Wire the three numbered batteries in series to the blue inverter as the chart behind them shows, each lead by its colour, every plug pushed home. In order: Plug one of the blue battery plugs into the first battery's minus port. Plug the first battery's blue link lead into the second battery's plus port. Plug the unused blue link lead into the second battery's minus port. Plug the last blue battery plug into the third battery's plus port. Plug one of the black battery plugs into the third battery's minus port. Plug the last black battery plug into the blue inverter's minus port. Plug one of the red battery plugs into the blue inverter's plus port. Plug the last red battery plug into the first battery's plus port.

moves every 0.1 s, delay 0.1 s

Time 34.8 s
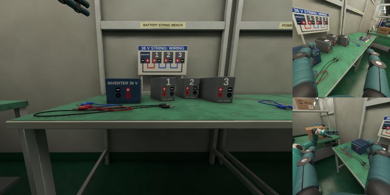C509 R555427284414507550550497586126t500425646i512574647m488574647e638490257 L471446317577508564564496423126t500575645i512426647m488426647e375494265

hold
R500497499 L500497499
R500489498e497491506 L500489499e498487497
R500480498501500500500e495483509 L500479498501500500500e498477494
R500475498e495477507 L500473498e498471494
R500473499e496475505 L500473499e499471496
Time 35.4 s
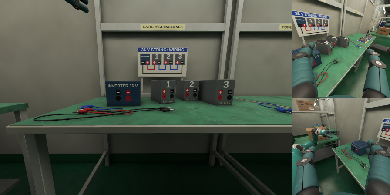C509 R555426283414506550550497586126t500425646i512574647m488574647e637491258 L471445316577507564564497423126t500575645i512426647m488426647e375494264

R500473500500500500500e496475504 L500473500500500500500e499471495
R500478501e495480502 L500478501e500475493
R500486502e494489501 L500487502499500500500e500483490
R500496503499500500500e494497501 L500497503e500492491
R500502503 L500503502
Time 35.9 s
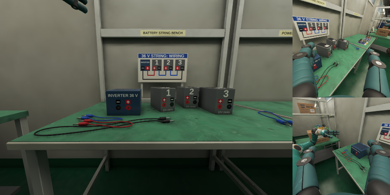C509 R555429281414506550550497587126t500425646i512574647m488574647e634494258 L471448315577507564564496423126t500575645i512426647m488426647e374493257

hold
L500498500500500500500
R500498499
hold
B504497500
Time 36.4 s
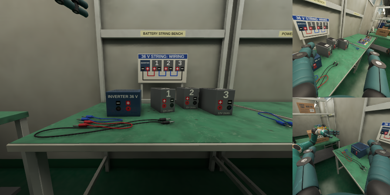C509 R555429282414507550550497587126t500425646i512574647m488574647e634494258 L471448315577508564564496423126t500575645i512426647m488426647e374494257

B513492499
B523486498
B533480498
B541475497
B547470497
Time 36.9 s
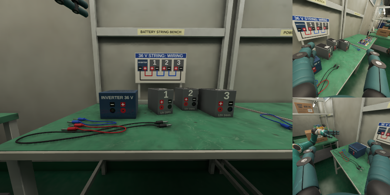C509 R555429281414507550550497586126t500425646i512574647m488574647e633494256 L471448315577508564564496423126t500575645i512426647m488426647e373494255

B552467496
B555466496
B556465496
B556465497
L500500499 B553467497
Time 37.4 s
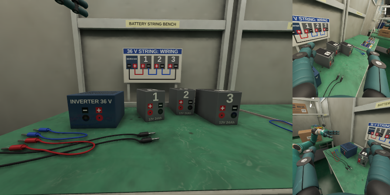C509 R555429282414507550550497586126t500425646i512574647m488574647e632494255 L471448315577508564564496423126t500575645i512426647m488426647e373493254

B549469496
B543473497
B536478498
B528483498
B518488498
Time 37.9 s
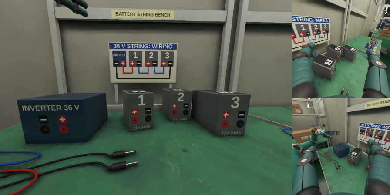C509 R555429282414507550550497587126t500425646i512574647m488574647e633494256 L471448315577508564564496423126t500575645i512426647m488426647e373493255

B508495499
hold
hold
hold
hold
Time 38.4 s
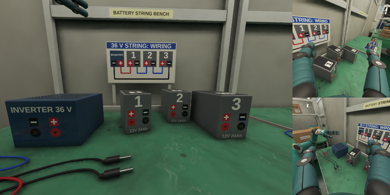C509 R555429281414507550550497587126t500425646i512574647m488574647e634494258 L471448315577508564564496423126t500575645i512426647m488426647e375494257

hold
hold
hold
Le497496497
Le490484489
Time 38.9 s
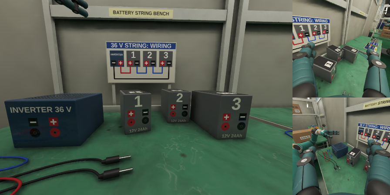C509 R555429282414507550550497587126t500425646i512574647m488574647e634494258 L471448315577508564564496423126t500575645i512426647m488426647e374493257

L501500500e485475482
Le485469479
Le487466478
Le490466479
L501500500e492466480
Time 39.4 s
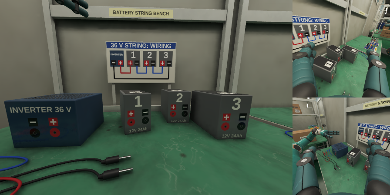C509 R555429282414506550550497587126t500425646i512574647m488574647e634494258 L471448315577508564564496424126t500575645i512426647m488426647e368480248

Le495468482
R500500500t500502500i500498500m500498500 L501500499500501500500t500497500i500503500m500503500e498467482
R502503502496501500500t500511500i500489500m500489500 L502499500497502497500t500489500i500511500m500511500e499479490
R504507505491501501500t500512500i500488500m500488500 L503497501494502493500t500488500i500512500m500512500
R507512508484503502500t500511499i500489499m500489499 L505494501489504488500t500489500i500511500m500511500
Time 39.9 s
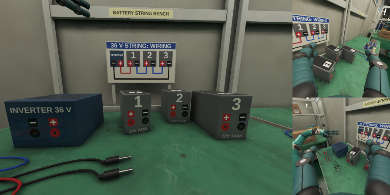C509 R555430282414508550551501586118t500431646i512567647m488567647e634495258 L472448315578507563563492423118t500568646i512433647m488433647e365465240

R510517512478504503500t500508499i500490499m500490499 L507493502484506483500t500492500i500511500m500511500
R513519513472507504500t500506500i500489500m500489500 L508489502479507477500t500494500i500511500m500511500
R513521514467510505500t500506500i500488500m500488500 L507488503474508473500t500495500i500511500m500511500
R513521514465512505500t500506500i500487500m500487500 L504487505472509472500t500494500i500511500m500511500
R512520514464514505500t500507500i500488500m500488500 L501486507472509472500t500493500i500511500m500511500
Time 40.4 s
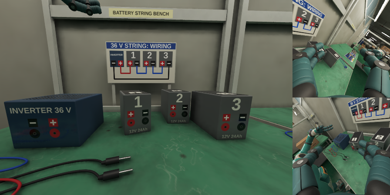C509 R561440289419527552558544568089t500444646i512550647m488550647e637494251 L476443316585496552541442429090t500557646i512449647m488449647e367473247

R511519513465516505500t500508500i500488500m500488500 L496485510472507471500t500492500i500511500m500511500
R511518512467518505500t500508500i500488500m500488500 L492484513472506471500t500492500i500511500m500511500
R510517512468520505500t500509500i500488500m500488500 L488485516472505471500t500491500i500512500m500512500
R510517512469522505500t500509500i500488500m500488500 L483485520472503471500t500491500i500512500m500512500
R510517511471524505500t500509500i500488500m500488500 L477486524473501470500t500491500i500512500m500512500
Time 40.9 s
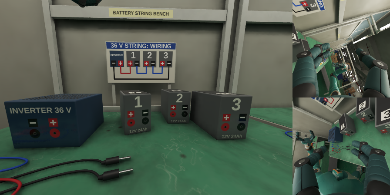C509 R567451296432553551565576508061t500455646i512533647m488533647e642483242 L472435323584476549491405469062t500545646i512466647m488466647e370481252

R510517511472526505500t500511500i500489500m500489500 L473488527474500470500t500490500i500512500m500512500
R510517511473527505500t500512500i500495500m500495500 L468491530474498470500t500489500i500506500m500506500
R509516512474528504500t500512500i500496500m500496500 L464494533475496470500t500488500i500505500m500505500
R509516512476530504500t500512500 L459499534476494470500t500487500
R510517512478531503500t500506499i500494499m500494499 L456503534477492471500t500493498i500507498m500507498
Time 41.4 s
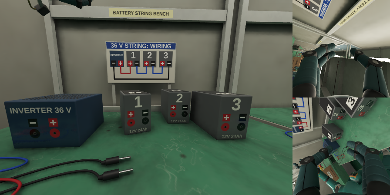C509 R573461302453574547541566437031t500473646i512521647m488521647e643467236 L452430341560461570436425514032t500528646i512478647m488478647e367468246

R510517512480532503500t500502500i500499500m500499500 L453508532478490472500t500497500i500501500m500501500
R510517512482534503500t500506499i500496499m500496499 L452512530479489473500t500497500
R509518512484535503500t500517494i500490496m500490496 L450519528480488473500
R510518512485536502500t500502500i500502500m500502500 L449522525481487474500i500499500m500499500
R510519513487536501500 L449526521481486475500
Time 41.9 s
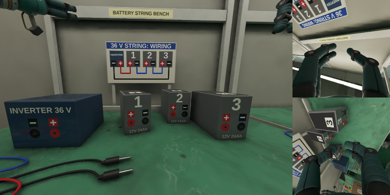C509 R579470308474587543493543410012t500485643i512514644m488514644e641456236 L428436356529469590407468518025t500522646i512480647m488480647e367462243

R511520513489537501500 L449529517482485476500
R512521514492537500500 L450534512482484477500
R512522515494537500500 L451537508482484478500
R512523516496535500500e486479511 L453540503482483479500
R513523515498532499500 L454542498481482479500
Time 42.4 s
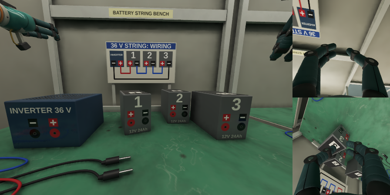C509 R586483317503594535431527433025t500479645i512520646m488520646e634439241 L397456363489499599402516489025t500522646i512479647m488479647e367458240

R513523514499521499500 L457543492481482479500
R513520514 L460543486482482480500
R510517511500502500500 L464547481481482480500
R507512507 L468547476480482480500
R504506504 L473546471480481480500
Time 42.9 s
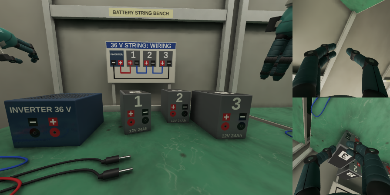C509 R592492323510594532420527447025t500478645i512520646m488520646e631436244 L376481354465541584424539449025t500522646i512479647m488479647e367454236

R502503502 L477546466479481481500
L484544462479482480500
L489541458478482480500
L496537454478482479500
L502534451477483479500
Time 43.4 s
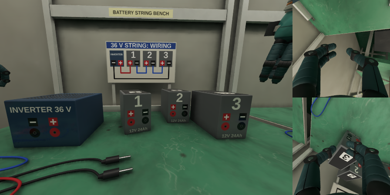C509 R593493324510594533420527447025t500478645i512520646m488520646e631436244 L368505332465581547462534414025t500522646i512479647m488479647e367450233

L510528449477484478500
L516523449477485477500
L519519455478487477500
L519517463481489479500
L514520475487493486500
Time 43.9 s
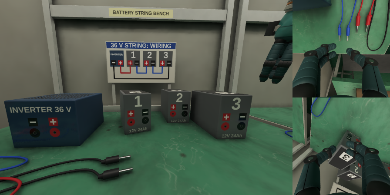C509 R593493324510594533420527447025t500478645i512520646m488520646e631436244 L376517306495600505495505400025t500522646i512479647m488479647e368447230

L508525487
L504524495499499498500
L502516499
L500509500500500500500
hold
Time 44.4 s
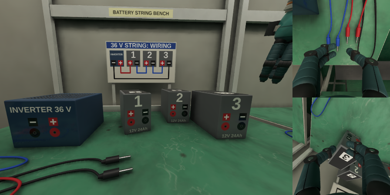C509 R593493324510594533420527447025t500478645i512520646m488520646e631436244 L378527302500600500498500400025t500522646i512479647m488479647e367449231

L500502500
hold
L500500500
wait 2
L500502501
L500505502
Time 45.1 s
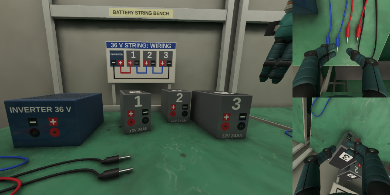C509 R593493324510594533420527447025t500478645i512520646m488520646e631436244 L378528303500600500498500400025t500522646i512479647m488479647e367450231

L500509503501500500500
L500512504502500500500
L501516504503500501500
L501519505503500501500
L501521505503500500500
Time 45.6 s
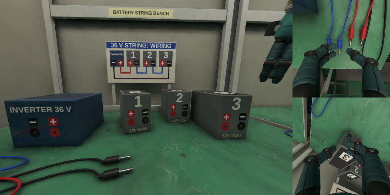C509 R593493324510594533420527447025t500478645i512520646m488520646e631436244 L379535305499600504498504400025t500522646i512479647m488479647e366453233

L501521504
L501519502
L500517501
L500512500
L500508500t500497500i500502500m500502500
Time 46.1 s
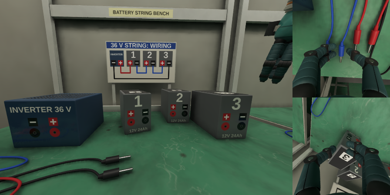C509 R593493324510594533420527447025t500478645i512520646m488520646e631436244 L379544306499600505498505400025t500522646i512479647m488479647e365457235

L500505500t500494500i500505500m500505500
L500503500
L500502500t500494500i500505500m500505500
Lt500494500i500505500m500505500
L500505500i500505500m500505500
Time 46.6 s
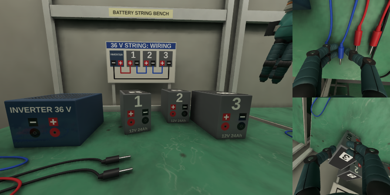C509 R593493324510594533420527447025t500478645i512520646m488520646e631436244 L379545306499600505498505400014t500516646i512484647m488484647e365459235

L500509501t500496499i500503499m500503499e500501502
L500510501t500483492i500513494m500513494
Lt500472484i500522489m500523489
Lt500466479i500527486m500527486
Lt500468480
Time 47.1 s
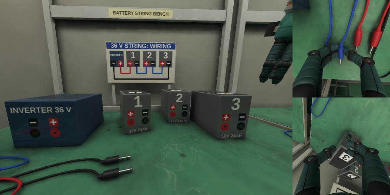C509 R593494324510594533420527447025t500478645i512520646m488520646e631436245 L379546306499600505498505400008t500512644i512486646m488486646e365459236

hold
L499501501
L499492500
L500476500501501501500
L502460500502501502500t500473484i500524488m500524488
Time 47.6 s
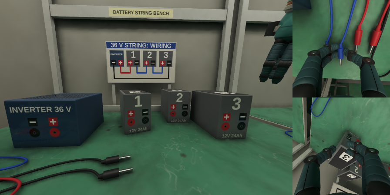C509 R593493324510594533420527447025t500478645i512520646m488520646e631436244 L379542306499600505497505400008t500511644i512486646m488486646e366456234

L510449498507503506500t500478488i500519491m500519491
L521444498513505510500t500478489
L534448498514506509500
L545456498510507506500
L551462499507508503500t500476487i500520491m500520491
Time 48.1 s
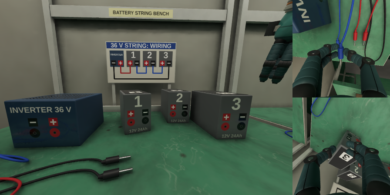C509 R593493324510594533420527447025t500478645i512520646m488520646e631436244 L392515306488596525486523404008t500512644i512486646m488486646e370441225

L553465500506509502500t500473484i500523489m500523489
L555466500505509501500t500470481i500526487m500525487
L555466500505509500500t500469480i500527486m500527486
L554466500505510499500e499535549
L553466501505510499500e508529558
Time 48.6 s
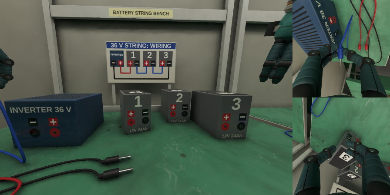C509 R593493324510594533420527447025t500478645i512520646m488520646e631436244 L419498306490593536472532409008t500511644i512486646m488486646e367450235

L554466501505510498500e518520564
L555466500504511498500e526505561
Re500500500 L555466500504512498500e529484548
Re500500500 L555466500504512497500e531472537
L555466500504512496500t500471482i500526487m500526487e533471532
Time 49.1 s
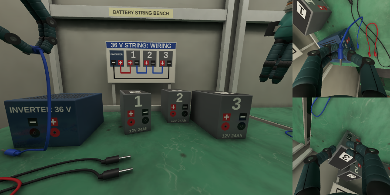C509 R593493324510594533420527447025t500478645i512520646m488520646e631436244 L452477306503589545454541421008t500511644i512486646m488486646e381452269

Re501502500 L556468500504512496500t500476487i500522490m500522490e535473530
L557469500503512496500t500478489i500519491m500519491e536472526
L558471498503512496500t500477487i500521490m500520490e539476525
L559471497504513495500t500478488i500519491m500519491
L559475498503513495500
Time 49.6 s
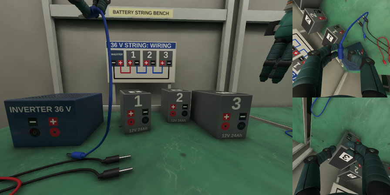C509 R593493324510594533420527447025t500478645i512520646m488520646e631437244 L480462306517586548442548434008t500512644i512486646m488486646e398440281

L559478498502512495500t500476487i500521490m500520491
L560479497503512495500t500478488i500519491m500519491
L562482495503512495500t500475486i500522490m500522490
L562486495503511495500t500472483i500524488m500524488
L560499500502511496500t500469480i500527486m500526486
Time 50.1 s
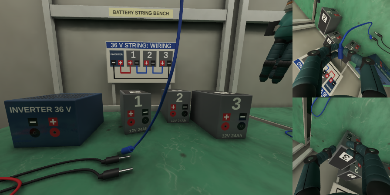C509 R593493324510594533420527447025t500478645i512520646m488520646e631436244 L516450304536581546433557452008t500512644i512486646m488486646e428433293

L555514506502511498500
L534533513502509502500e521516510
L507549518501507507500t500470481e502523510
L485557521500507511500t500471482i500526487m500526487e489530510
L475556522499507512500t500476487i500522490m500521490e484536510
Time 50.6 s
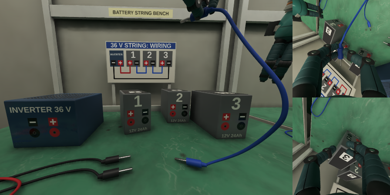C509 R593493324510594533420527447025t500478645i512520646m488520646e631436244 L529469310536584541421551465008t500511643i512486646m488486646e437442298

L472555522498506512500t500478489i500519491m500519492e481533507
L471555521498505512500
L473555519496506512500
L476557518494506511500
L483559517492504510500
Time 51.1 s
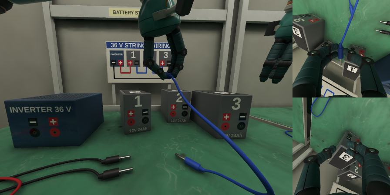C509 R593493324510594533420527447025t500478645i512520646m488520646e631437244 L514500321521592532409530472008t500512644i512486646m488486646e428459301

L489562514491502509500
L495558511488501509500
L498552509486500510500t500476487i500521491m500521491
L500542507486500509500t500476486i500521490m500521490
L500534505488500508500t500478488i500519491m500519491
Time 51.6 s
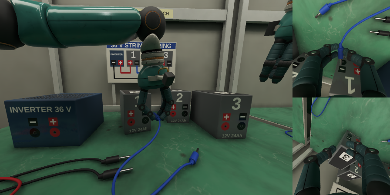C509 R593493324510594533420527447025t500478645i512520646m488520646e631436244 L510529326504599510405507470008t500512644i512486646m488486646e435473302

L499523504492500505500t500477488i500520491m500520491e514507501
L499515502t500478488m500519491
L500507501499500501500
L500504500
hold
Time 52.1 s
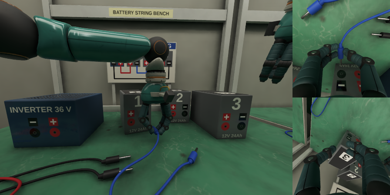C509 R593493324510594533420527447025t500478645i512520646m488520646e631436244 L510537327499600502405500470008t500512644i512486646m488486646e439476303

hold
hold
L500499502
L499499503
L497499504
L496498506501501500500
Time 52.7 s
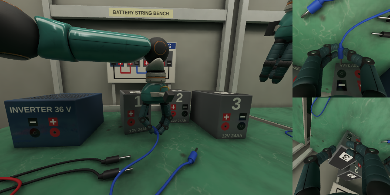C509 R593493324510594533420527447025t500478645i512520646m488520646e631436244 L510537328499600502405500470008t500512644i512486646m488486646e440476303

L495498508501502500500
L495498509
L495498509500501500500
L495498510
L496499509
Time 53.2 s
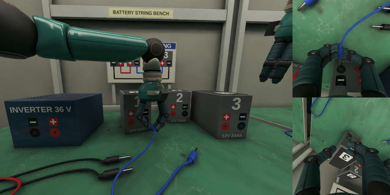C509 R593493324510594533420527447025t500478645i512520646m488520646e631436244 L507536332499600503404500472008t500512644i512486646m488486646e438475303

L498500507
L498500506
L498500507
L497500508
L497500509
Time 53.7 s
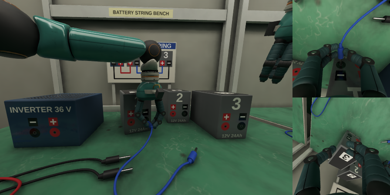C509 R593493324510594533420527447025t500478645i512520646m488520646e631436244 L506535337499600503404500472008t500512644i512486646m488486646e439475303

L497501508
L497501510t500476487i500521490m500520491
L494501518t500473484i500524488m500523489
L492501524t500470481i500526486m500525487
L492502522t500469480i500527486m500526486
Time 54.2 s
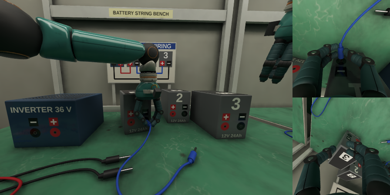C509 R593493324510594533420527447025t500478645i512520646m488520646e631437245 L505536340499600501404500473008t500512644i512486646m488487646e440476303

L492502520
L496502511501500500500
hold
hold
hold
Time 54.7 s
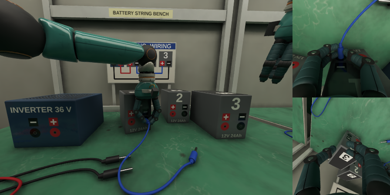C509 R593493324510594533420527447025t500478645i512520646m488520646e631437245 L504535344499600503404500473008t500511644i512486646m488487646e441475303

hold
hold
hold
L497502502
L498502499
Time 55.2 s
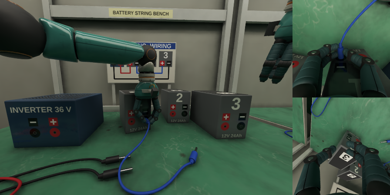C509 R593493324510594533420527447025t500478645i512520646m488520646e631436245 L504535345499600503404500473008t500511644i512486646m488487646e441475303

L499502497
L499502496
hold
hold
L501502497
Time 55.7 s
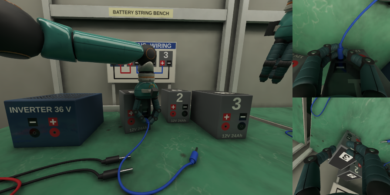C509 R593493324510594533420527447025t500478645i512520646m488520646e631436244 L503535344499600503404500473008t500511643i512486646m488486646e440475303

hold
L500500500500500500500
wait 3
Lt500474485i500523489m500523489
L500501499t500488495i500510496m500510496
L501501498t500501500i500499500m500499500
L501502498499500500500t500502500i500498500m500498500
L501502498t500503500i500497500m500497500
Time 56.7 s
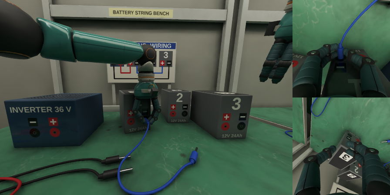C509 R593493324510594533420527447025t500478645i512520646m488520646e631436244 L503535344499600504404500473011t500513644i512485647m488485647e440475303

Lt500503500i500497500m500497500
Lt500506501i500496500m500496500
Lt500506501
hold
hold
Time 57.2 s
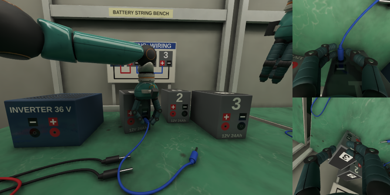C509 R593493324510594533420527447025t500478645i512520646m488520646e631436244 L503536343499600503404500473023t500520645i512480647m488480647e440476303

hold
Lt500501501
hold
L500500501
L500499501
L501494498
L502488495
L504480488
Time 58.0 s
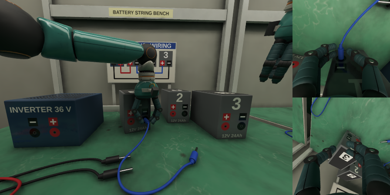C509 R593493324510594533420527447025t500478645i512520646m488520646e631436244 L504533343500600503404500473024t500521646i512480647m488480647e440475303

L505475480
L491476472
L472482468501501500500
L456490470503506500500
L449495473505512500500e442493484
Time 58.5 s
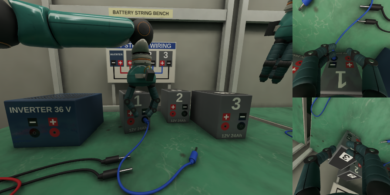C509 R593493324510594533420527447025t500478645i512520646m488520646e631437244 L495523329500600505403501476024t500521646i512480647m488480647e424470300

L447498475506516501500
L447499475506518502500
L448499476504519502500
L448499476502520503500
L448499477499520503500
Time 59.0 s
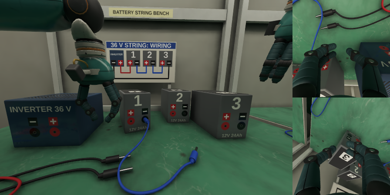C509 R593493324510594533420527447025t500478645i512520646m488520646e631437244 L469522317501599514400500505024t500521646i512480647m488480647e400467290

L448499477497520503500e458487458
L452499479496518503500
L457499481495515503500
L465500484495511502500
L473499488496508502500
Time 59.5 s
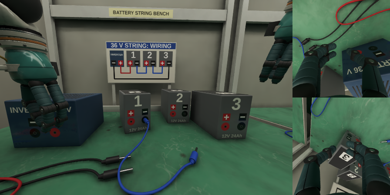C509 R593493324510594533420527447025t500478645i512520646m488520646e631436244 L442521305500600507408498538024t500521646i512480647m488480647e377461265

L481499492497505501500
L488499495498503501500
L493500497
hold
L499500500
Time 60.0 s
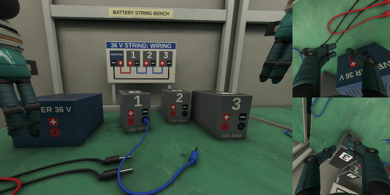C509 R593493324510594533420527447025t500478645i512520646m488520646e631436244 L436521302499600504410498543024t500521646i512480647m488480647e374460259

hold
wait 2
B500497499
B499493497
B499488495
B498484494
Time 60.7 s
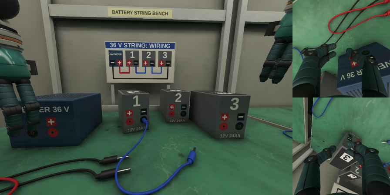C509 R593493324510594533420527447025t500478645i512520646m488520646e631436244 L436521302500600504410498543024t500521646i512480647m488480647e373459259

B498480493
B497477491
B497474490
B497471489
B496468488
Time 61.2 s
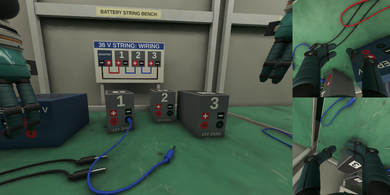C509 R593493324510594533420527447025t500478645i512520646m488520646e631436244 L436521302499600504410498543024t500521646i512480647m488480647e374459259

B496466487
B496464486
L500500500 B495463485
B495462485
B495462485
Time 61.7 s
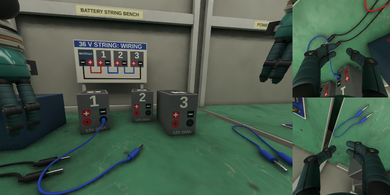C509 R593493324510594533420527447025t500478645i512520646m488520646e629436245 L436521302499600504410498543024t500521646i512480647m488480647e371459259

B496462485
B496462485
B496463486
B495464487
B496466487
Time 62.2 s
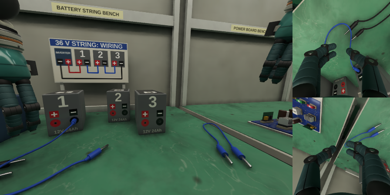C509 R593493324510594533420527447025t500478645i512520646m488520646e631436244 L436521302499600504410498543024t500521646i512480647m488480647e373459259

B496469488
B497472489
B497475490
B497478491
B498482493
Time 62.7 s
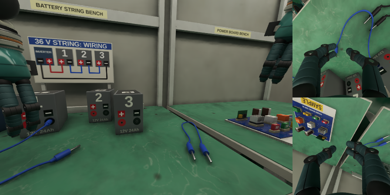C509 R593493324510594533420527447025t500478645i512520646m488520646e631436244 L436521302499600504410498543024t500521646i512480647m488480647e373459259

B499486495
B499490496
B499494497
hold
hold
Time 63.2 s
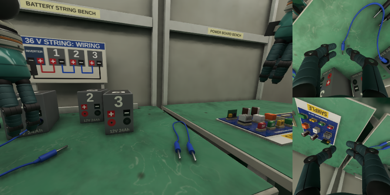C509 R593493324510594533420527447025t500478645i512520646m488520646e631436244 L436521302499600504410498543024t500521646i512480647m488480647e373460259

hold
hold
hold
L500503503
L500508508499500500500
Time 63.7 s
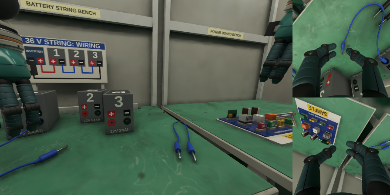C509 R593493324510594533420527447025t500478645i512520646m488520646e631436244 L436522303499600504410498543024t500521646i512480647m488480647e373460260

L501514514498500500500
L501517518498500500500
L501516518498500499500
L501514514
L500510510
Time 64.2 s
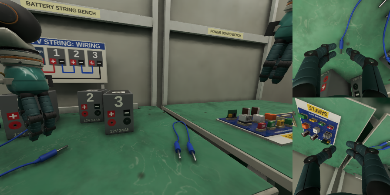C509 R593493324510594533420527447025t500478645i512520646m488520646e631436244 L436530310500600500410500543024t500521646i512480647m488480647e376465266

L500506506500501500500
L501502503
L501501502500500500500
hold
hold
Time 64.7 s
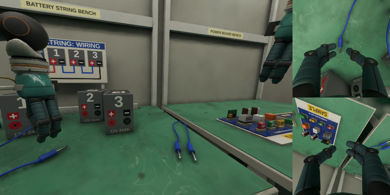C509 R593493324510594533420527447025t500478645i512520646m488520646e631436244 L437531312500600500410500544024t500521646i512480647m488480647e377467267

hold
L500503499
L500506499500500499500
L500510498500499498500
L499514497499499497500
L499518497499499497500
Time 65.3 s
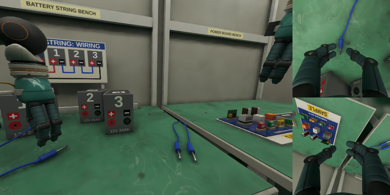C509 R593493324510594533420527447025t500478645i512520646m488520646e631436244 L437535311503600500410503543024t500521646i512480647m488480647e376468266

L500520498500499497500
L501519499
L500517499
L500512500
L500508500t500495500i500504500m500504500
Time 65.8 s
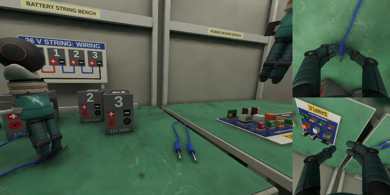C509 R593493324510594533420527447025t500478645i512520646m488520646e631436244 L437545311505600499409505542024t500521646i512480647m488480647e376472265

L500504500t500494500i500505500m500505500
L500502500t500494500i500505500m500505500
Lt500494500i500505500m500505500
L500502500t500494500i500505500m500505500
L501506499t500499500i500505500m500502500
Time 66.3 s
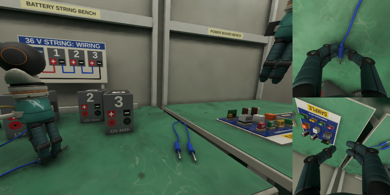C509 R593493324510594533420527447025t500478645i512520646m488520646e631436244 L436545311505600500409505542012t500515646i512485647m488485647e376473265

L501509499t500487494i500510496m500510496
L501510499t500475486i500520490m500520490
Lt500466478i500527485m500528485
Lm500527486
hold
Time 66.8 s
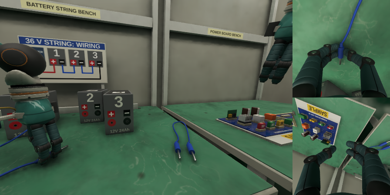C509 R593493324510594533420527447025t500478645i512520646m488520646e631436244 L436546311505600500409504542008t500512644i512486646m488486646e376473266

L501507499
L501501499
L500493499
L500479502499496500500
L499468509500491500500e502484502
L497471523499484501500e507488510
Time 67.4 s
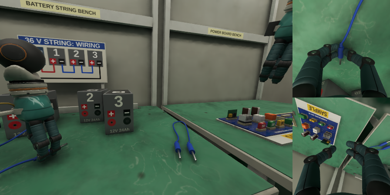C509 R593493324510594533420527447025t500478645i512520646m488520646e631436244 L437542311505600499409505540008t500512644i512486646m488486646e376471265

L496480538499478502500e513497519
L495493547499475502500e518505525
L495501549500474502500e520507525
L495505546500477502500
L495506541500481501500
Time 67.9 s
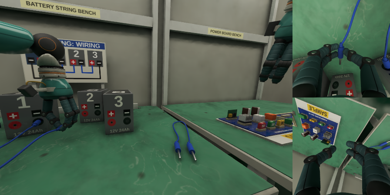C509 R593493324510594533420527447025t500478645i512520646m488520646e631436244 L434534333502600500400502498008t500512644i512486646m488486646e386471278

L496508533500487501500
L496506526501492501500
L497504518
L498503511
L499502506
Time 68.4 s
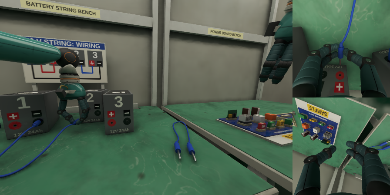C509 R593493324510594533420527447025t500478645i512520646m488520646e631436244 L432537348500600500402500480008t500512644i512486646m488486646e393474284

L500501503
hold
L500500500
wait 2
L500500501
L499499502
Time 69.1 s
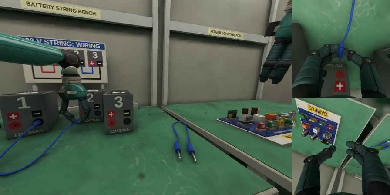C509 R593493324510594533420527447025t500478645i512520646m488520646e631436244 L432537349500600501402500481008t500512644i512486646m488486646e393475284

L499498504501499500500
L499497506
L498497508501499500500
L497497509502500500500
L497498509
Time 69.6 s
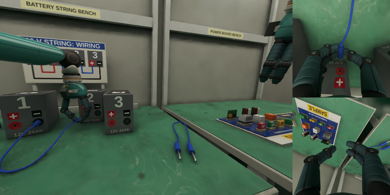C509 R593493324510594533420527447025t500478645i512520646m488520646e631436244 L431536351500600502402501479008t500512644i512486646m488486646e394474285

L498498509
L498499508
L499499507
L499500507501499501500
L498500508
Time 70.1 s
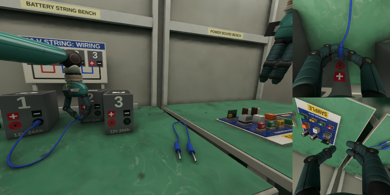C509 R593493324510594533420527447025t500478645i512520646m488520646e631436244 L430535356500600503402501480008t500512644i512486646m488486646e397474287

L498500508500500500500
L498500508
L498501509
L498501511
L496501518
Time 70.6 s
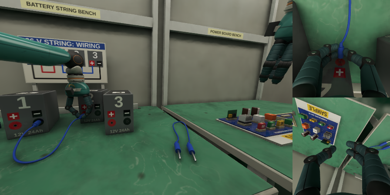C509 R593493324510594533420527447025t500478645i512520646m488520646e631436244 L429536361500600503402501479008t500512644i512486646m488486646e401475290

L496502522
L495501521
L497503514
hold
L498502509
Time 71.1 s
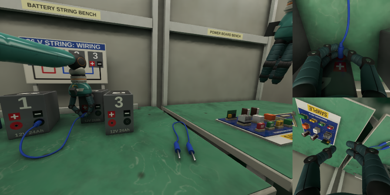C508 R593493324510594533420527447025t500478645i512520646m488520646e631436245 L428536366500600504402500479008t500512644i512486646m488486646e405476293

hold
hold
hold
hold
hold
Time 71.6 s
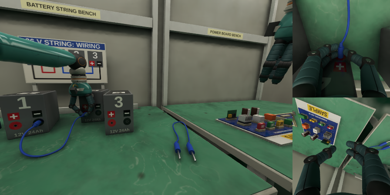C509 R593493324510594533420527447025t500478645i512520646m488520646e631436245 L428535367500600504402500479008t500512644i512486646m488486646e406475293

L500502502
L501502499
L501502498
L501502497
hold
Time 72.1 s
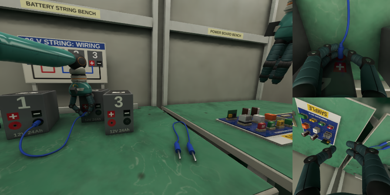C509 R593494324510594533420527447025t500478645i512520646m488520646e631436244 L428535366500600504402500479008t500512644i512486646m488486646e405475292

L500502497
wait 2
L500502498t500483492i500514494m500514494
Lt500501500i500501500m500501500
L499502499t500502500i500499500m500499500
Lt500503500i500498500m500498500
L499502499t500503500i500497500m500497500
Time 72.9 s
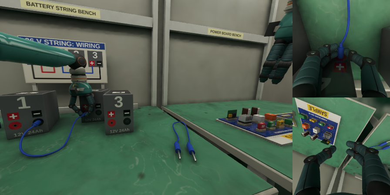C509 R593494324510594533420527447025t500478645i512520646m488520646e631436244 L428535366500600504402501479013t500514644i512484647m488484647e405475293

L499500499t500505500i500496500m500496500
L500494497t500505501i500496500m500495500
L501486493t500504501m500497500e492489496
L504477484500499500500t500503501
L507473474501496499500
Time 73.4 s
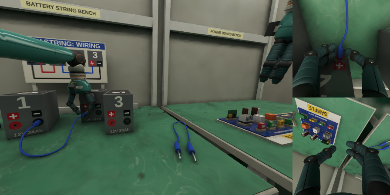C509 R593493324510594533420527447025t500478645i512520646m488520646e631436244 L428532364500600504402500479023t500520645i512480647m488479647e404473292

L514478463504487498500
L520486456506478496500
L525492454507472494500
L528496455507468492500
L531499459507467491500e483495482
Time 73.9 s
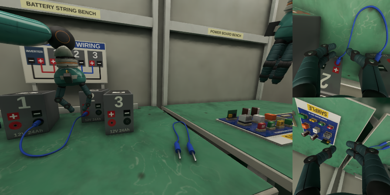C509 R593493324510594533420527447025t500478645i512520646m488520646e631436244 L440523341503599516419512442025t500521645i512479647m488479647e386468278

L533499464506466490500
L535499469504466489500
L537500473503466488500
L538500477501466488500
L539500480500465488500
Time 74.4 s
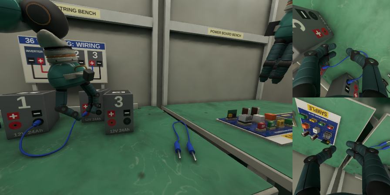C509 R593493324510594533420527447025t500478645i512520646m488520646e631436244 L456523326508596528465529411025t500521645i512479647m488479647e384468276

L540500483498465488500
L540500485496465489500
L541500486494465490500e534507527
L542500487493465490500e538506526
L542500489492466491500
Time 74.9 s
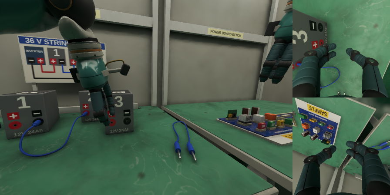C509 R593493324510594533420527447025t500478645i512520646m488520646e631436244 L480522317508596527537523410025t500521645i512479647m488479647e402473291

L543501492490466493500
L545502496489466495500
L547502499489466496500
L549503504488467497500
L550504509488468499500
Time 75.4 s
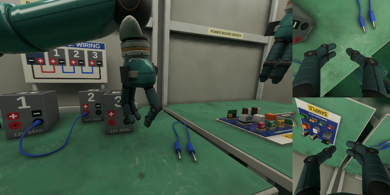C509 R593493324510594533420527447025t500478645i512520646m488520646e631436244 L505524315503599512585503447025t500521645i512479647m488479647e429478301

L548506512490471500500
L543507513492476501500
L535510512495484501500
L526512509498492500500e528500498
L515512506499497499500
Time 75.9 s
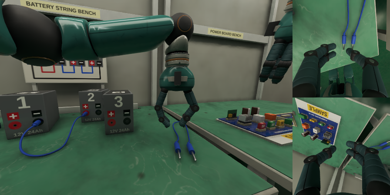C509 R593493324510594533420527447025t500478645i512520646m488520646e631436244 L525527320499600499598501481025t500521645i512479647m488479647e451479302

L506510503
L501508501
L500504501501500500500
hold
hold
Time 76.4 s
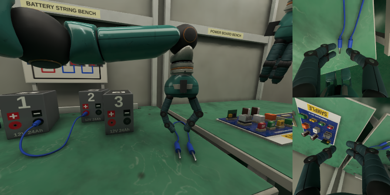C509 R593493324510594533420527447025t500478645i512520646m488520646e631436244 L527531321500600499598500482025t500521645i512479647m488479647e456480302

L499502501
L499506502500500501500
L499511503500499502500
L499514503500499502500
L499518504500500503500
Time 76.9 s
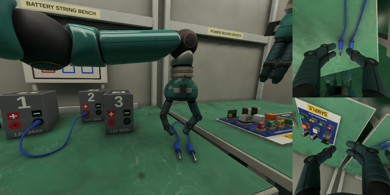C509 R593493324510594533420527447025t500478645i512520646m488520646e631436244 L527535322498600499598502483025t500521645i512479647m488479647e456481301

L499521504500500503500
L500520502
L500516501
L500512500
L500509499t500496500i500504500m500504500
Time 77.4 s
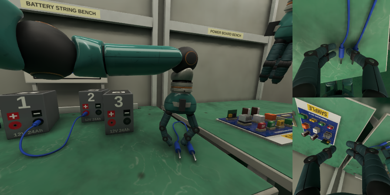C509 R593493324510594533420527447025t500478645i512520646m488520646e631436244 L527545323495600499598505483025t500521645i512479647m488479647e458486300

L500505500i500505500m500505500
L500502500t500495500i500505500m500505500
L500502500t500496500i500505500m500505500
Lt500496500i500505500m500505500
L499506501t500496500i500505500m500505500
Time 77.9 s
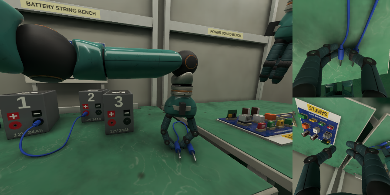C509 R593493324510594533420527447025t500478645i512520646m488520646e631436244 L527546323496600500598504483014t500516645i512485647m488485647e458487300

L499509501t500501500i500505500m500501500
L498510501i500505500
Lt500488495i500510496m500511496
L499510501499499501500t500475488i500519491m500521491
Lt500466479i500526485m500528485
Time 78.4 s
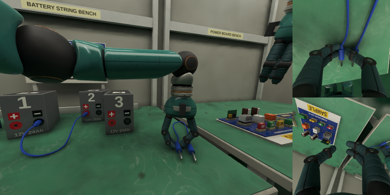C509 R593493324510594533420527447025t500478645i512520646m488520646e631436245 L527546323496600500598504483009t500515644i512490646m488487646e458487300

Lt500467480i500525486m500527486
L498507500
L498500500t500469481
L497491501500501501500
L494475502500504500500e494483504
L490461503500509499500
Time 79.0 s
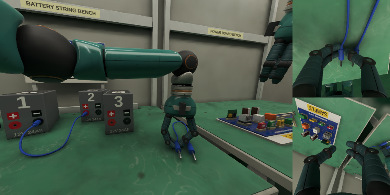C509 R593493324510594533420527447025t500478645i512520646m488520646e631436244 L526544323495600499598505482007t500513644i512491645m488488646e457484301

L480454505500518497500
L471452508500526496500
L464455510501531496500
L462459510502534496500
L461464510502535496500
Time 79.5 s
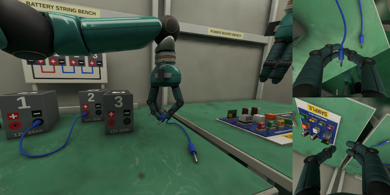C509 R593493324510594533420527447025t500478645i512520646m488520646e631436244 L513520327501600501582500443007t500513644i512491645m488488646e440473303

L461467510503536496500e461483496
L460471511503536496500
L459474511504536496500
L457479511505536497500
L456484512506536497500
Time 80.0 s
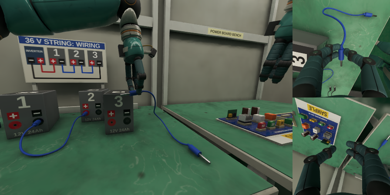C509 R593493324510594533420527447025t500478645i512520646m488520646e631437244 L494504332509600503537499407007t500513644i512491645m488488646e423467300

L455489512506536497500
L454492513507537497500
L453496513508537497500
L452499513508536497500
L452503513509535498500e470502480
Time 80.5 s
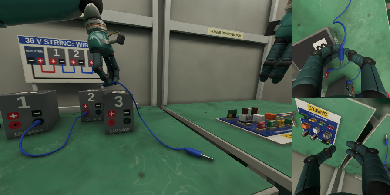C509 R593493324510594533420527447025t500478645i512520646m488520646e631437244 L467498340519598505465512407007t500513644i512491645m488488646e401469290

L452507513510535498500
L454516512510535498500
L458528511510534498500
L471541509511532499500
L483552505511529499500
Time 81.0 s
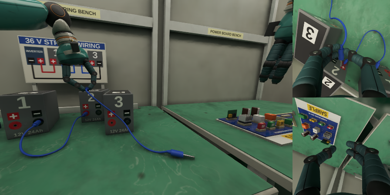C509 R593493324510594533420527447025t500478645i512520646m488520646e631436244 L443508346528596507419528448007t500513644i512491645m488488646e389475280

L493554504509524499500
L497548505506517499500
L499538508503509500500
L498529511502503500500e505510503
L498518511
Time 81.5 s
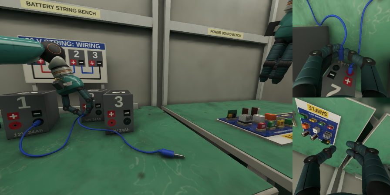C509 R593493324510594533420527447025t500478645i512520646m488520646e631436244 L440532349532594508408533481007t500513644i512491645m488488646e388486278

L498509509
L499503506
L499501503
hold
hold
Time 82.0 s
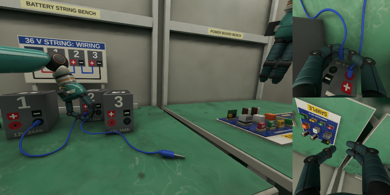C509 R593493324510594533420527447025t500478645i512520646m488520646e631436244 L439536353532594509408533481007t500513644i512491645m488488646e390487280

hold
L501500501
L503500502500501500500
L505501504
L505501505500501500500
L506500507501502500500
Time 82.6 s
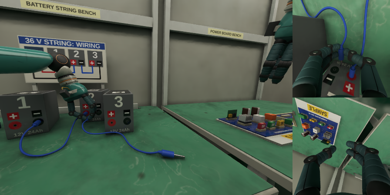C509 R593493324510594533420527447025t500478645i512520646m488520646e631436244 L441536354532594508407533482007t500513644i512491645m488488646e392488281

L508499508501503500500
L508500509501502500500
L507500509501502500500
L504500509
L501500508
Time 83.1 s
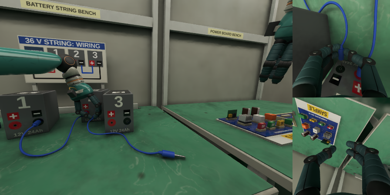C509 R593493324510594533420527447025t500478645i512520646m488520646e631436244 L444536359533594508407533486007t500513644i512491645m488488646e397488285

L500500506
L499500504
L499500505
L498500507
L498500508
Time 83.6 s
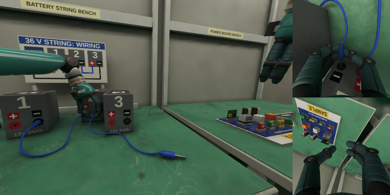C509 R593493324510594533420527447025t500478645i512520646m488520646e631436244 L444536362533594509407533486007t500513644i512491645m488488646e399487287

L499501509
L499501509
L498501511
L496501519
L496502523
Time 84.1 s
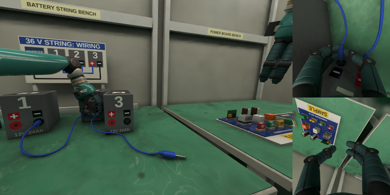C509 R593493324510594533420527447025t500478645i512520646m488520646e631436245 L443536366533594508407533486007t500513644i512490645m488488646e402487290

L495502523
L495503518
hold
hold
hold
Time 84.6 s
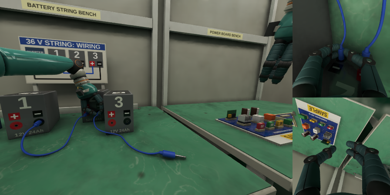C508 R593493324510594533420527447025t500478645i512520646m488520646e631437245 L443536370533594507407533486007t500513643i512490646m488488646e408486294

L497503505
L498503501
L499503499
L500503497
hold
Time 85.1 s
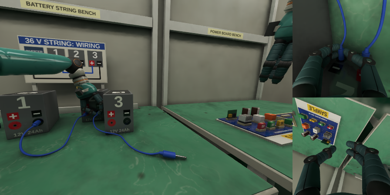C509 R593493324510594533420527447025t500478645i512520646m488520646e631436244 L443536369532594509407533486007t500513643i512490646m488488646e405486291

hold
L500500500500500500500
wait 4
L499502499t500475486i500519490m500521489
L499503498499500500500t500491496i500505497m500507496
Lt500506501i500492500m500494500
L499503498t500509502i500490501m500492501
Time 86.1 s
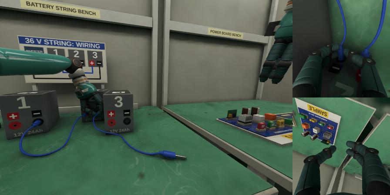C509 R593493324510594533420527447025t500478645i512520646m488520646e631436244 L443536369533594509407534486010t500513644i512488645m488485646e405486291

Lt500510502i500490501m500492501
Lm500494501
Lt500505501i500498500m500498500
hold
Li500501500m500501500
Lt500504501m500501500
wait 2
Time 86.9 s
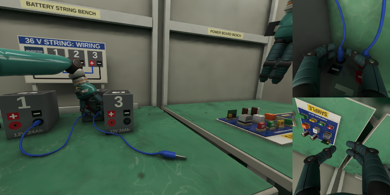C509 R593493324510594533420527447025t500478645i512520646m488520646e631436244 L443537368532594508407533486025t500522645i512479646m488479647e405486291

L497495498500500500500
L496488494t500503501
L496480484501501500500
L498475472501502500500t500498500
L504476459503509502500
L512484447505519505500
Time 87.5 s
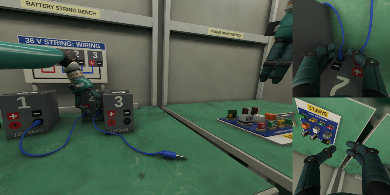C509 R593493324510594533420527447025t500478645i512520646m488520646e631436244 L441528360532594509406533489027t500524646i512479646m488479647e394484284

L519491443506526507500
L523494444506529508500e483493485
L530496450506531508500
L536498455505533508500
L541499461504534508500
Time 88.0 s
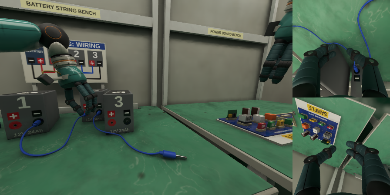C509 R593493324510594533420527447025t500478645i512520646m488520646e631436244 L451523334523597507408520533026t500522646i512479646m488479647e386482277

L544499466504534507500
L547500471504535507500
L549500474503535507500
L551501477502534507500
L554502481502533506500
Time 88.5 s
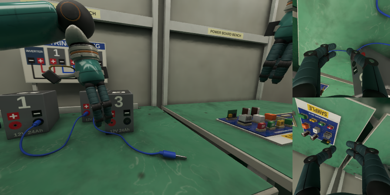C509 R593493324510594533420527447025t500478645i512520646m488520646e631436244 L478523314511599503450503587026t500522646i512479646m488479647e405483291

L557503488501533506500
L559504495500531506500e560485524
L556506502499527505500e557481518
L550508507500522503500e553489511
L540510507500515501500
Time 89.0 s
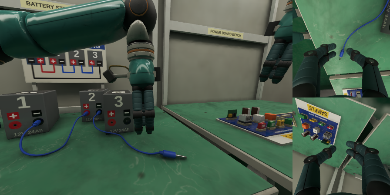C509 R593493324510594533420527447025t500478645i512520646m488520646e631436244 L504525311502600500499500600026t500522646i512479646m488479647e430478301

L529512506500509501500
L517512504500504500500
L508511502
L502508500
L500504500
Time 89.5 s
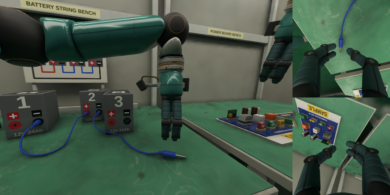C509 R593493324510594533420527447025t500478645i512520646m488520646e631436244 L518531313499600499516501599026t500522646i512479646m488479647e445480302

L500502500
hold
L500500500
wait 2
L499502500
L498505500499500500500
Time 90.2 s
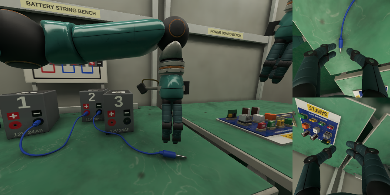C509 R593493324510594533420527447025t500478645i512520646m488520646e631436244 L518532313500600499515501599026t500522646i512479646m488479647e444480302

L498509500
L497512500498499500500
L497517500497499500500
L497520500497499501500
L498519500
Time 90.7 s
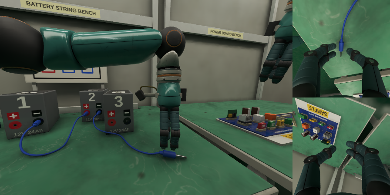C509 R593493324510594533420527447025t500478645i512520646m488520646e631436244 L517539313500600496514504599026t500522646i512479646m488479647e444485302

L499516500
L500512500
L500508500t500496499i500502500m500503500
L500505500t500494499i500504500m500505500
L500503500t500494500i500504500m500505500
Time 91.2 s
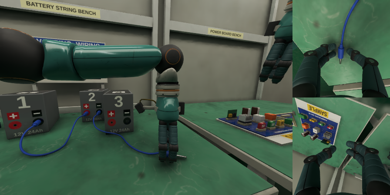C509 R593493324510594533420527447025t500478645i512520646m488520646e631436244 L516545313499600495514505599025t500522646i512480646m488479647e444488301

Lt500495500i500504500m500505500
L500502499t500496500i500504500m500505500
L500505499t500495500i500504500m500505500
L500509499t500500501i500504500m500501500
L500510498t500501500i500505500
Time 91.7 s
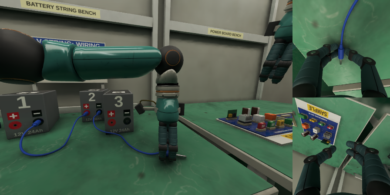C509 R593493324510594533420527447025t500478645i512520646m488520646e631436244 L516546314499600496514504599012t500515645i512485647m488485647e444488301

Lt500491496i500508497m500510496
L500510498498500500500t500478489i500518492m500521491
Lt500467480i500526486m500529485
L499508497
L499502498
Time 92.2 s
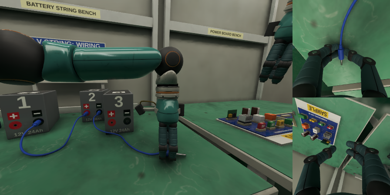C509 R593493324510594533420527447025t500478645i512520646m488520646e631436244 L517546314499600496514504599008t500513643i512488646m488487646e444488301

L499495498
L498484499499495500500
L495473500500487501500t500473484i500521489m500524488
L489472501500478501500t500478489i500517492m500520491
L483477501501470502500
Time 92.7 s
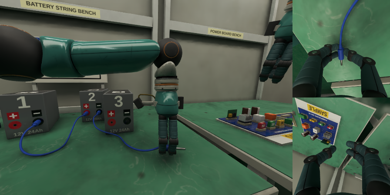C509 R593493324510594533420527447025t500478645i512520646m488520646e631436244 L515538313499600495501505600008t500512643i512488646m488487646e441485302

L478485501501466502500
L475492500501466501500e476495498
L474498500500466501500
L475501501500465502500
L477502500500465502500
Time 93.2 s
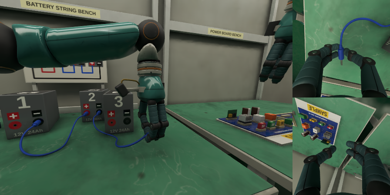C509 R593493324510594533420527447025t500478645i512520646m488520646e631436244 L504533313500600497448502585008t500513644i512488646m488487646e431483301

L477501500501466501500
L476502500501466501500
L475502501501465501500
L474502501500465501500
L474503501500466500500
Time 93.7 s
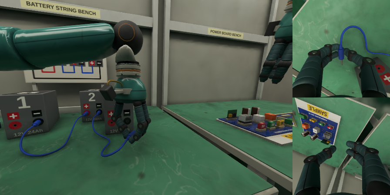C509 R593493324510594533420527447025t500478645i512520646m488520646e631436244 L491534314499600499407500537008t500513644i512488646m488487646e419485298

L474504502501469500500
L475504504501472501500
L478504506500478501500
L482504510500486500500
L488504511500493500500
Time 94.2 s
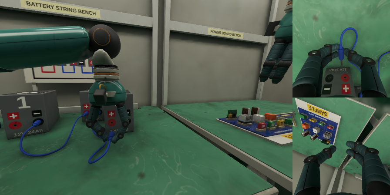C509 R593493324510594533420527447025t500478645i512520646m488520646e631436244 L477536316499600500402499482008t500513644i512488646m488487646e406487292

L493504510
L498503506
L500501503
L500500501501500500500
hold
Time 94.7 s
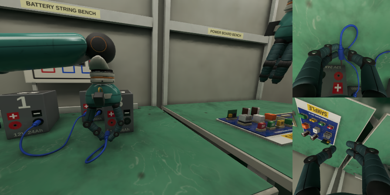C509 R593493324510594533420527447025t500478645i512520646m488520646e631436244 L474537319499600499402499478008t500513644i512488646m488487646e406487291

hold
hold
L500500502
L500500503501501500500
L500499505502502500500
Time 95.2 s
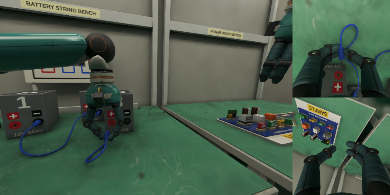C509 R593493324510594533420527447025t500478645i512520646m488520646e631436244 L474537320499600501402499478008t500513644i512488646m488487646e406487291

L500498507503503501500
L500497509504505501500
L500498510505505501500
L499498511504504501500
L498499511503503501500
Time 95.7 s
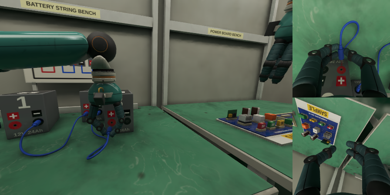C509 R593493324510594533420527447025t500478645i512520646m488520646e631436244 L474536325498600508401499485008t500513644i512488646m488487646e406485292

L498500510
L498500508
L498500507
L498500508
L498500508e501495501
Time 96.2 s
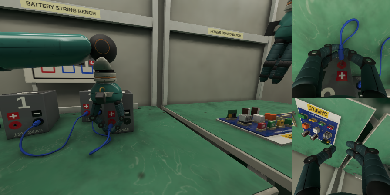C509 R593493324510594533420527447025t500478645i512520646m488520646e631436244 L473536330498600509401499487008t500513644i512488646m488487646e407485292

L498500509
L498500509
L498501510t500476487i500518491m500521490
L496501517t500473485i500521490m500524489
L495501522t500470482i500523488m500526487
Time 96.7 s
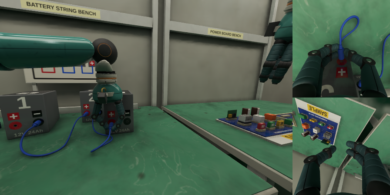C509 R593493324510594533420527447025t500478645i512520646m488520646e631436244 L472537334498600508401499487008t500513644i512488646m488488646e408484293

L494499522t500469481i500525487m500527486
L496501516
hold
hold
hold
L499501507
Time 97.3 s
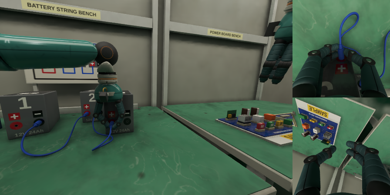C508 R593493324510594533420527447025t500478645i512520646m488520646e631436245 L471537337498600507401499488007t500513644i512488646m488488646e409484294

L500501502
L500501499
L501501498
L501501498
hold
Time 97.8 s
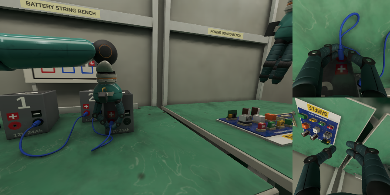C509 R593494324510594533420527447025t500478645i512520646m488520646e631436244 L471536336498600509401499487007t500512644i512488645m488488646e408484293

hold
Lt500472484i500521489m500524488
Lt500486493i500510495m500512494
L501501499t500503500i500496500m500498499
Lt500509502i500491501m500492500
Lt500510502i500491501m500492501
Lt500509502m500493501
Lt500503501i500497501m500497501
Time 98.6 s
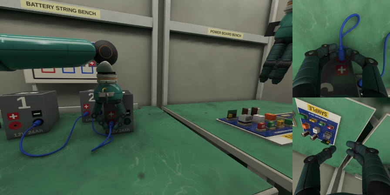C509 R593494324510594533420527447025t500478645i512520646m488520646e631436244 L472537336498600509401499487025t500522646i512480646m488480646e408484293

hold
Lt500498500
Li500501500m500501500
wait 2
L500496499
L501489496
L502482488
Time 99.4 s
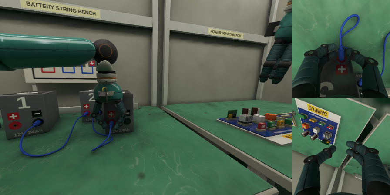C509 R593494324510594533420527447025t500478645i512520646m488520646e631436244 L472535335498600509401499487025t500522646i512479647m488479647e408483293

L504476478500501500500
L494475471500506501500
L474479468500513502500
L456487468500519503500
L448493471500522503500
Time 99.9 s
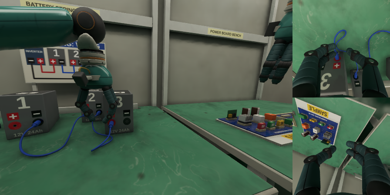C509 R593494324510594533420527447025t500478645i512520646m488520646e631436244 L463524320497599510400497504025t500522646i512479647m488480647e396477286

L445497474499524503500
L445499476498526503500e455481452
L446499477498527503500e460477448
L446499477497527503500e466474445
L446500476496527502500
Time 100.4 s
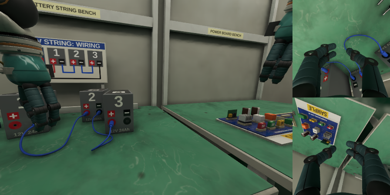C509 R593493324510594533420527447025t500478645i512520646m488520646e631436244 L433523307497600509413493549025t500522646i512479647m488480647e373467260

L446501476496527501500
L446502477496527501500
L446503477496526501500
L448505478496523500500
L453507480496519500500
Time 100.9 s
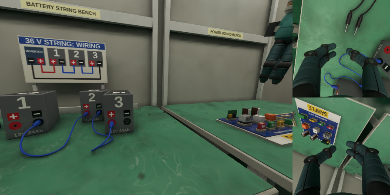C509 R593494324510594533420527447025t500478645i512520646m488520646e631436244 L404524294500600502445498583025t500522646i512479647m488480647e367448231

L461510484497513500500
L471513488499508500500
L482513493500504500500
L492512496
L498509499
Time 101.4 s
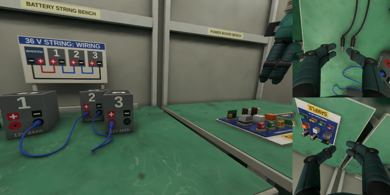C509 R593494324510594533420527447025t500478645i512520646m488520646e631436244 L391530288500600500457500590025t500522646i512479647m488480647e369442223

L500505500
L500502500
hold
hold
L499503501499500500500
L499506501499500499500
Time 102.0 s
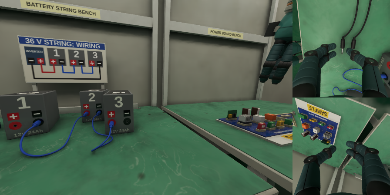C509 R593494324510594533420527447025t500478645i512520646m488520646e631436244 L391532288500600500457500590025t500522646i512479647m488480647e369443224

L498510501499500498500
L497514502498499498500
L497518502498499497500
L497520502498499497500
L498519501
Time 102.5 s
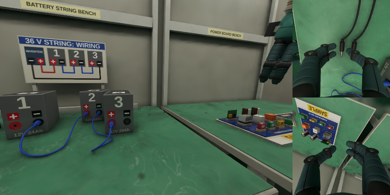C509 R593494324510594533420527447025t500478645i512520646m488520646e631436244 L389539289504600497456505590025t500522646i512479647m488480647e367447228

L500517500
L500512500
L500508500t500495500i500505500m500505500
L500504500t500494500i500506500m500506500
L500503500
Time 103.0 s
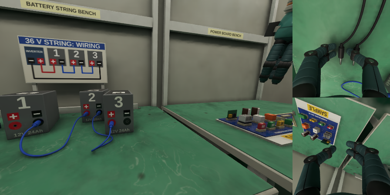C509 R593494324510594533420527447025t500478645i512520646m488520646e631436244 L389546289505600496456506589023t500521646i512480647m488480647e367450230

Lt500494500i500506500m500506500
L501503498t500495500i500506500m500506500
L501507498t500497500i500506500m500501500
L501510498t500493497i500505498m500506498
L501511498t500480490i500516492m500516492
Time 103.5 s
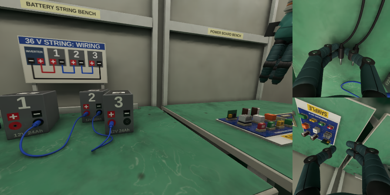C509 R593494324510594533420527447025t500478645i512520646m488520646e631436244 L389546290504600497455504589012t500515646i512487648m488486648e366450230

Lt500469482i500525487m500526487
Lt500467479i500527485m500528485
Lt500468480
L501508498
L500501498i500526487
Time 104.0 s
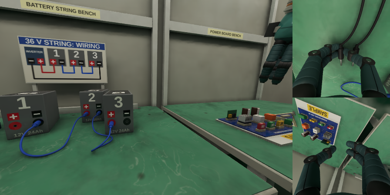C509 R593494324510594533420527447025t500478645i512520646m488520646e631436244 L389546290504600497455504589007t500512643i512488646m488487646e366451230

L501492498
L505477500500497500500
L513465504500493500500t500474485i500523489m500524489
L529466508500488501500t500478489i500519491m500520491
L544472512501483501500
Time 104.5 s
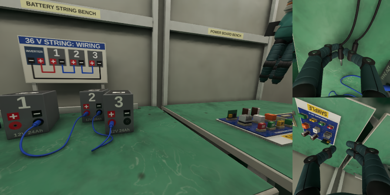C509 R593493324510594533420527447025t500478645i512520646m488520646e631436244 L391538290504600497451505587007t500512643i512488646m488487646e367447228

L553482515501479501500
L556490516501477501500e499531538
L557495516500476501500t500476487i500520490m500521490e504535548
L557497516500475501500t500473484i500523488m500524488e510533552
Re500502500 L557499516501474500500t500470482i500525487m500526486e518533554
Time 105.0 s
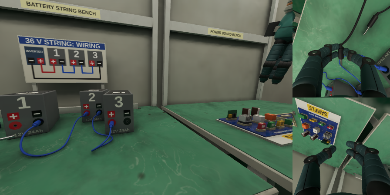C509 R593494324510594533420527447025t500478645i512520646m488520646e631436244 L422529299502600500420502560008t500512644i512488646m488487647e369463250

L558500516501474500500t500469480i500527486m500528485e523531555
L558500516500474500500e531528556
L557498517500474499500t500469481e539521553
L557502516499475499500t500471483i500525488m500526487e543519549
L558503516499476499500t500474485i500522489m500524488e547516545
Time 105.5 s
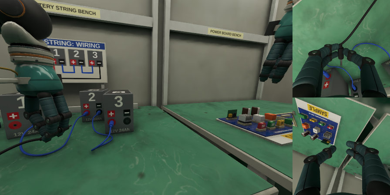C509 R593493324510594533420527447025t500478645i512520646m488520646e631436244 L453528308501600501401501517007t500512644i512488646m488487646e387476278

L558505517499477499500t500478489i500519492m500520491
L557508517499479500500i500519491
L551510516500484500500
L544511516500488499500
L532511517t500474485i500522489m500523489
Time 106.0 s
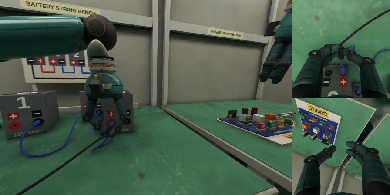C509 R593493324510594533420527447025t500478645i512520646m488520646e631436244 L482532316500600500402500481008t500512644i512488646m488487647e413483295

L520511518t500476487i500520490m500522490
L508509515m500521490
L501506510t500478488i500519491m500520491
L499503505
L500501503
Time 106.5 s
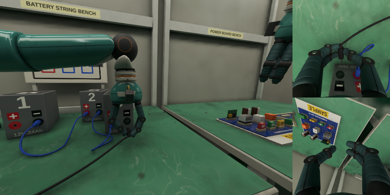C509 R593493324510594533420527447025t500478645i512520646m488520646e631436244 L489537324501600500402501478008t500512644i512488646m488487647e419485297

L500500501500499500500
hold
L500500500
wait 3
L500499501
L499499503500501500500
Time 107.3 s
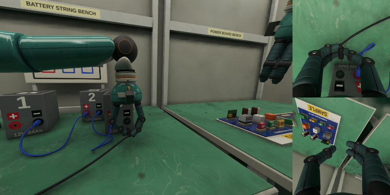C509 R593493324510594533420527447025t500478645i512520646m488520646e631436244 L489537324501600500403501477008t500512644i512488646m488487647e419485297

L499498505501502500500
L498498506501502500500
L497498508501503501500
L497498509501503501500
L498498510501503500500
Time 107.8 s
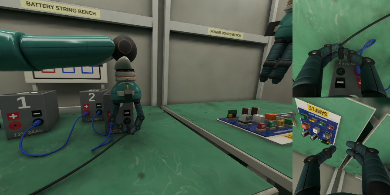C509 R593493324510594533420527447025t500478645i512520646m488520646e631436244 L488536327501600502402501480008t500512644i512488646m488487647e419484298

L498499510501502500500
L498499509
L498500507
L498500507
L498500507
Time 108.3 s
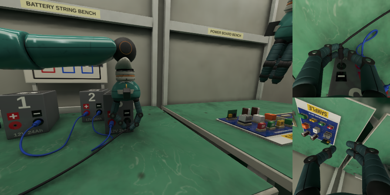C509 R593493324510594533420527447025t500478645i512520646m488520646e631436244 L487535332500600503401501483008t500512644i512488646m488487647e420483298

L498500508
L498500508
L498500508
L498501510t500476487i500520491m500522490
L496501518t500473484i500523489m500524488
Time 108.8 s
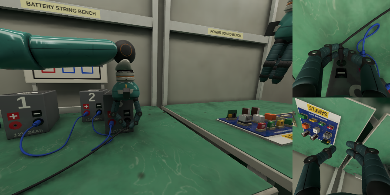C509 R593493324510594533420527447025t500478645i512520646m488520646e631436244 L486535335500600502401501484008t500512644i512488646m488487647e421483298

L494501522t500470481i500525487m500527486
L494500521t500469480i500527485m500527485
L495500516
L497500510i500527486
hold
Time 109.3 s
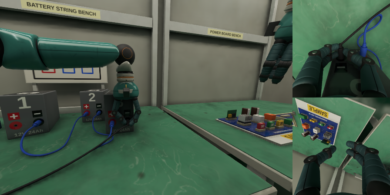C509 R593493324510594533420527447025t500478645i512520646m488520646e631436245 L485536341500600502401501484007t500512644i512488646m488487646e423483299

hold
hold
hold
hold
hold
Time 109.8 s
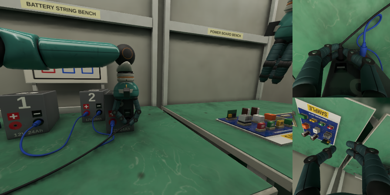C509 R593493324510594533420527447025t500478645i512520646m488520646e631436244 L485536342500600502401501484007t500511643i512488646m488487646e423482299

L497500502
L498500499
L499500497
L499500496500500500500
hold
hold
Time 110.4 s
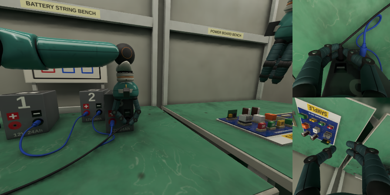C509 R593493324510594533420527447025t500478645i512520646m488520646e631436244 L485536341500600503401501484007t500511643i512488646m488487647e422483299

hold
L500500500500500500500
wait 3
Lt500471483i500525487m500526487
L500500499t500483491i500515493m500516493
Lt500501499i500500498m500501498
Lt500510502i500492500m500493500
Lt500511502i500491500m500492500
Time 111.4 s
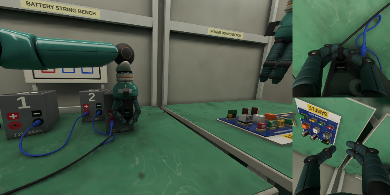C509 R593493324510594533420527447025t500478645i512520646m488520646e631436244 L485536341500600503401501484012t500514644i512486646m488485646e422483299

Lt500510502i500491501m500493500
Lt500504501i500496501m500497500
Li500499500
Lt500499500i500501500
hold
Li500501500
hold
L500497500
L501491497
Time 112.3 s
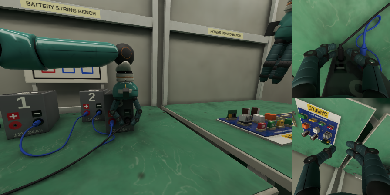C509 R593493324510594533420527447025t500478645i512520646m488520646e631436244 L485535341500600503401501484026t500522646i512479647m488479646e422483299

L502485493500502500500
L503481487500506500500
L503481484501513500500
L503484484502523501500
L502489486503530501500
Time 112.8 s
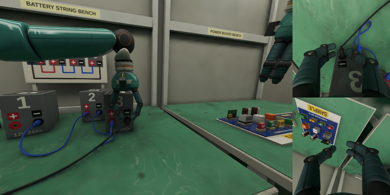C509 R593493324510594533420527447025t500478645i512520646m488520646e631436244 L486526335501600504400501503026t500522646i512479647m488479646e420479299

L500493486503534501500
L498495486503534501500
L498496487503534501500
L498497488503534501500
L497498488504534502500e489494496
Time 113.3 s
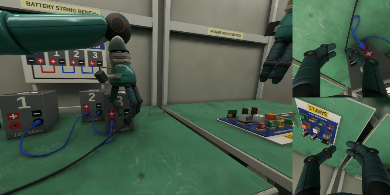C509 R593493324510594533420527447025t500478645i512520646m488520646e631436244 L486523328503600509421497562026t500522646i512479647m488479646e415477297

L497498487504534503500
L496497487504534503500
L496498487504533503500
L496498487504533503500
L496498487504533503500
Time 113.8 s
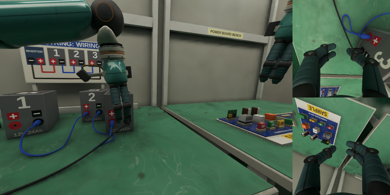C509 R593493324510594533420527447025t500478645i512520646m488520646e631436244 L484522321505599514473488595026t500522646i512479647m488479646e409475295

L496498488504530503500
L496498488504525503500
L497499490503520503500
L498499492502515502500
L498499494501510501500
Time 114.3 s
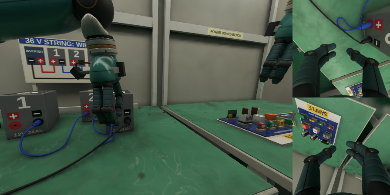C509 R593493324510594533420527447025t500478645i512520646m488520646e631436244 L482521315507598517516482597026t500522646i512479647m488479646e405474293

L498499496501506501500
hold
L500500499500501500500
hold
hold
hold
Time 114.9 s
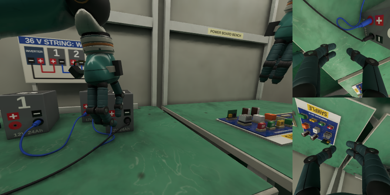C509 R593493324510594533420527447025t500478645i512520646m488520646e631436244 L482521314507598517522482596026t500522646i512479647m488479646e404474292

B502501505
B506505516
L499501501 B510509530
B514512543
B517515554
B520519563
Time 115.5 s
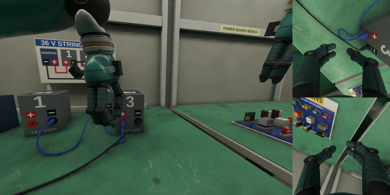C509 R593493324510594533420527447025t500478645i512520646m488520646e631436244 L482521314507598517522482596026t500522646i512479647m488479646e404474292

B522521569
B524522574
B524523576
B524523575
B523521572
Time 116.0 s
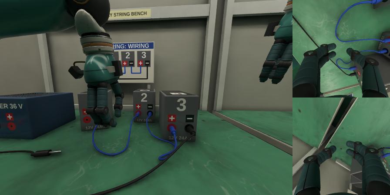C509 R593494324510594532420527447025t500478645i512520646m488520646e628436249 L482521314507598517522482596026t500522646i512479647m488479646e400474290

B521519567
B518517559
B515514548
B512511536
B508507524
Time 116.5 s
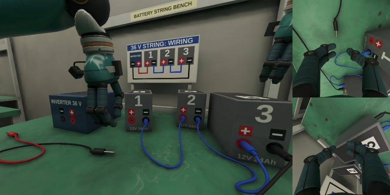C509 R593493324510594532420527447025t500478645i512520646m488520646e631436244 L482521314508598517522482596026t500522646i512479647m488479646e404474292

hold
hold
hold
hold
hold
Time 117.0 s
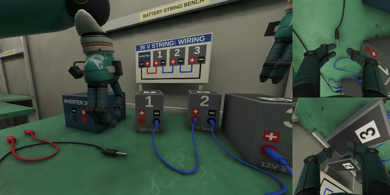C509 R593493324510594533420527447025t500478645i512520646m488520646e631436244 L482521314507598517522482596026t500522646i512479647m488479646e404474292

L499507501497500501500
L500513500494499503500
L500518499490499504500
L499519500489499504500
L499517501491499503500
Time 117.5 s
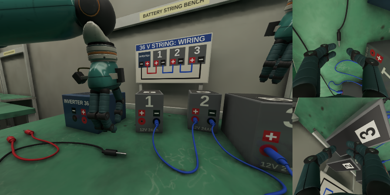C509 R593493324510594533420527447025t500478645i512520646m488520646e631436244 L481527314503600507521493597026t500522646i512479647m488479646e408477294

L499511500495500502500
L499506500498500501500
L499503500
L500501500
hold
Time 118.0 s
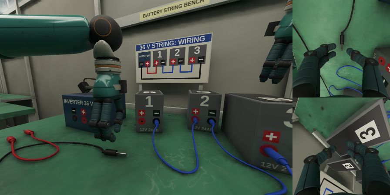C509 R593493324510594533420527447025t500478645i512520646m488520646e631436244 L481532314500600500521500598026t500522646i512479647m488479646e409479294

hold
hold
L498502500
L496506501499499500500
L494510502498498500500
L493513503497497500500
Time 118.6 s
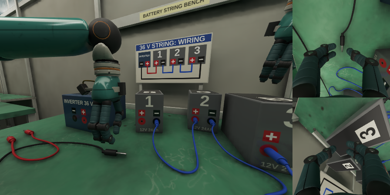C509 R593493324510594533420527447025t500478645i512520646m488520646e631436244 L480534314500600498519501598026t500522646i512479647m488479646e408480293

L492517504497497499500
L492520503497497499500
L495520502
L498517501
L500513500
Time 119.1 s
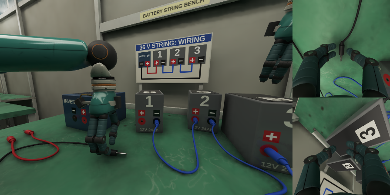C509 R593493324510594533420527447025t500478645i512520646m488520646e631436244 L477543315501600494516505599026t500522646i512479647m488479646e406484292

L500509500t500496500i500504500m500504500
L500505500t500495500i500505500
L500502500t500495500i500505500m500504500
L500502499t500495500i500505500m500505500
L500503499499500500500t500495500i500505500
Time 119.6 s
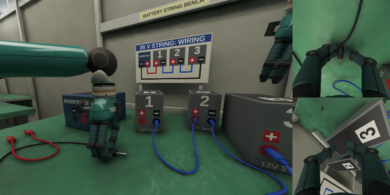C509 R593493324510594533420527447025t500478645i512520646m488520646e631436244 L476546315501600495516505599018t500518645i512484647m488483646e406486291

L500506499t500495500i500505500m500504500
L500509498t500498500i500505500m500505500
L500510498t500494498i500505498m500505498
Lt500481491i500515493m500515494
Lt500470482i500524487m500524488
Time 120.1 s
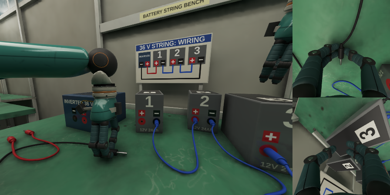C509 R593494324510594533420527447025t500478645i512520646m488520646e631436244 L477546316501600496516504599010t500514644i512487646m488487646e406487292

Lt500467480i500527486m500526487
L499507497t500469481m500525487
L499501497
L499493498499499500500i500525487
L497478499501496500500
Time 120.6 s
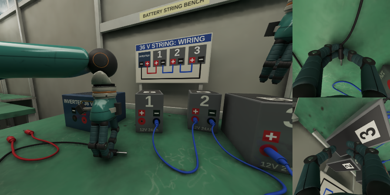C509 R593493324510594533420527447025t500478645i512520646m488520646e631436244 L476545315501600495515505599007t500512643i512488646m488487646e406486291

L492466501502491500500t500474486i500522490m500521490
L479466503504484500500t500479489i500518492m500518492
L466470506505477500500
L457480508506472499500t500478489e464481476
L454490508505470498500
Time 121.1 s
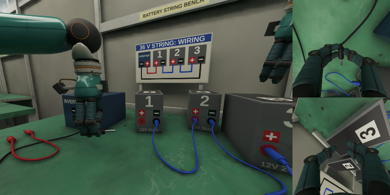C509 R593493324510594533420527447025t500478645i512520646m488520646e631436244 L463530318502600504482497598008t500513644i512488646m488487646e394477285

L453496507503470498500
L453498508501470498500
L453501509500470499500
L453502509498470499500
L452504509496470499500
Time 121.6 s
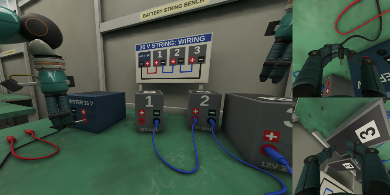C509 R593493324510594533420527447025t500478645i512520646m488520646e631436244 L440529322502600507436496577008t500513644i512488646m488487646e381473273

L452507510495472500500
L455511510496476500500
L461513510496481500500e495498492
L474514513498488501500
L486513516499495501500
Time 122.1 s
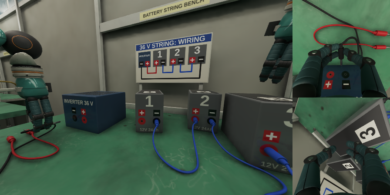C509 R593493324510594533420527447025t500478645i512520646m488520646e631436244 L416534328501600501409501541008t500513644i512488646m488487646e376471265

L496510513
L501505509
L502502506
L501501503
hold
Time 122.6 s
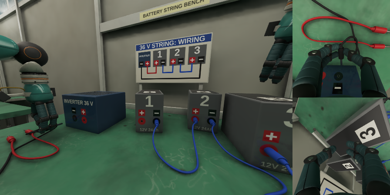C509 R593493324510594533420527447025t500478645i512520646m488520646e631436244 L416537332500600500408500540008t500513644i512488646m488487646e378474268

hold
hold
hold
hold
hold
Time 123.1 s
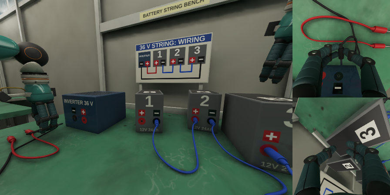C509 R593493324510594533420527447025t500478645i512520646m488520646e631436244 L416537332500600500408500540008t500513644i512488646m488487646e378474268

hold
L501500501
L502499503
L504498505
L506497506501501499500
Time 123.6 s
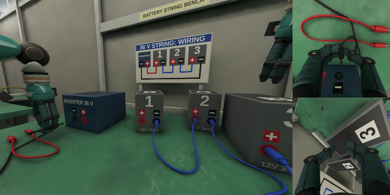C509 R593493324510594533420527447025t500478645i512520646m488520646e631436244 L417537334500600500408500540008t500513644i512488646m488487646e379474269

L507496508501502499500
L507496509501502500500
L507498511
L506499511500501500500
L505499510
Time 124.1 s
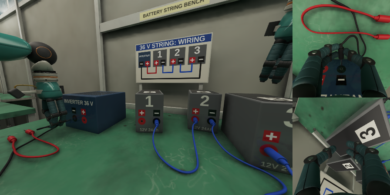C509 R593493324510594533420527447025t500478645i512520646m488520646e631436244 L420536339501600501410500543008t500513644i512488646m488487646e382475273

L503499508
L503500507
L502500507
L503500508i500519491m500517492
L503500509
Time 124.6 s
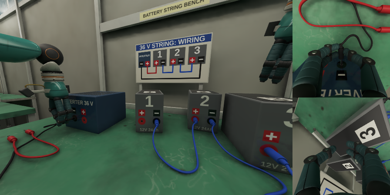C509 R593493324510594533420527447025t500478645i512520646m488520646e631436244 L422535342501600501410500543008t500513644i512488646m488487646e384476276

L503501508
L504501510t500476487i500520490m500518492
L507501517t500473485i500523488m500521490
L509501521t500471482i500525486m500523488
L509499520502500499500t500470481i500526486m500526487
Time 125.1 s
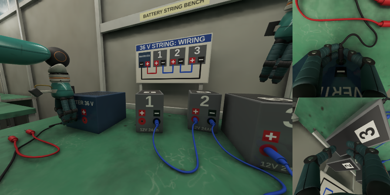C508 R593493324510594533420527447025t500478645i512520646m488520646e631436245 L423536347500600499410500543008t500512644i512487646m488487646e389478282

L508500518
L505501510
hold
hold
hold
L504501505
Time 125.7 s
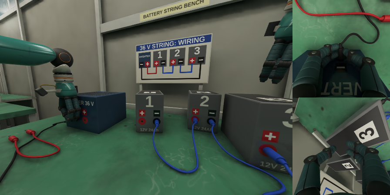C508 R593493324510594533420527447025t500478645i512520646m488520646e631436245 L424536349500600500410500543007t500512643i512487646m488487646e391478283

L502501501
L501501499
L501501498
L501501498
hold
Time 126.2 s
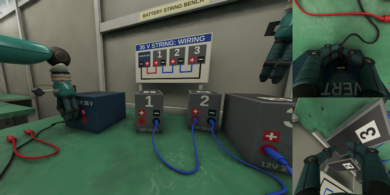C509 R593493324510594533420527447025t500478645i512520646m488520646e631436244 L423536348501600502410500543007t500512643i512488646m488487646e389477280

hold
L500500500500500500500
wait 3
L500500499t500481490i500516493m500516493
L500501498t500497499i500503499m500503499
L500501497t500501500i500499500m500499500
Lt500502500i500497500m500497500
Lt500502500i500496500m500496500
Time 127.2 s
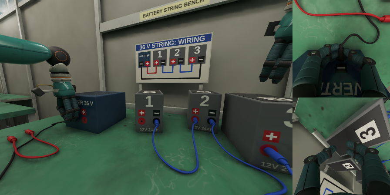C509 R593493324510594533420527447025t500478645i512520646m488520646e631436244 L424535348501600502410500543011t500514644i512487646m488486646e389477280

Lt500503500i500496500m500496500
hold
Lt500502499
Lt500501500i500498500m500498500
Lt500502501i500498500
Lt500503501i500497500
Lt500503501
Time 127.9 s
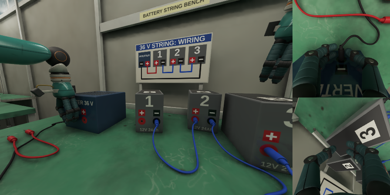C509 R593493324510594533420527447025t500478645i512520646m488520646e631436244 L424536347501600502410500543023t500520645i512480646m488480646e388477280

Li500499501
hold
L500497499
L499491497
L497484492
L494478485500498500500
L489476480499492500500
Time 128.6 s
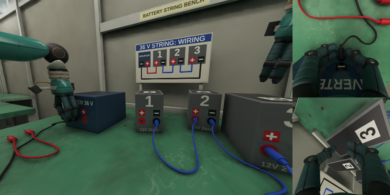C509 R593493324510594533420527447025t500478645i512520646m488520646e631436244 L423531345501600502409500543024t500521645i512480647m488480646e385474277

L481481483499480500500
L476488489499470499500
L474494497499466499500
L475498501499466499500
L477500503499466500500
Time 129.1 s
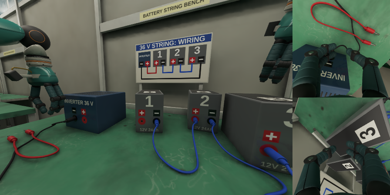C509 R593493324510594533420527447025t500478645i512520646m488520646e631436244 L412523339501600501400501498024t500521645i512480647m488480646e379471270

L477500503499465500500e498496498
L477501503499465500500e498496498
L477503503499466500500e498498497
L477504503499466500500
L477505504499467500500
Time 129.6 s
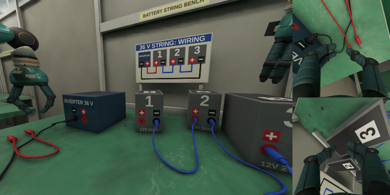C509 R593493324510594533420527447025t500478645i512520646m488520646e631436244 L401524341501600500417501444024t500521645i512480647m488480646e378470269

L478507504499470500500
L480509503500474500500
L484511502500479500500
L489512501500486500500
L495511501500493500500
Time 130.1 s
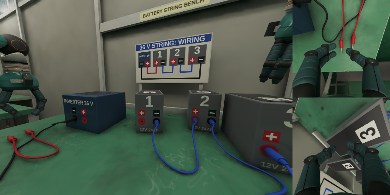C509 R593493324510594533420527447025t500478645i512520646m488520646e631436244 L389529342501600500459500409024t500521645i512480647m488480646e378472268

L499509500
L500506500
hold
hold
hold
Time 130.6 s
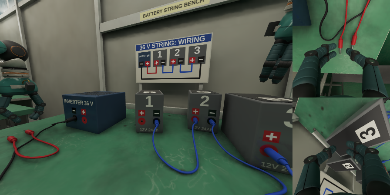C509 R593493324510594533420527447025t500478645i512520646m488520646e631436244 L388532342501600500462500407024t500521645i512480647m488480646e378473268

hold
hold
L501500501
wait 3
L499502501
L498504502501500500500
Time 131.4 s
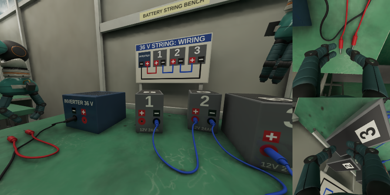C509 R593493324510594533420527447025t500478645i512520646m488520646e631436244 L388532343501600500462500408024t500521645i512480647m488480646e378473269

L496508502502500501500
L494510502503500501500
L492514504503500500500
L492516504503500500500
L495517503
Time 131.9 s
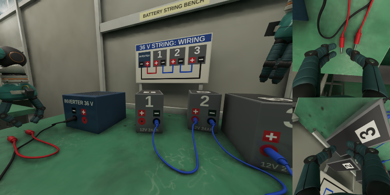C509 R593493324510594533420527447025t500478645i512520646m488520646e631436244 L385538344500600504462504408024t500521645i512480647m488480646e378475268

L498517501502500500500
L502513499501500500500
L505508498
L508505497e499498499
L510503496
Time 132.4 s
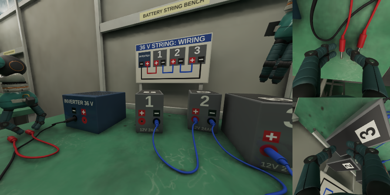C509 R593493324510594533420527447025t500478645i512520646m488520646e631436244 L386545344500600506462505408024t500521645i512480647m488480646e377478267

L509500496
L508501496t500497500i500505499m500504500
L506502498i500506499
L503503499t500496501i500506500m500504501
Lt500496500i500505500m500504500
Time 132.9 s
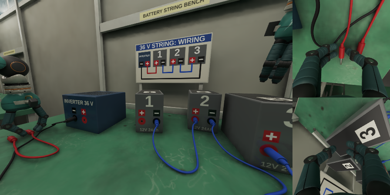C509 R593493324510594533420527447025t500478645i512520646m488520646e631436244 L390545343500600506462505408018t500519645i512484646m488483646e377477266

L501502500t500496500i500504500m500505500
L500505500t500495500i500505500m500506500
L500508500t500501500i500505500m500502500
L500509499t500501500i500505500m500500499
Lt500493498i500506498m500507498
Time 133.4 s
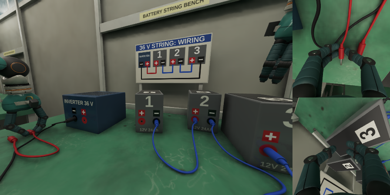C509 R593493324510594533420527447025t500478645i512520646m488520646e631436244 L390546343500600507462506408012t500516645i512487647m488486647e377478266

Lt500479491i500515493m500517493
Lt500468482i500525487m500526487
Lt500467479i500527485m500528485
hold
Li500526486
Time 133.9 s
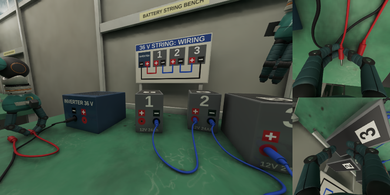C509 R593493324510594533420527447025t500478645i512520646m488520646e631436244 L390546343500600507462506408007t500512644i512489646m488487646e377478266

L499509499t500469481
L499510499
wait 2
L500502499
L500493498499502501500
L504480497499508501500
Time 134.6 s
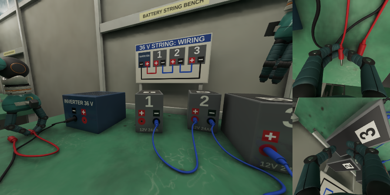C509 R593493324510594533420527447025t500478645i512520646m488520646e631436244 L390546343500600507462506408006t500512644i512489646m488487647e377478266

L509468496500517501500
L519471491499526502500
L527480487499534502500
L530491485499537502500
L530498484499537502500e499495499
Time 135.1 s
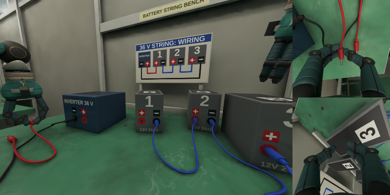C509 R593493324510594533420527447025t500478645i512520646m488520646e631436244 L398534339500600505431504428006t500512644i512489646m488488647e375473265

L530502484499537502500e500497500
L531502485498538501500e502500503
L531503485498538501500
L532504484498537501500
L531504485498533500500
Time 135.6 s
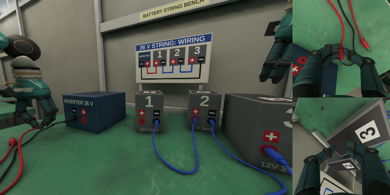C509 R593493324510594533420527447025t500478645i512520646m488520646e631436244 L414534331500600503401500489006t500512644i512489646m488488647e376472265

L531504488498529500500
L528505494499521500500
L524506500499513500500
L516506505499506499500
L508504508500502499500
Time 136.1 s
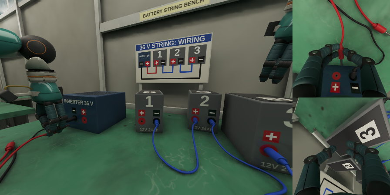C509 R593493324510594533420527447025t500478645i512520646m488520646e631436244 L430537326500600500406500535006t500512644i512489646m488488647e379476270

L503502506
L501501503
hold
hold
hold
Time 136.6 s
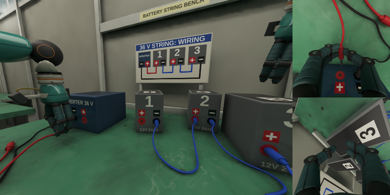C509 R593493324510594533420527447025t500478645i512520646m488520646e631436244 L432538328501600500407501537006t500512644i512489646m488488647e381477272

L501499501
L501498503500501500500
L501497505501503500500
L501497506501504500500
L502497507500504500500
L503496508500505500500
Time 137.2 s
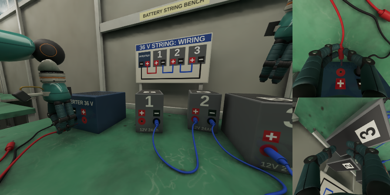C509 R593493324510594533420527447025t500478645i512520646m488520646e631436244 L433536331501600501409500541006t500512644i512489646m488488647e383477274

L503497509501504500500
L503498510501503500500
L503499509
L503499507
L502500506
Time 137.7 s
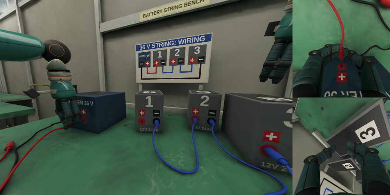C509 R593493324510594533420527447025t500478645i512520646m488520646e631436244 L434535335501600501411500546006t500512644i512489646m488488647e386477277

L503500507
L503500508
L503500508
L504501508
L504501509
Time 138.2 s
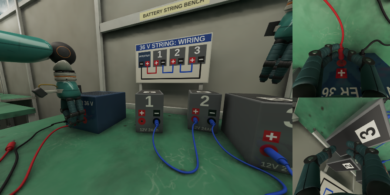C509 R593493324510594533420527447025t500478645i512520646m488520646e631436244 L436535339501600501411500546006t500512644i512489646m488488647e389478280

L506501515
L509500520
L509499520
L506502513
L505501511e503497503
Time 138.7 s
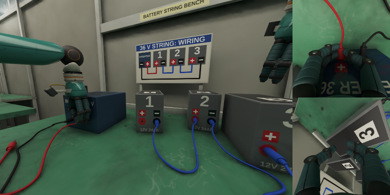C509 R593493324510594533420527447025t500478645i512520646m488520646e631436245 L437535344500600500411500546006t500512643i512489646m488487647e393479284

hold
hold
hold
L503501506
L501501501
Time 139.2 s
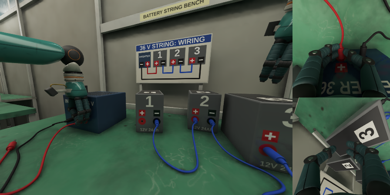C508 R593493324510594533420527447025t500478645i512520646m488520646e631436245 L437535344500600500411500546006t500512644i512489646m488488647e393478284

L500501499
L500501498
L500501498
hold
hold
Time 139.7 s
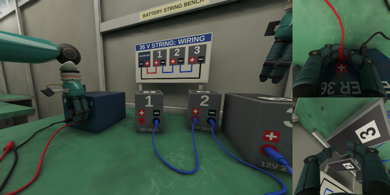C509 R593493324510594533420527447025t500478645i512520646m488520646e631436244 L437535343501600502411500545006t500512644i512489646m488488647e391478282

Lt500472483i500523488m500525487
Lt500486493i500511495m500513494
L500501499t500503500i500496500m500498499
Lt500509502i500491501m500492500
Lt500510502i500490501m500491500
Lt500510502i500491501m500492500
Lt500504500i500496500m500497500
Lt500501500i500499500
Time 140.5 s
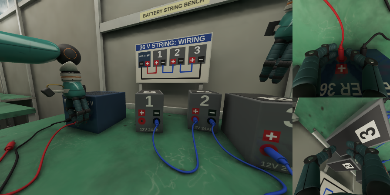C509 R593493324510594533420527447025t500478645i512520646m488520646e631436244 L437535342501600502411500546025t500522646i512480647m488479646e391478282

Lt500498500i500501500
Lm500501500
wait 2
L500497499
L499491496
L496482491500499500500
L493475483500498500500
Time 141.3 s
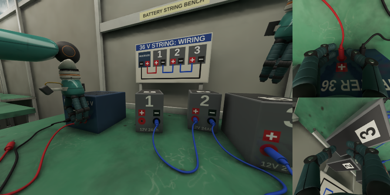C509 R593493324510594533420527447025t500478645i512520646m488520646e631436244 L436532341501600502411500545025t500521646i512479647m488479646e389476281

L486476478500490500500
L477482477499478500500
L471489480498470500500
L469495484498467499500
L470498488499467499500
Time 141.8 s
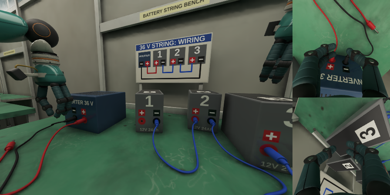C509 R593493324510594533420527447025t500478645i512520646m488520646e631436244 L424523330501600501400500506025t500521646i512479647m488479646e379470270

L471500490499467500500e487490480
L471502490499466500500e488490480
L470504490499466500500e489491480
L470506489499468500500
L471506491500471500500
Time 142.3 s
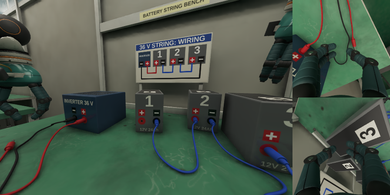C509 R593493324510594533420527447025t500478645i512520646m488520646e631436244 L408524324500600500415500447025t500521646i512479647m488479646e372465258

L476510492499477500500
L481512494499482500500
L488513496500489501500
L495511498500495500500
L498508499500499500500
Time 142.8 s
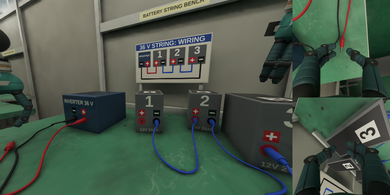C509 R593493324510594533420527447025t500478645i512520646m488520646e631436244 L399530321500600500434500425025t500521646i512479647m488479646e370465253

L499505500
hold
hold
hold
L499502501
L497504502
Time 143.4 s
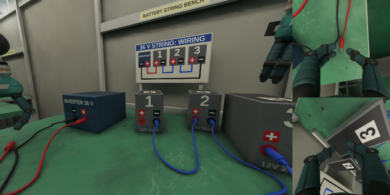C509 R593493324510594533420527447025t500478645i512520646m488520646e631436244 L399532321500600500433500425025t500521646i512479647m488479646e370466253

L495506504501501499500
L492508506502502499500
L490510508502502499500
L489512508502502499500
L489513509503503499500
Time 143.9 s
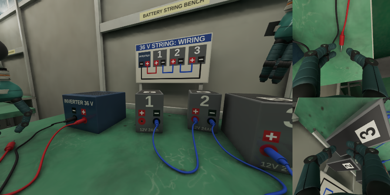C509 R593493324510594533420527447025t500478645i512520646m488520646e631436244 L395536324501600502432502427025t500521646i512479647m488479646e370467253

L489513508
L492515506501501500500
L496517503
L500515500
L503510497
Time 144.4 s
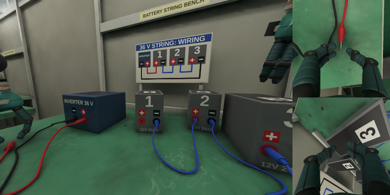C509 R593493324510594533420527447025t500478645i512520646m488520646e631436244 L391544327502600504430504429025t500521646i512479647m488479646e370470254

L507504494
L510501492
L512501491
L513501490
L512501490
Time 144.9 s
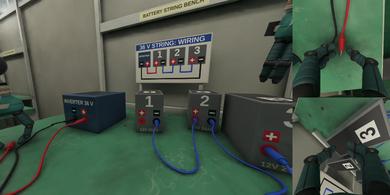C509 R593493324510594533420527447025t500478645i512520646m488520646e631436244 L397546323502600504430504429025t500521645i512479647m488479646e369470252

L511501490t500501500
L508501493
L505501496500500499500t500496500i500505500m500503500
L502502498m500504500
L500503498i500505500m500504500
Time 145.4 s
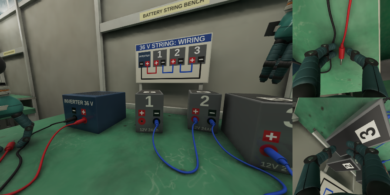C509 R593493324510594533420527447025t500478645i512520646m488520646e631436244 L400546320502600505430505429022t500520645i512481647m488481646e369470251

L500503499t500496500i500506499m500504500
Lt500496500i500506499m500504500
L501507500t500496500i500505500m500504500
L501510501t500501500i500504500m500504500
L501511501t500495498i500504498m500504498
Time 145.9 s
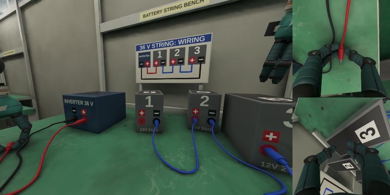C509 R593493324510594533420527447025t500478645i512520646m488520646e631436244 L400546320502600505430505429012t500516645i512487647m488486647e369470251

Lt500482492i500514493m500514494
Lt500470484i500523488m500523489
L501509501t500468481i500525486m500525487
L501507500i500524487
L501501500t500470482
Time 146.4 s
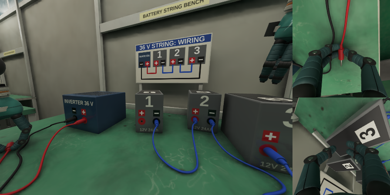C509 R593493324510594533420527447025t500478645i512520646m488520646e631436244 L400546320502600504430505429007t500513643i512489645m488487646e369470251

L502491500
L506475500503503500500
L513463500506505500500
L531465499509509501500e499483495
L548473498510512502500
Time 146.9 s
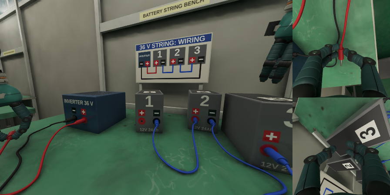C509 R593493324510594533420527447025t500478645i512520646m488520646e631436244 L407534320503599512425510435007t500512643i512489645m488487646e368464249

L558483498511514502500
L561491498511516503500
L562496499509517504500
L563497500506517504500
L563499500502517504500e529519548
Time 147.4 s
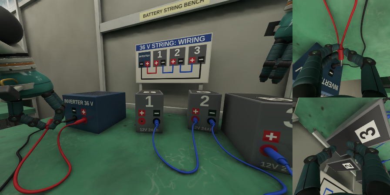C509 R593493324510594533420527447025t500478645i512520646m488520646e631436244 L440528319503596528408514462007t500512643i512489645m488487646e375471263

L563500500498518504500e538515551
L563501500494518505500
L563501501490517504500
L563504501488516503500
L562506501488515503500
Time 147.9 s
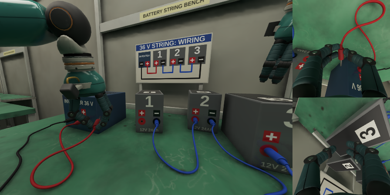C509 R593493324510594533420527447025t500478645i512520646m488520646e631436244 L470529319502598517401504489007t500512643i512489645m488487646e394477285

L556509501489512502500
L549511503492509501500
L537511508495505500500
L525510512
L513508512
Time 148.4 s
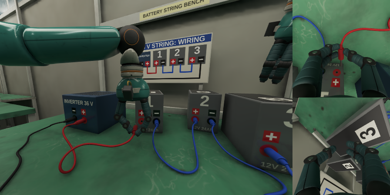C509 R593493324510594533420527447025t500478645i512520646m488520646e631436244 L497534322501600502400500506007t500512643i512489645m488487646e425482299

L505506510
L501503507
L500502503
L500501501
hold
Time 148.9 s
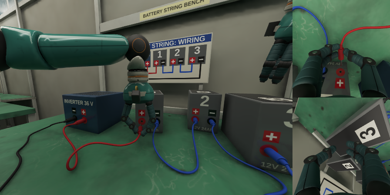C509 R593493324510594533420527447025t500478645i512520646m488520646e631436244 L498536325501600502400501506007t500512643i512489645m488487646e427483300

hold
L500500501
L499500503500501500500
L499499506501503500500
L499499508501504500500
L499500510500504500500
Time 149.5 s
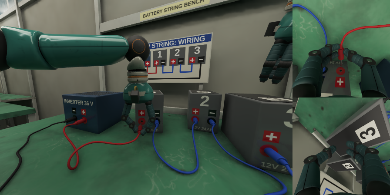C509 R593493324510594533420527447025t500478645i512520646m488520646e631436244 L498536327501600503400501509007t500512643i512489645m488487646e427483300

L499500511500504500500
L500499510500503500500
L501499508
L501500507
L500500508
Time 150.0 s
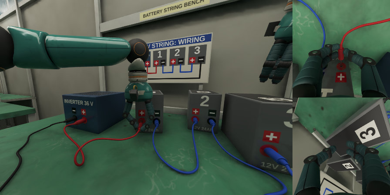C509 R593493324510594533420527447025t500478645i512520646m488520646e631436244 L498536332501600502401501514007t500512643i512489645m488487646e428482300

L500500509
L501500509
L501501508
L501502510
L501502517
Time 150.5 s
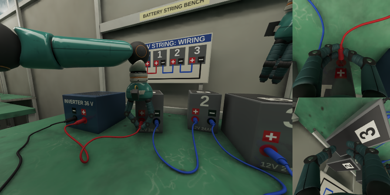C509 R593493324510594533420527447025t500478645i512520646m488520646e631436244 L498536336501600502401501514007t500512643i512489645m488487646e431482301

L501501523
L501501523
L502502515
hold
hold
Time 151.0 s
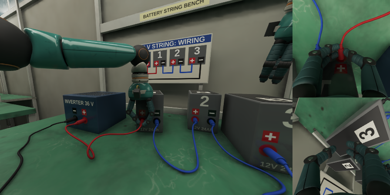C509 R593493324510594533420527447025t500478645i512520646m488520646e631436245 L498536342501600501401501514007t500512643i512489645m488487646e435481302

L500502508
hold
hold
hold
hold
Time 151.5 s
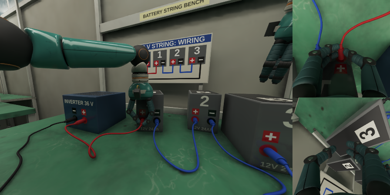C509 R593493324510594533420527447025t500478645i512520646m488520646e631436244 L498536342501600502401501514007t500512643i512489645m488487646e434481302

L500502502
L499502499
L499502497
L499502496
hold
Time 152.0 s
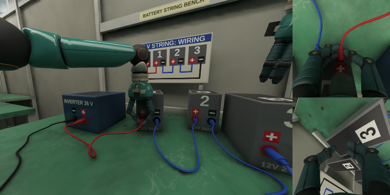C509 R593494324510594533420527447025t500478645i512520646m488520646e631436244 L498536342501600503401501513007t500512643i512489645m488487646e434481301

hold
L499502498t500474485i500522489m500522489
Lt500487494i500510495m500511495
Lt500503501i500496500m500498500
L500502499t500509503i500491501m500493501
Lt500511503i500490501m500493501
L500500499t500510503m500493501
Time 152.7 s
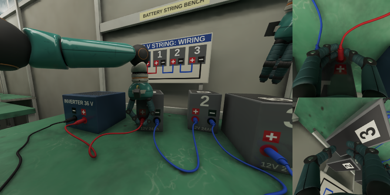C509 R593493324510594533420527447025t500478645i512520646m488520646e631436244 L499536342501600503401501513016t500517644i512484646m488483646e434481301

L499493497t500504501i500497501m500497500e497493501
L498485493t500500499
L498477484t500498500i500501500m500501500
L495472476t500499500
L479473476501500500500
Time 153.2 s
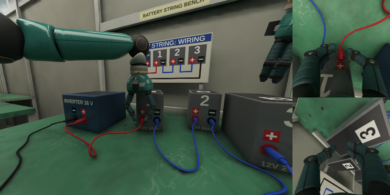C509 R593493324510594533420527447025t500478645i512520646m488520646e631436244 L497527335501600503401501513025t500522646i512479647m488479647e429476301

L461476480501499501500
L448480485502497502500
L444481488504496502500
L442482490505495502500e451485476
L442482490505494503500e452483472
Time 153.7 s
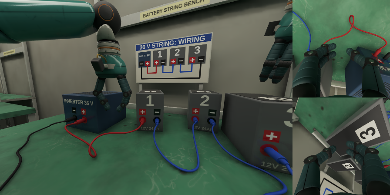C509 R593493324510594533420527447025t500478645i512520646m488520646e631436244 L471516328499600509400498508025t500522646i512479647m488479647e405470292

L443481490506493503500e455484468
L443482490507493503500e457485464
L443482491507494502500e460484460
L442483490507494502500e462484455
L442481490507493502500e465483451
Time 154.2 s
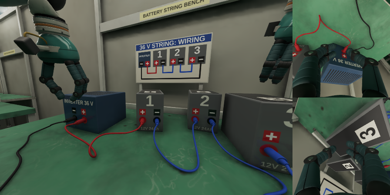C509 R593493324510594533420527447025t500478645i512520646m488520646e631436244 L440506323493597522400494495025t500522646i512479647m488479647e381462272

L444482490506494502500e470481450
L448483492505495502500
L454485493505496502500
L463488494504497501500
L472491495503498500500
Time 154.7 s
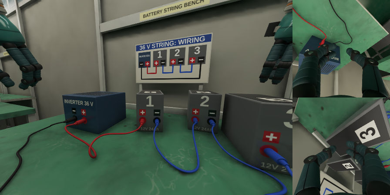C509 R593494324510594533420527447025t500478645i512520646m488520646e631436244 L415498319489595530401492486025t500522646i512479647m488479647e371455251

L481494497501498500500
L488496498
L494498500
L497499500501500501500
hold
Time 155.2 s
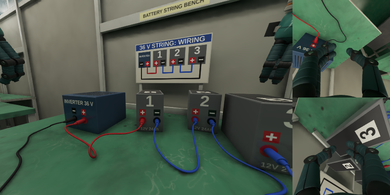C509 R593494324510594533420527447025t500478645i512520646m488520646e631436244 L408496318488594531402493484025t500522646i512479647m488479647e368451241

L499500500500500500500
hold
hold
hold
hold
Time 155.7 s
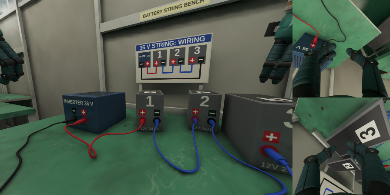C509 R593494324510594533420527447025t500478645i512520646m488520646e631436244 L407496318488594532402493484025t500522646i512479647m488479647e368450241

hold
hold
hold
hold
hold
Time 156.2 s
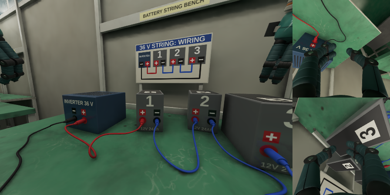C509 R593494324510594533420527447025t500478645i512520646m488520646e631436244 L407496318488594532402493484025t500522646i512479647m488479647e368451241

done
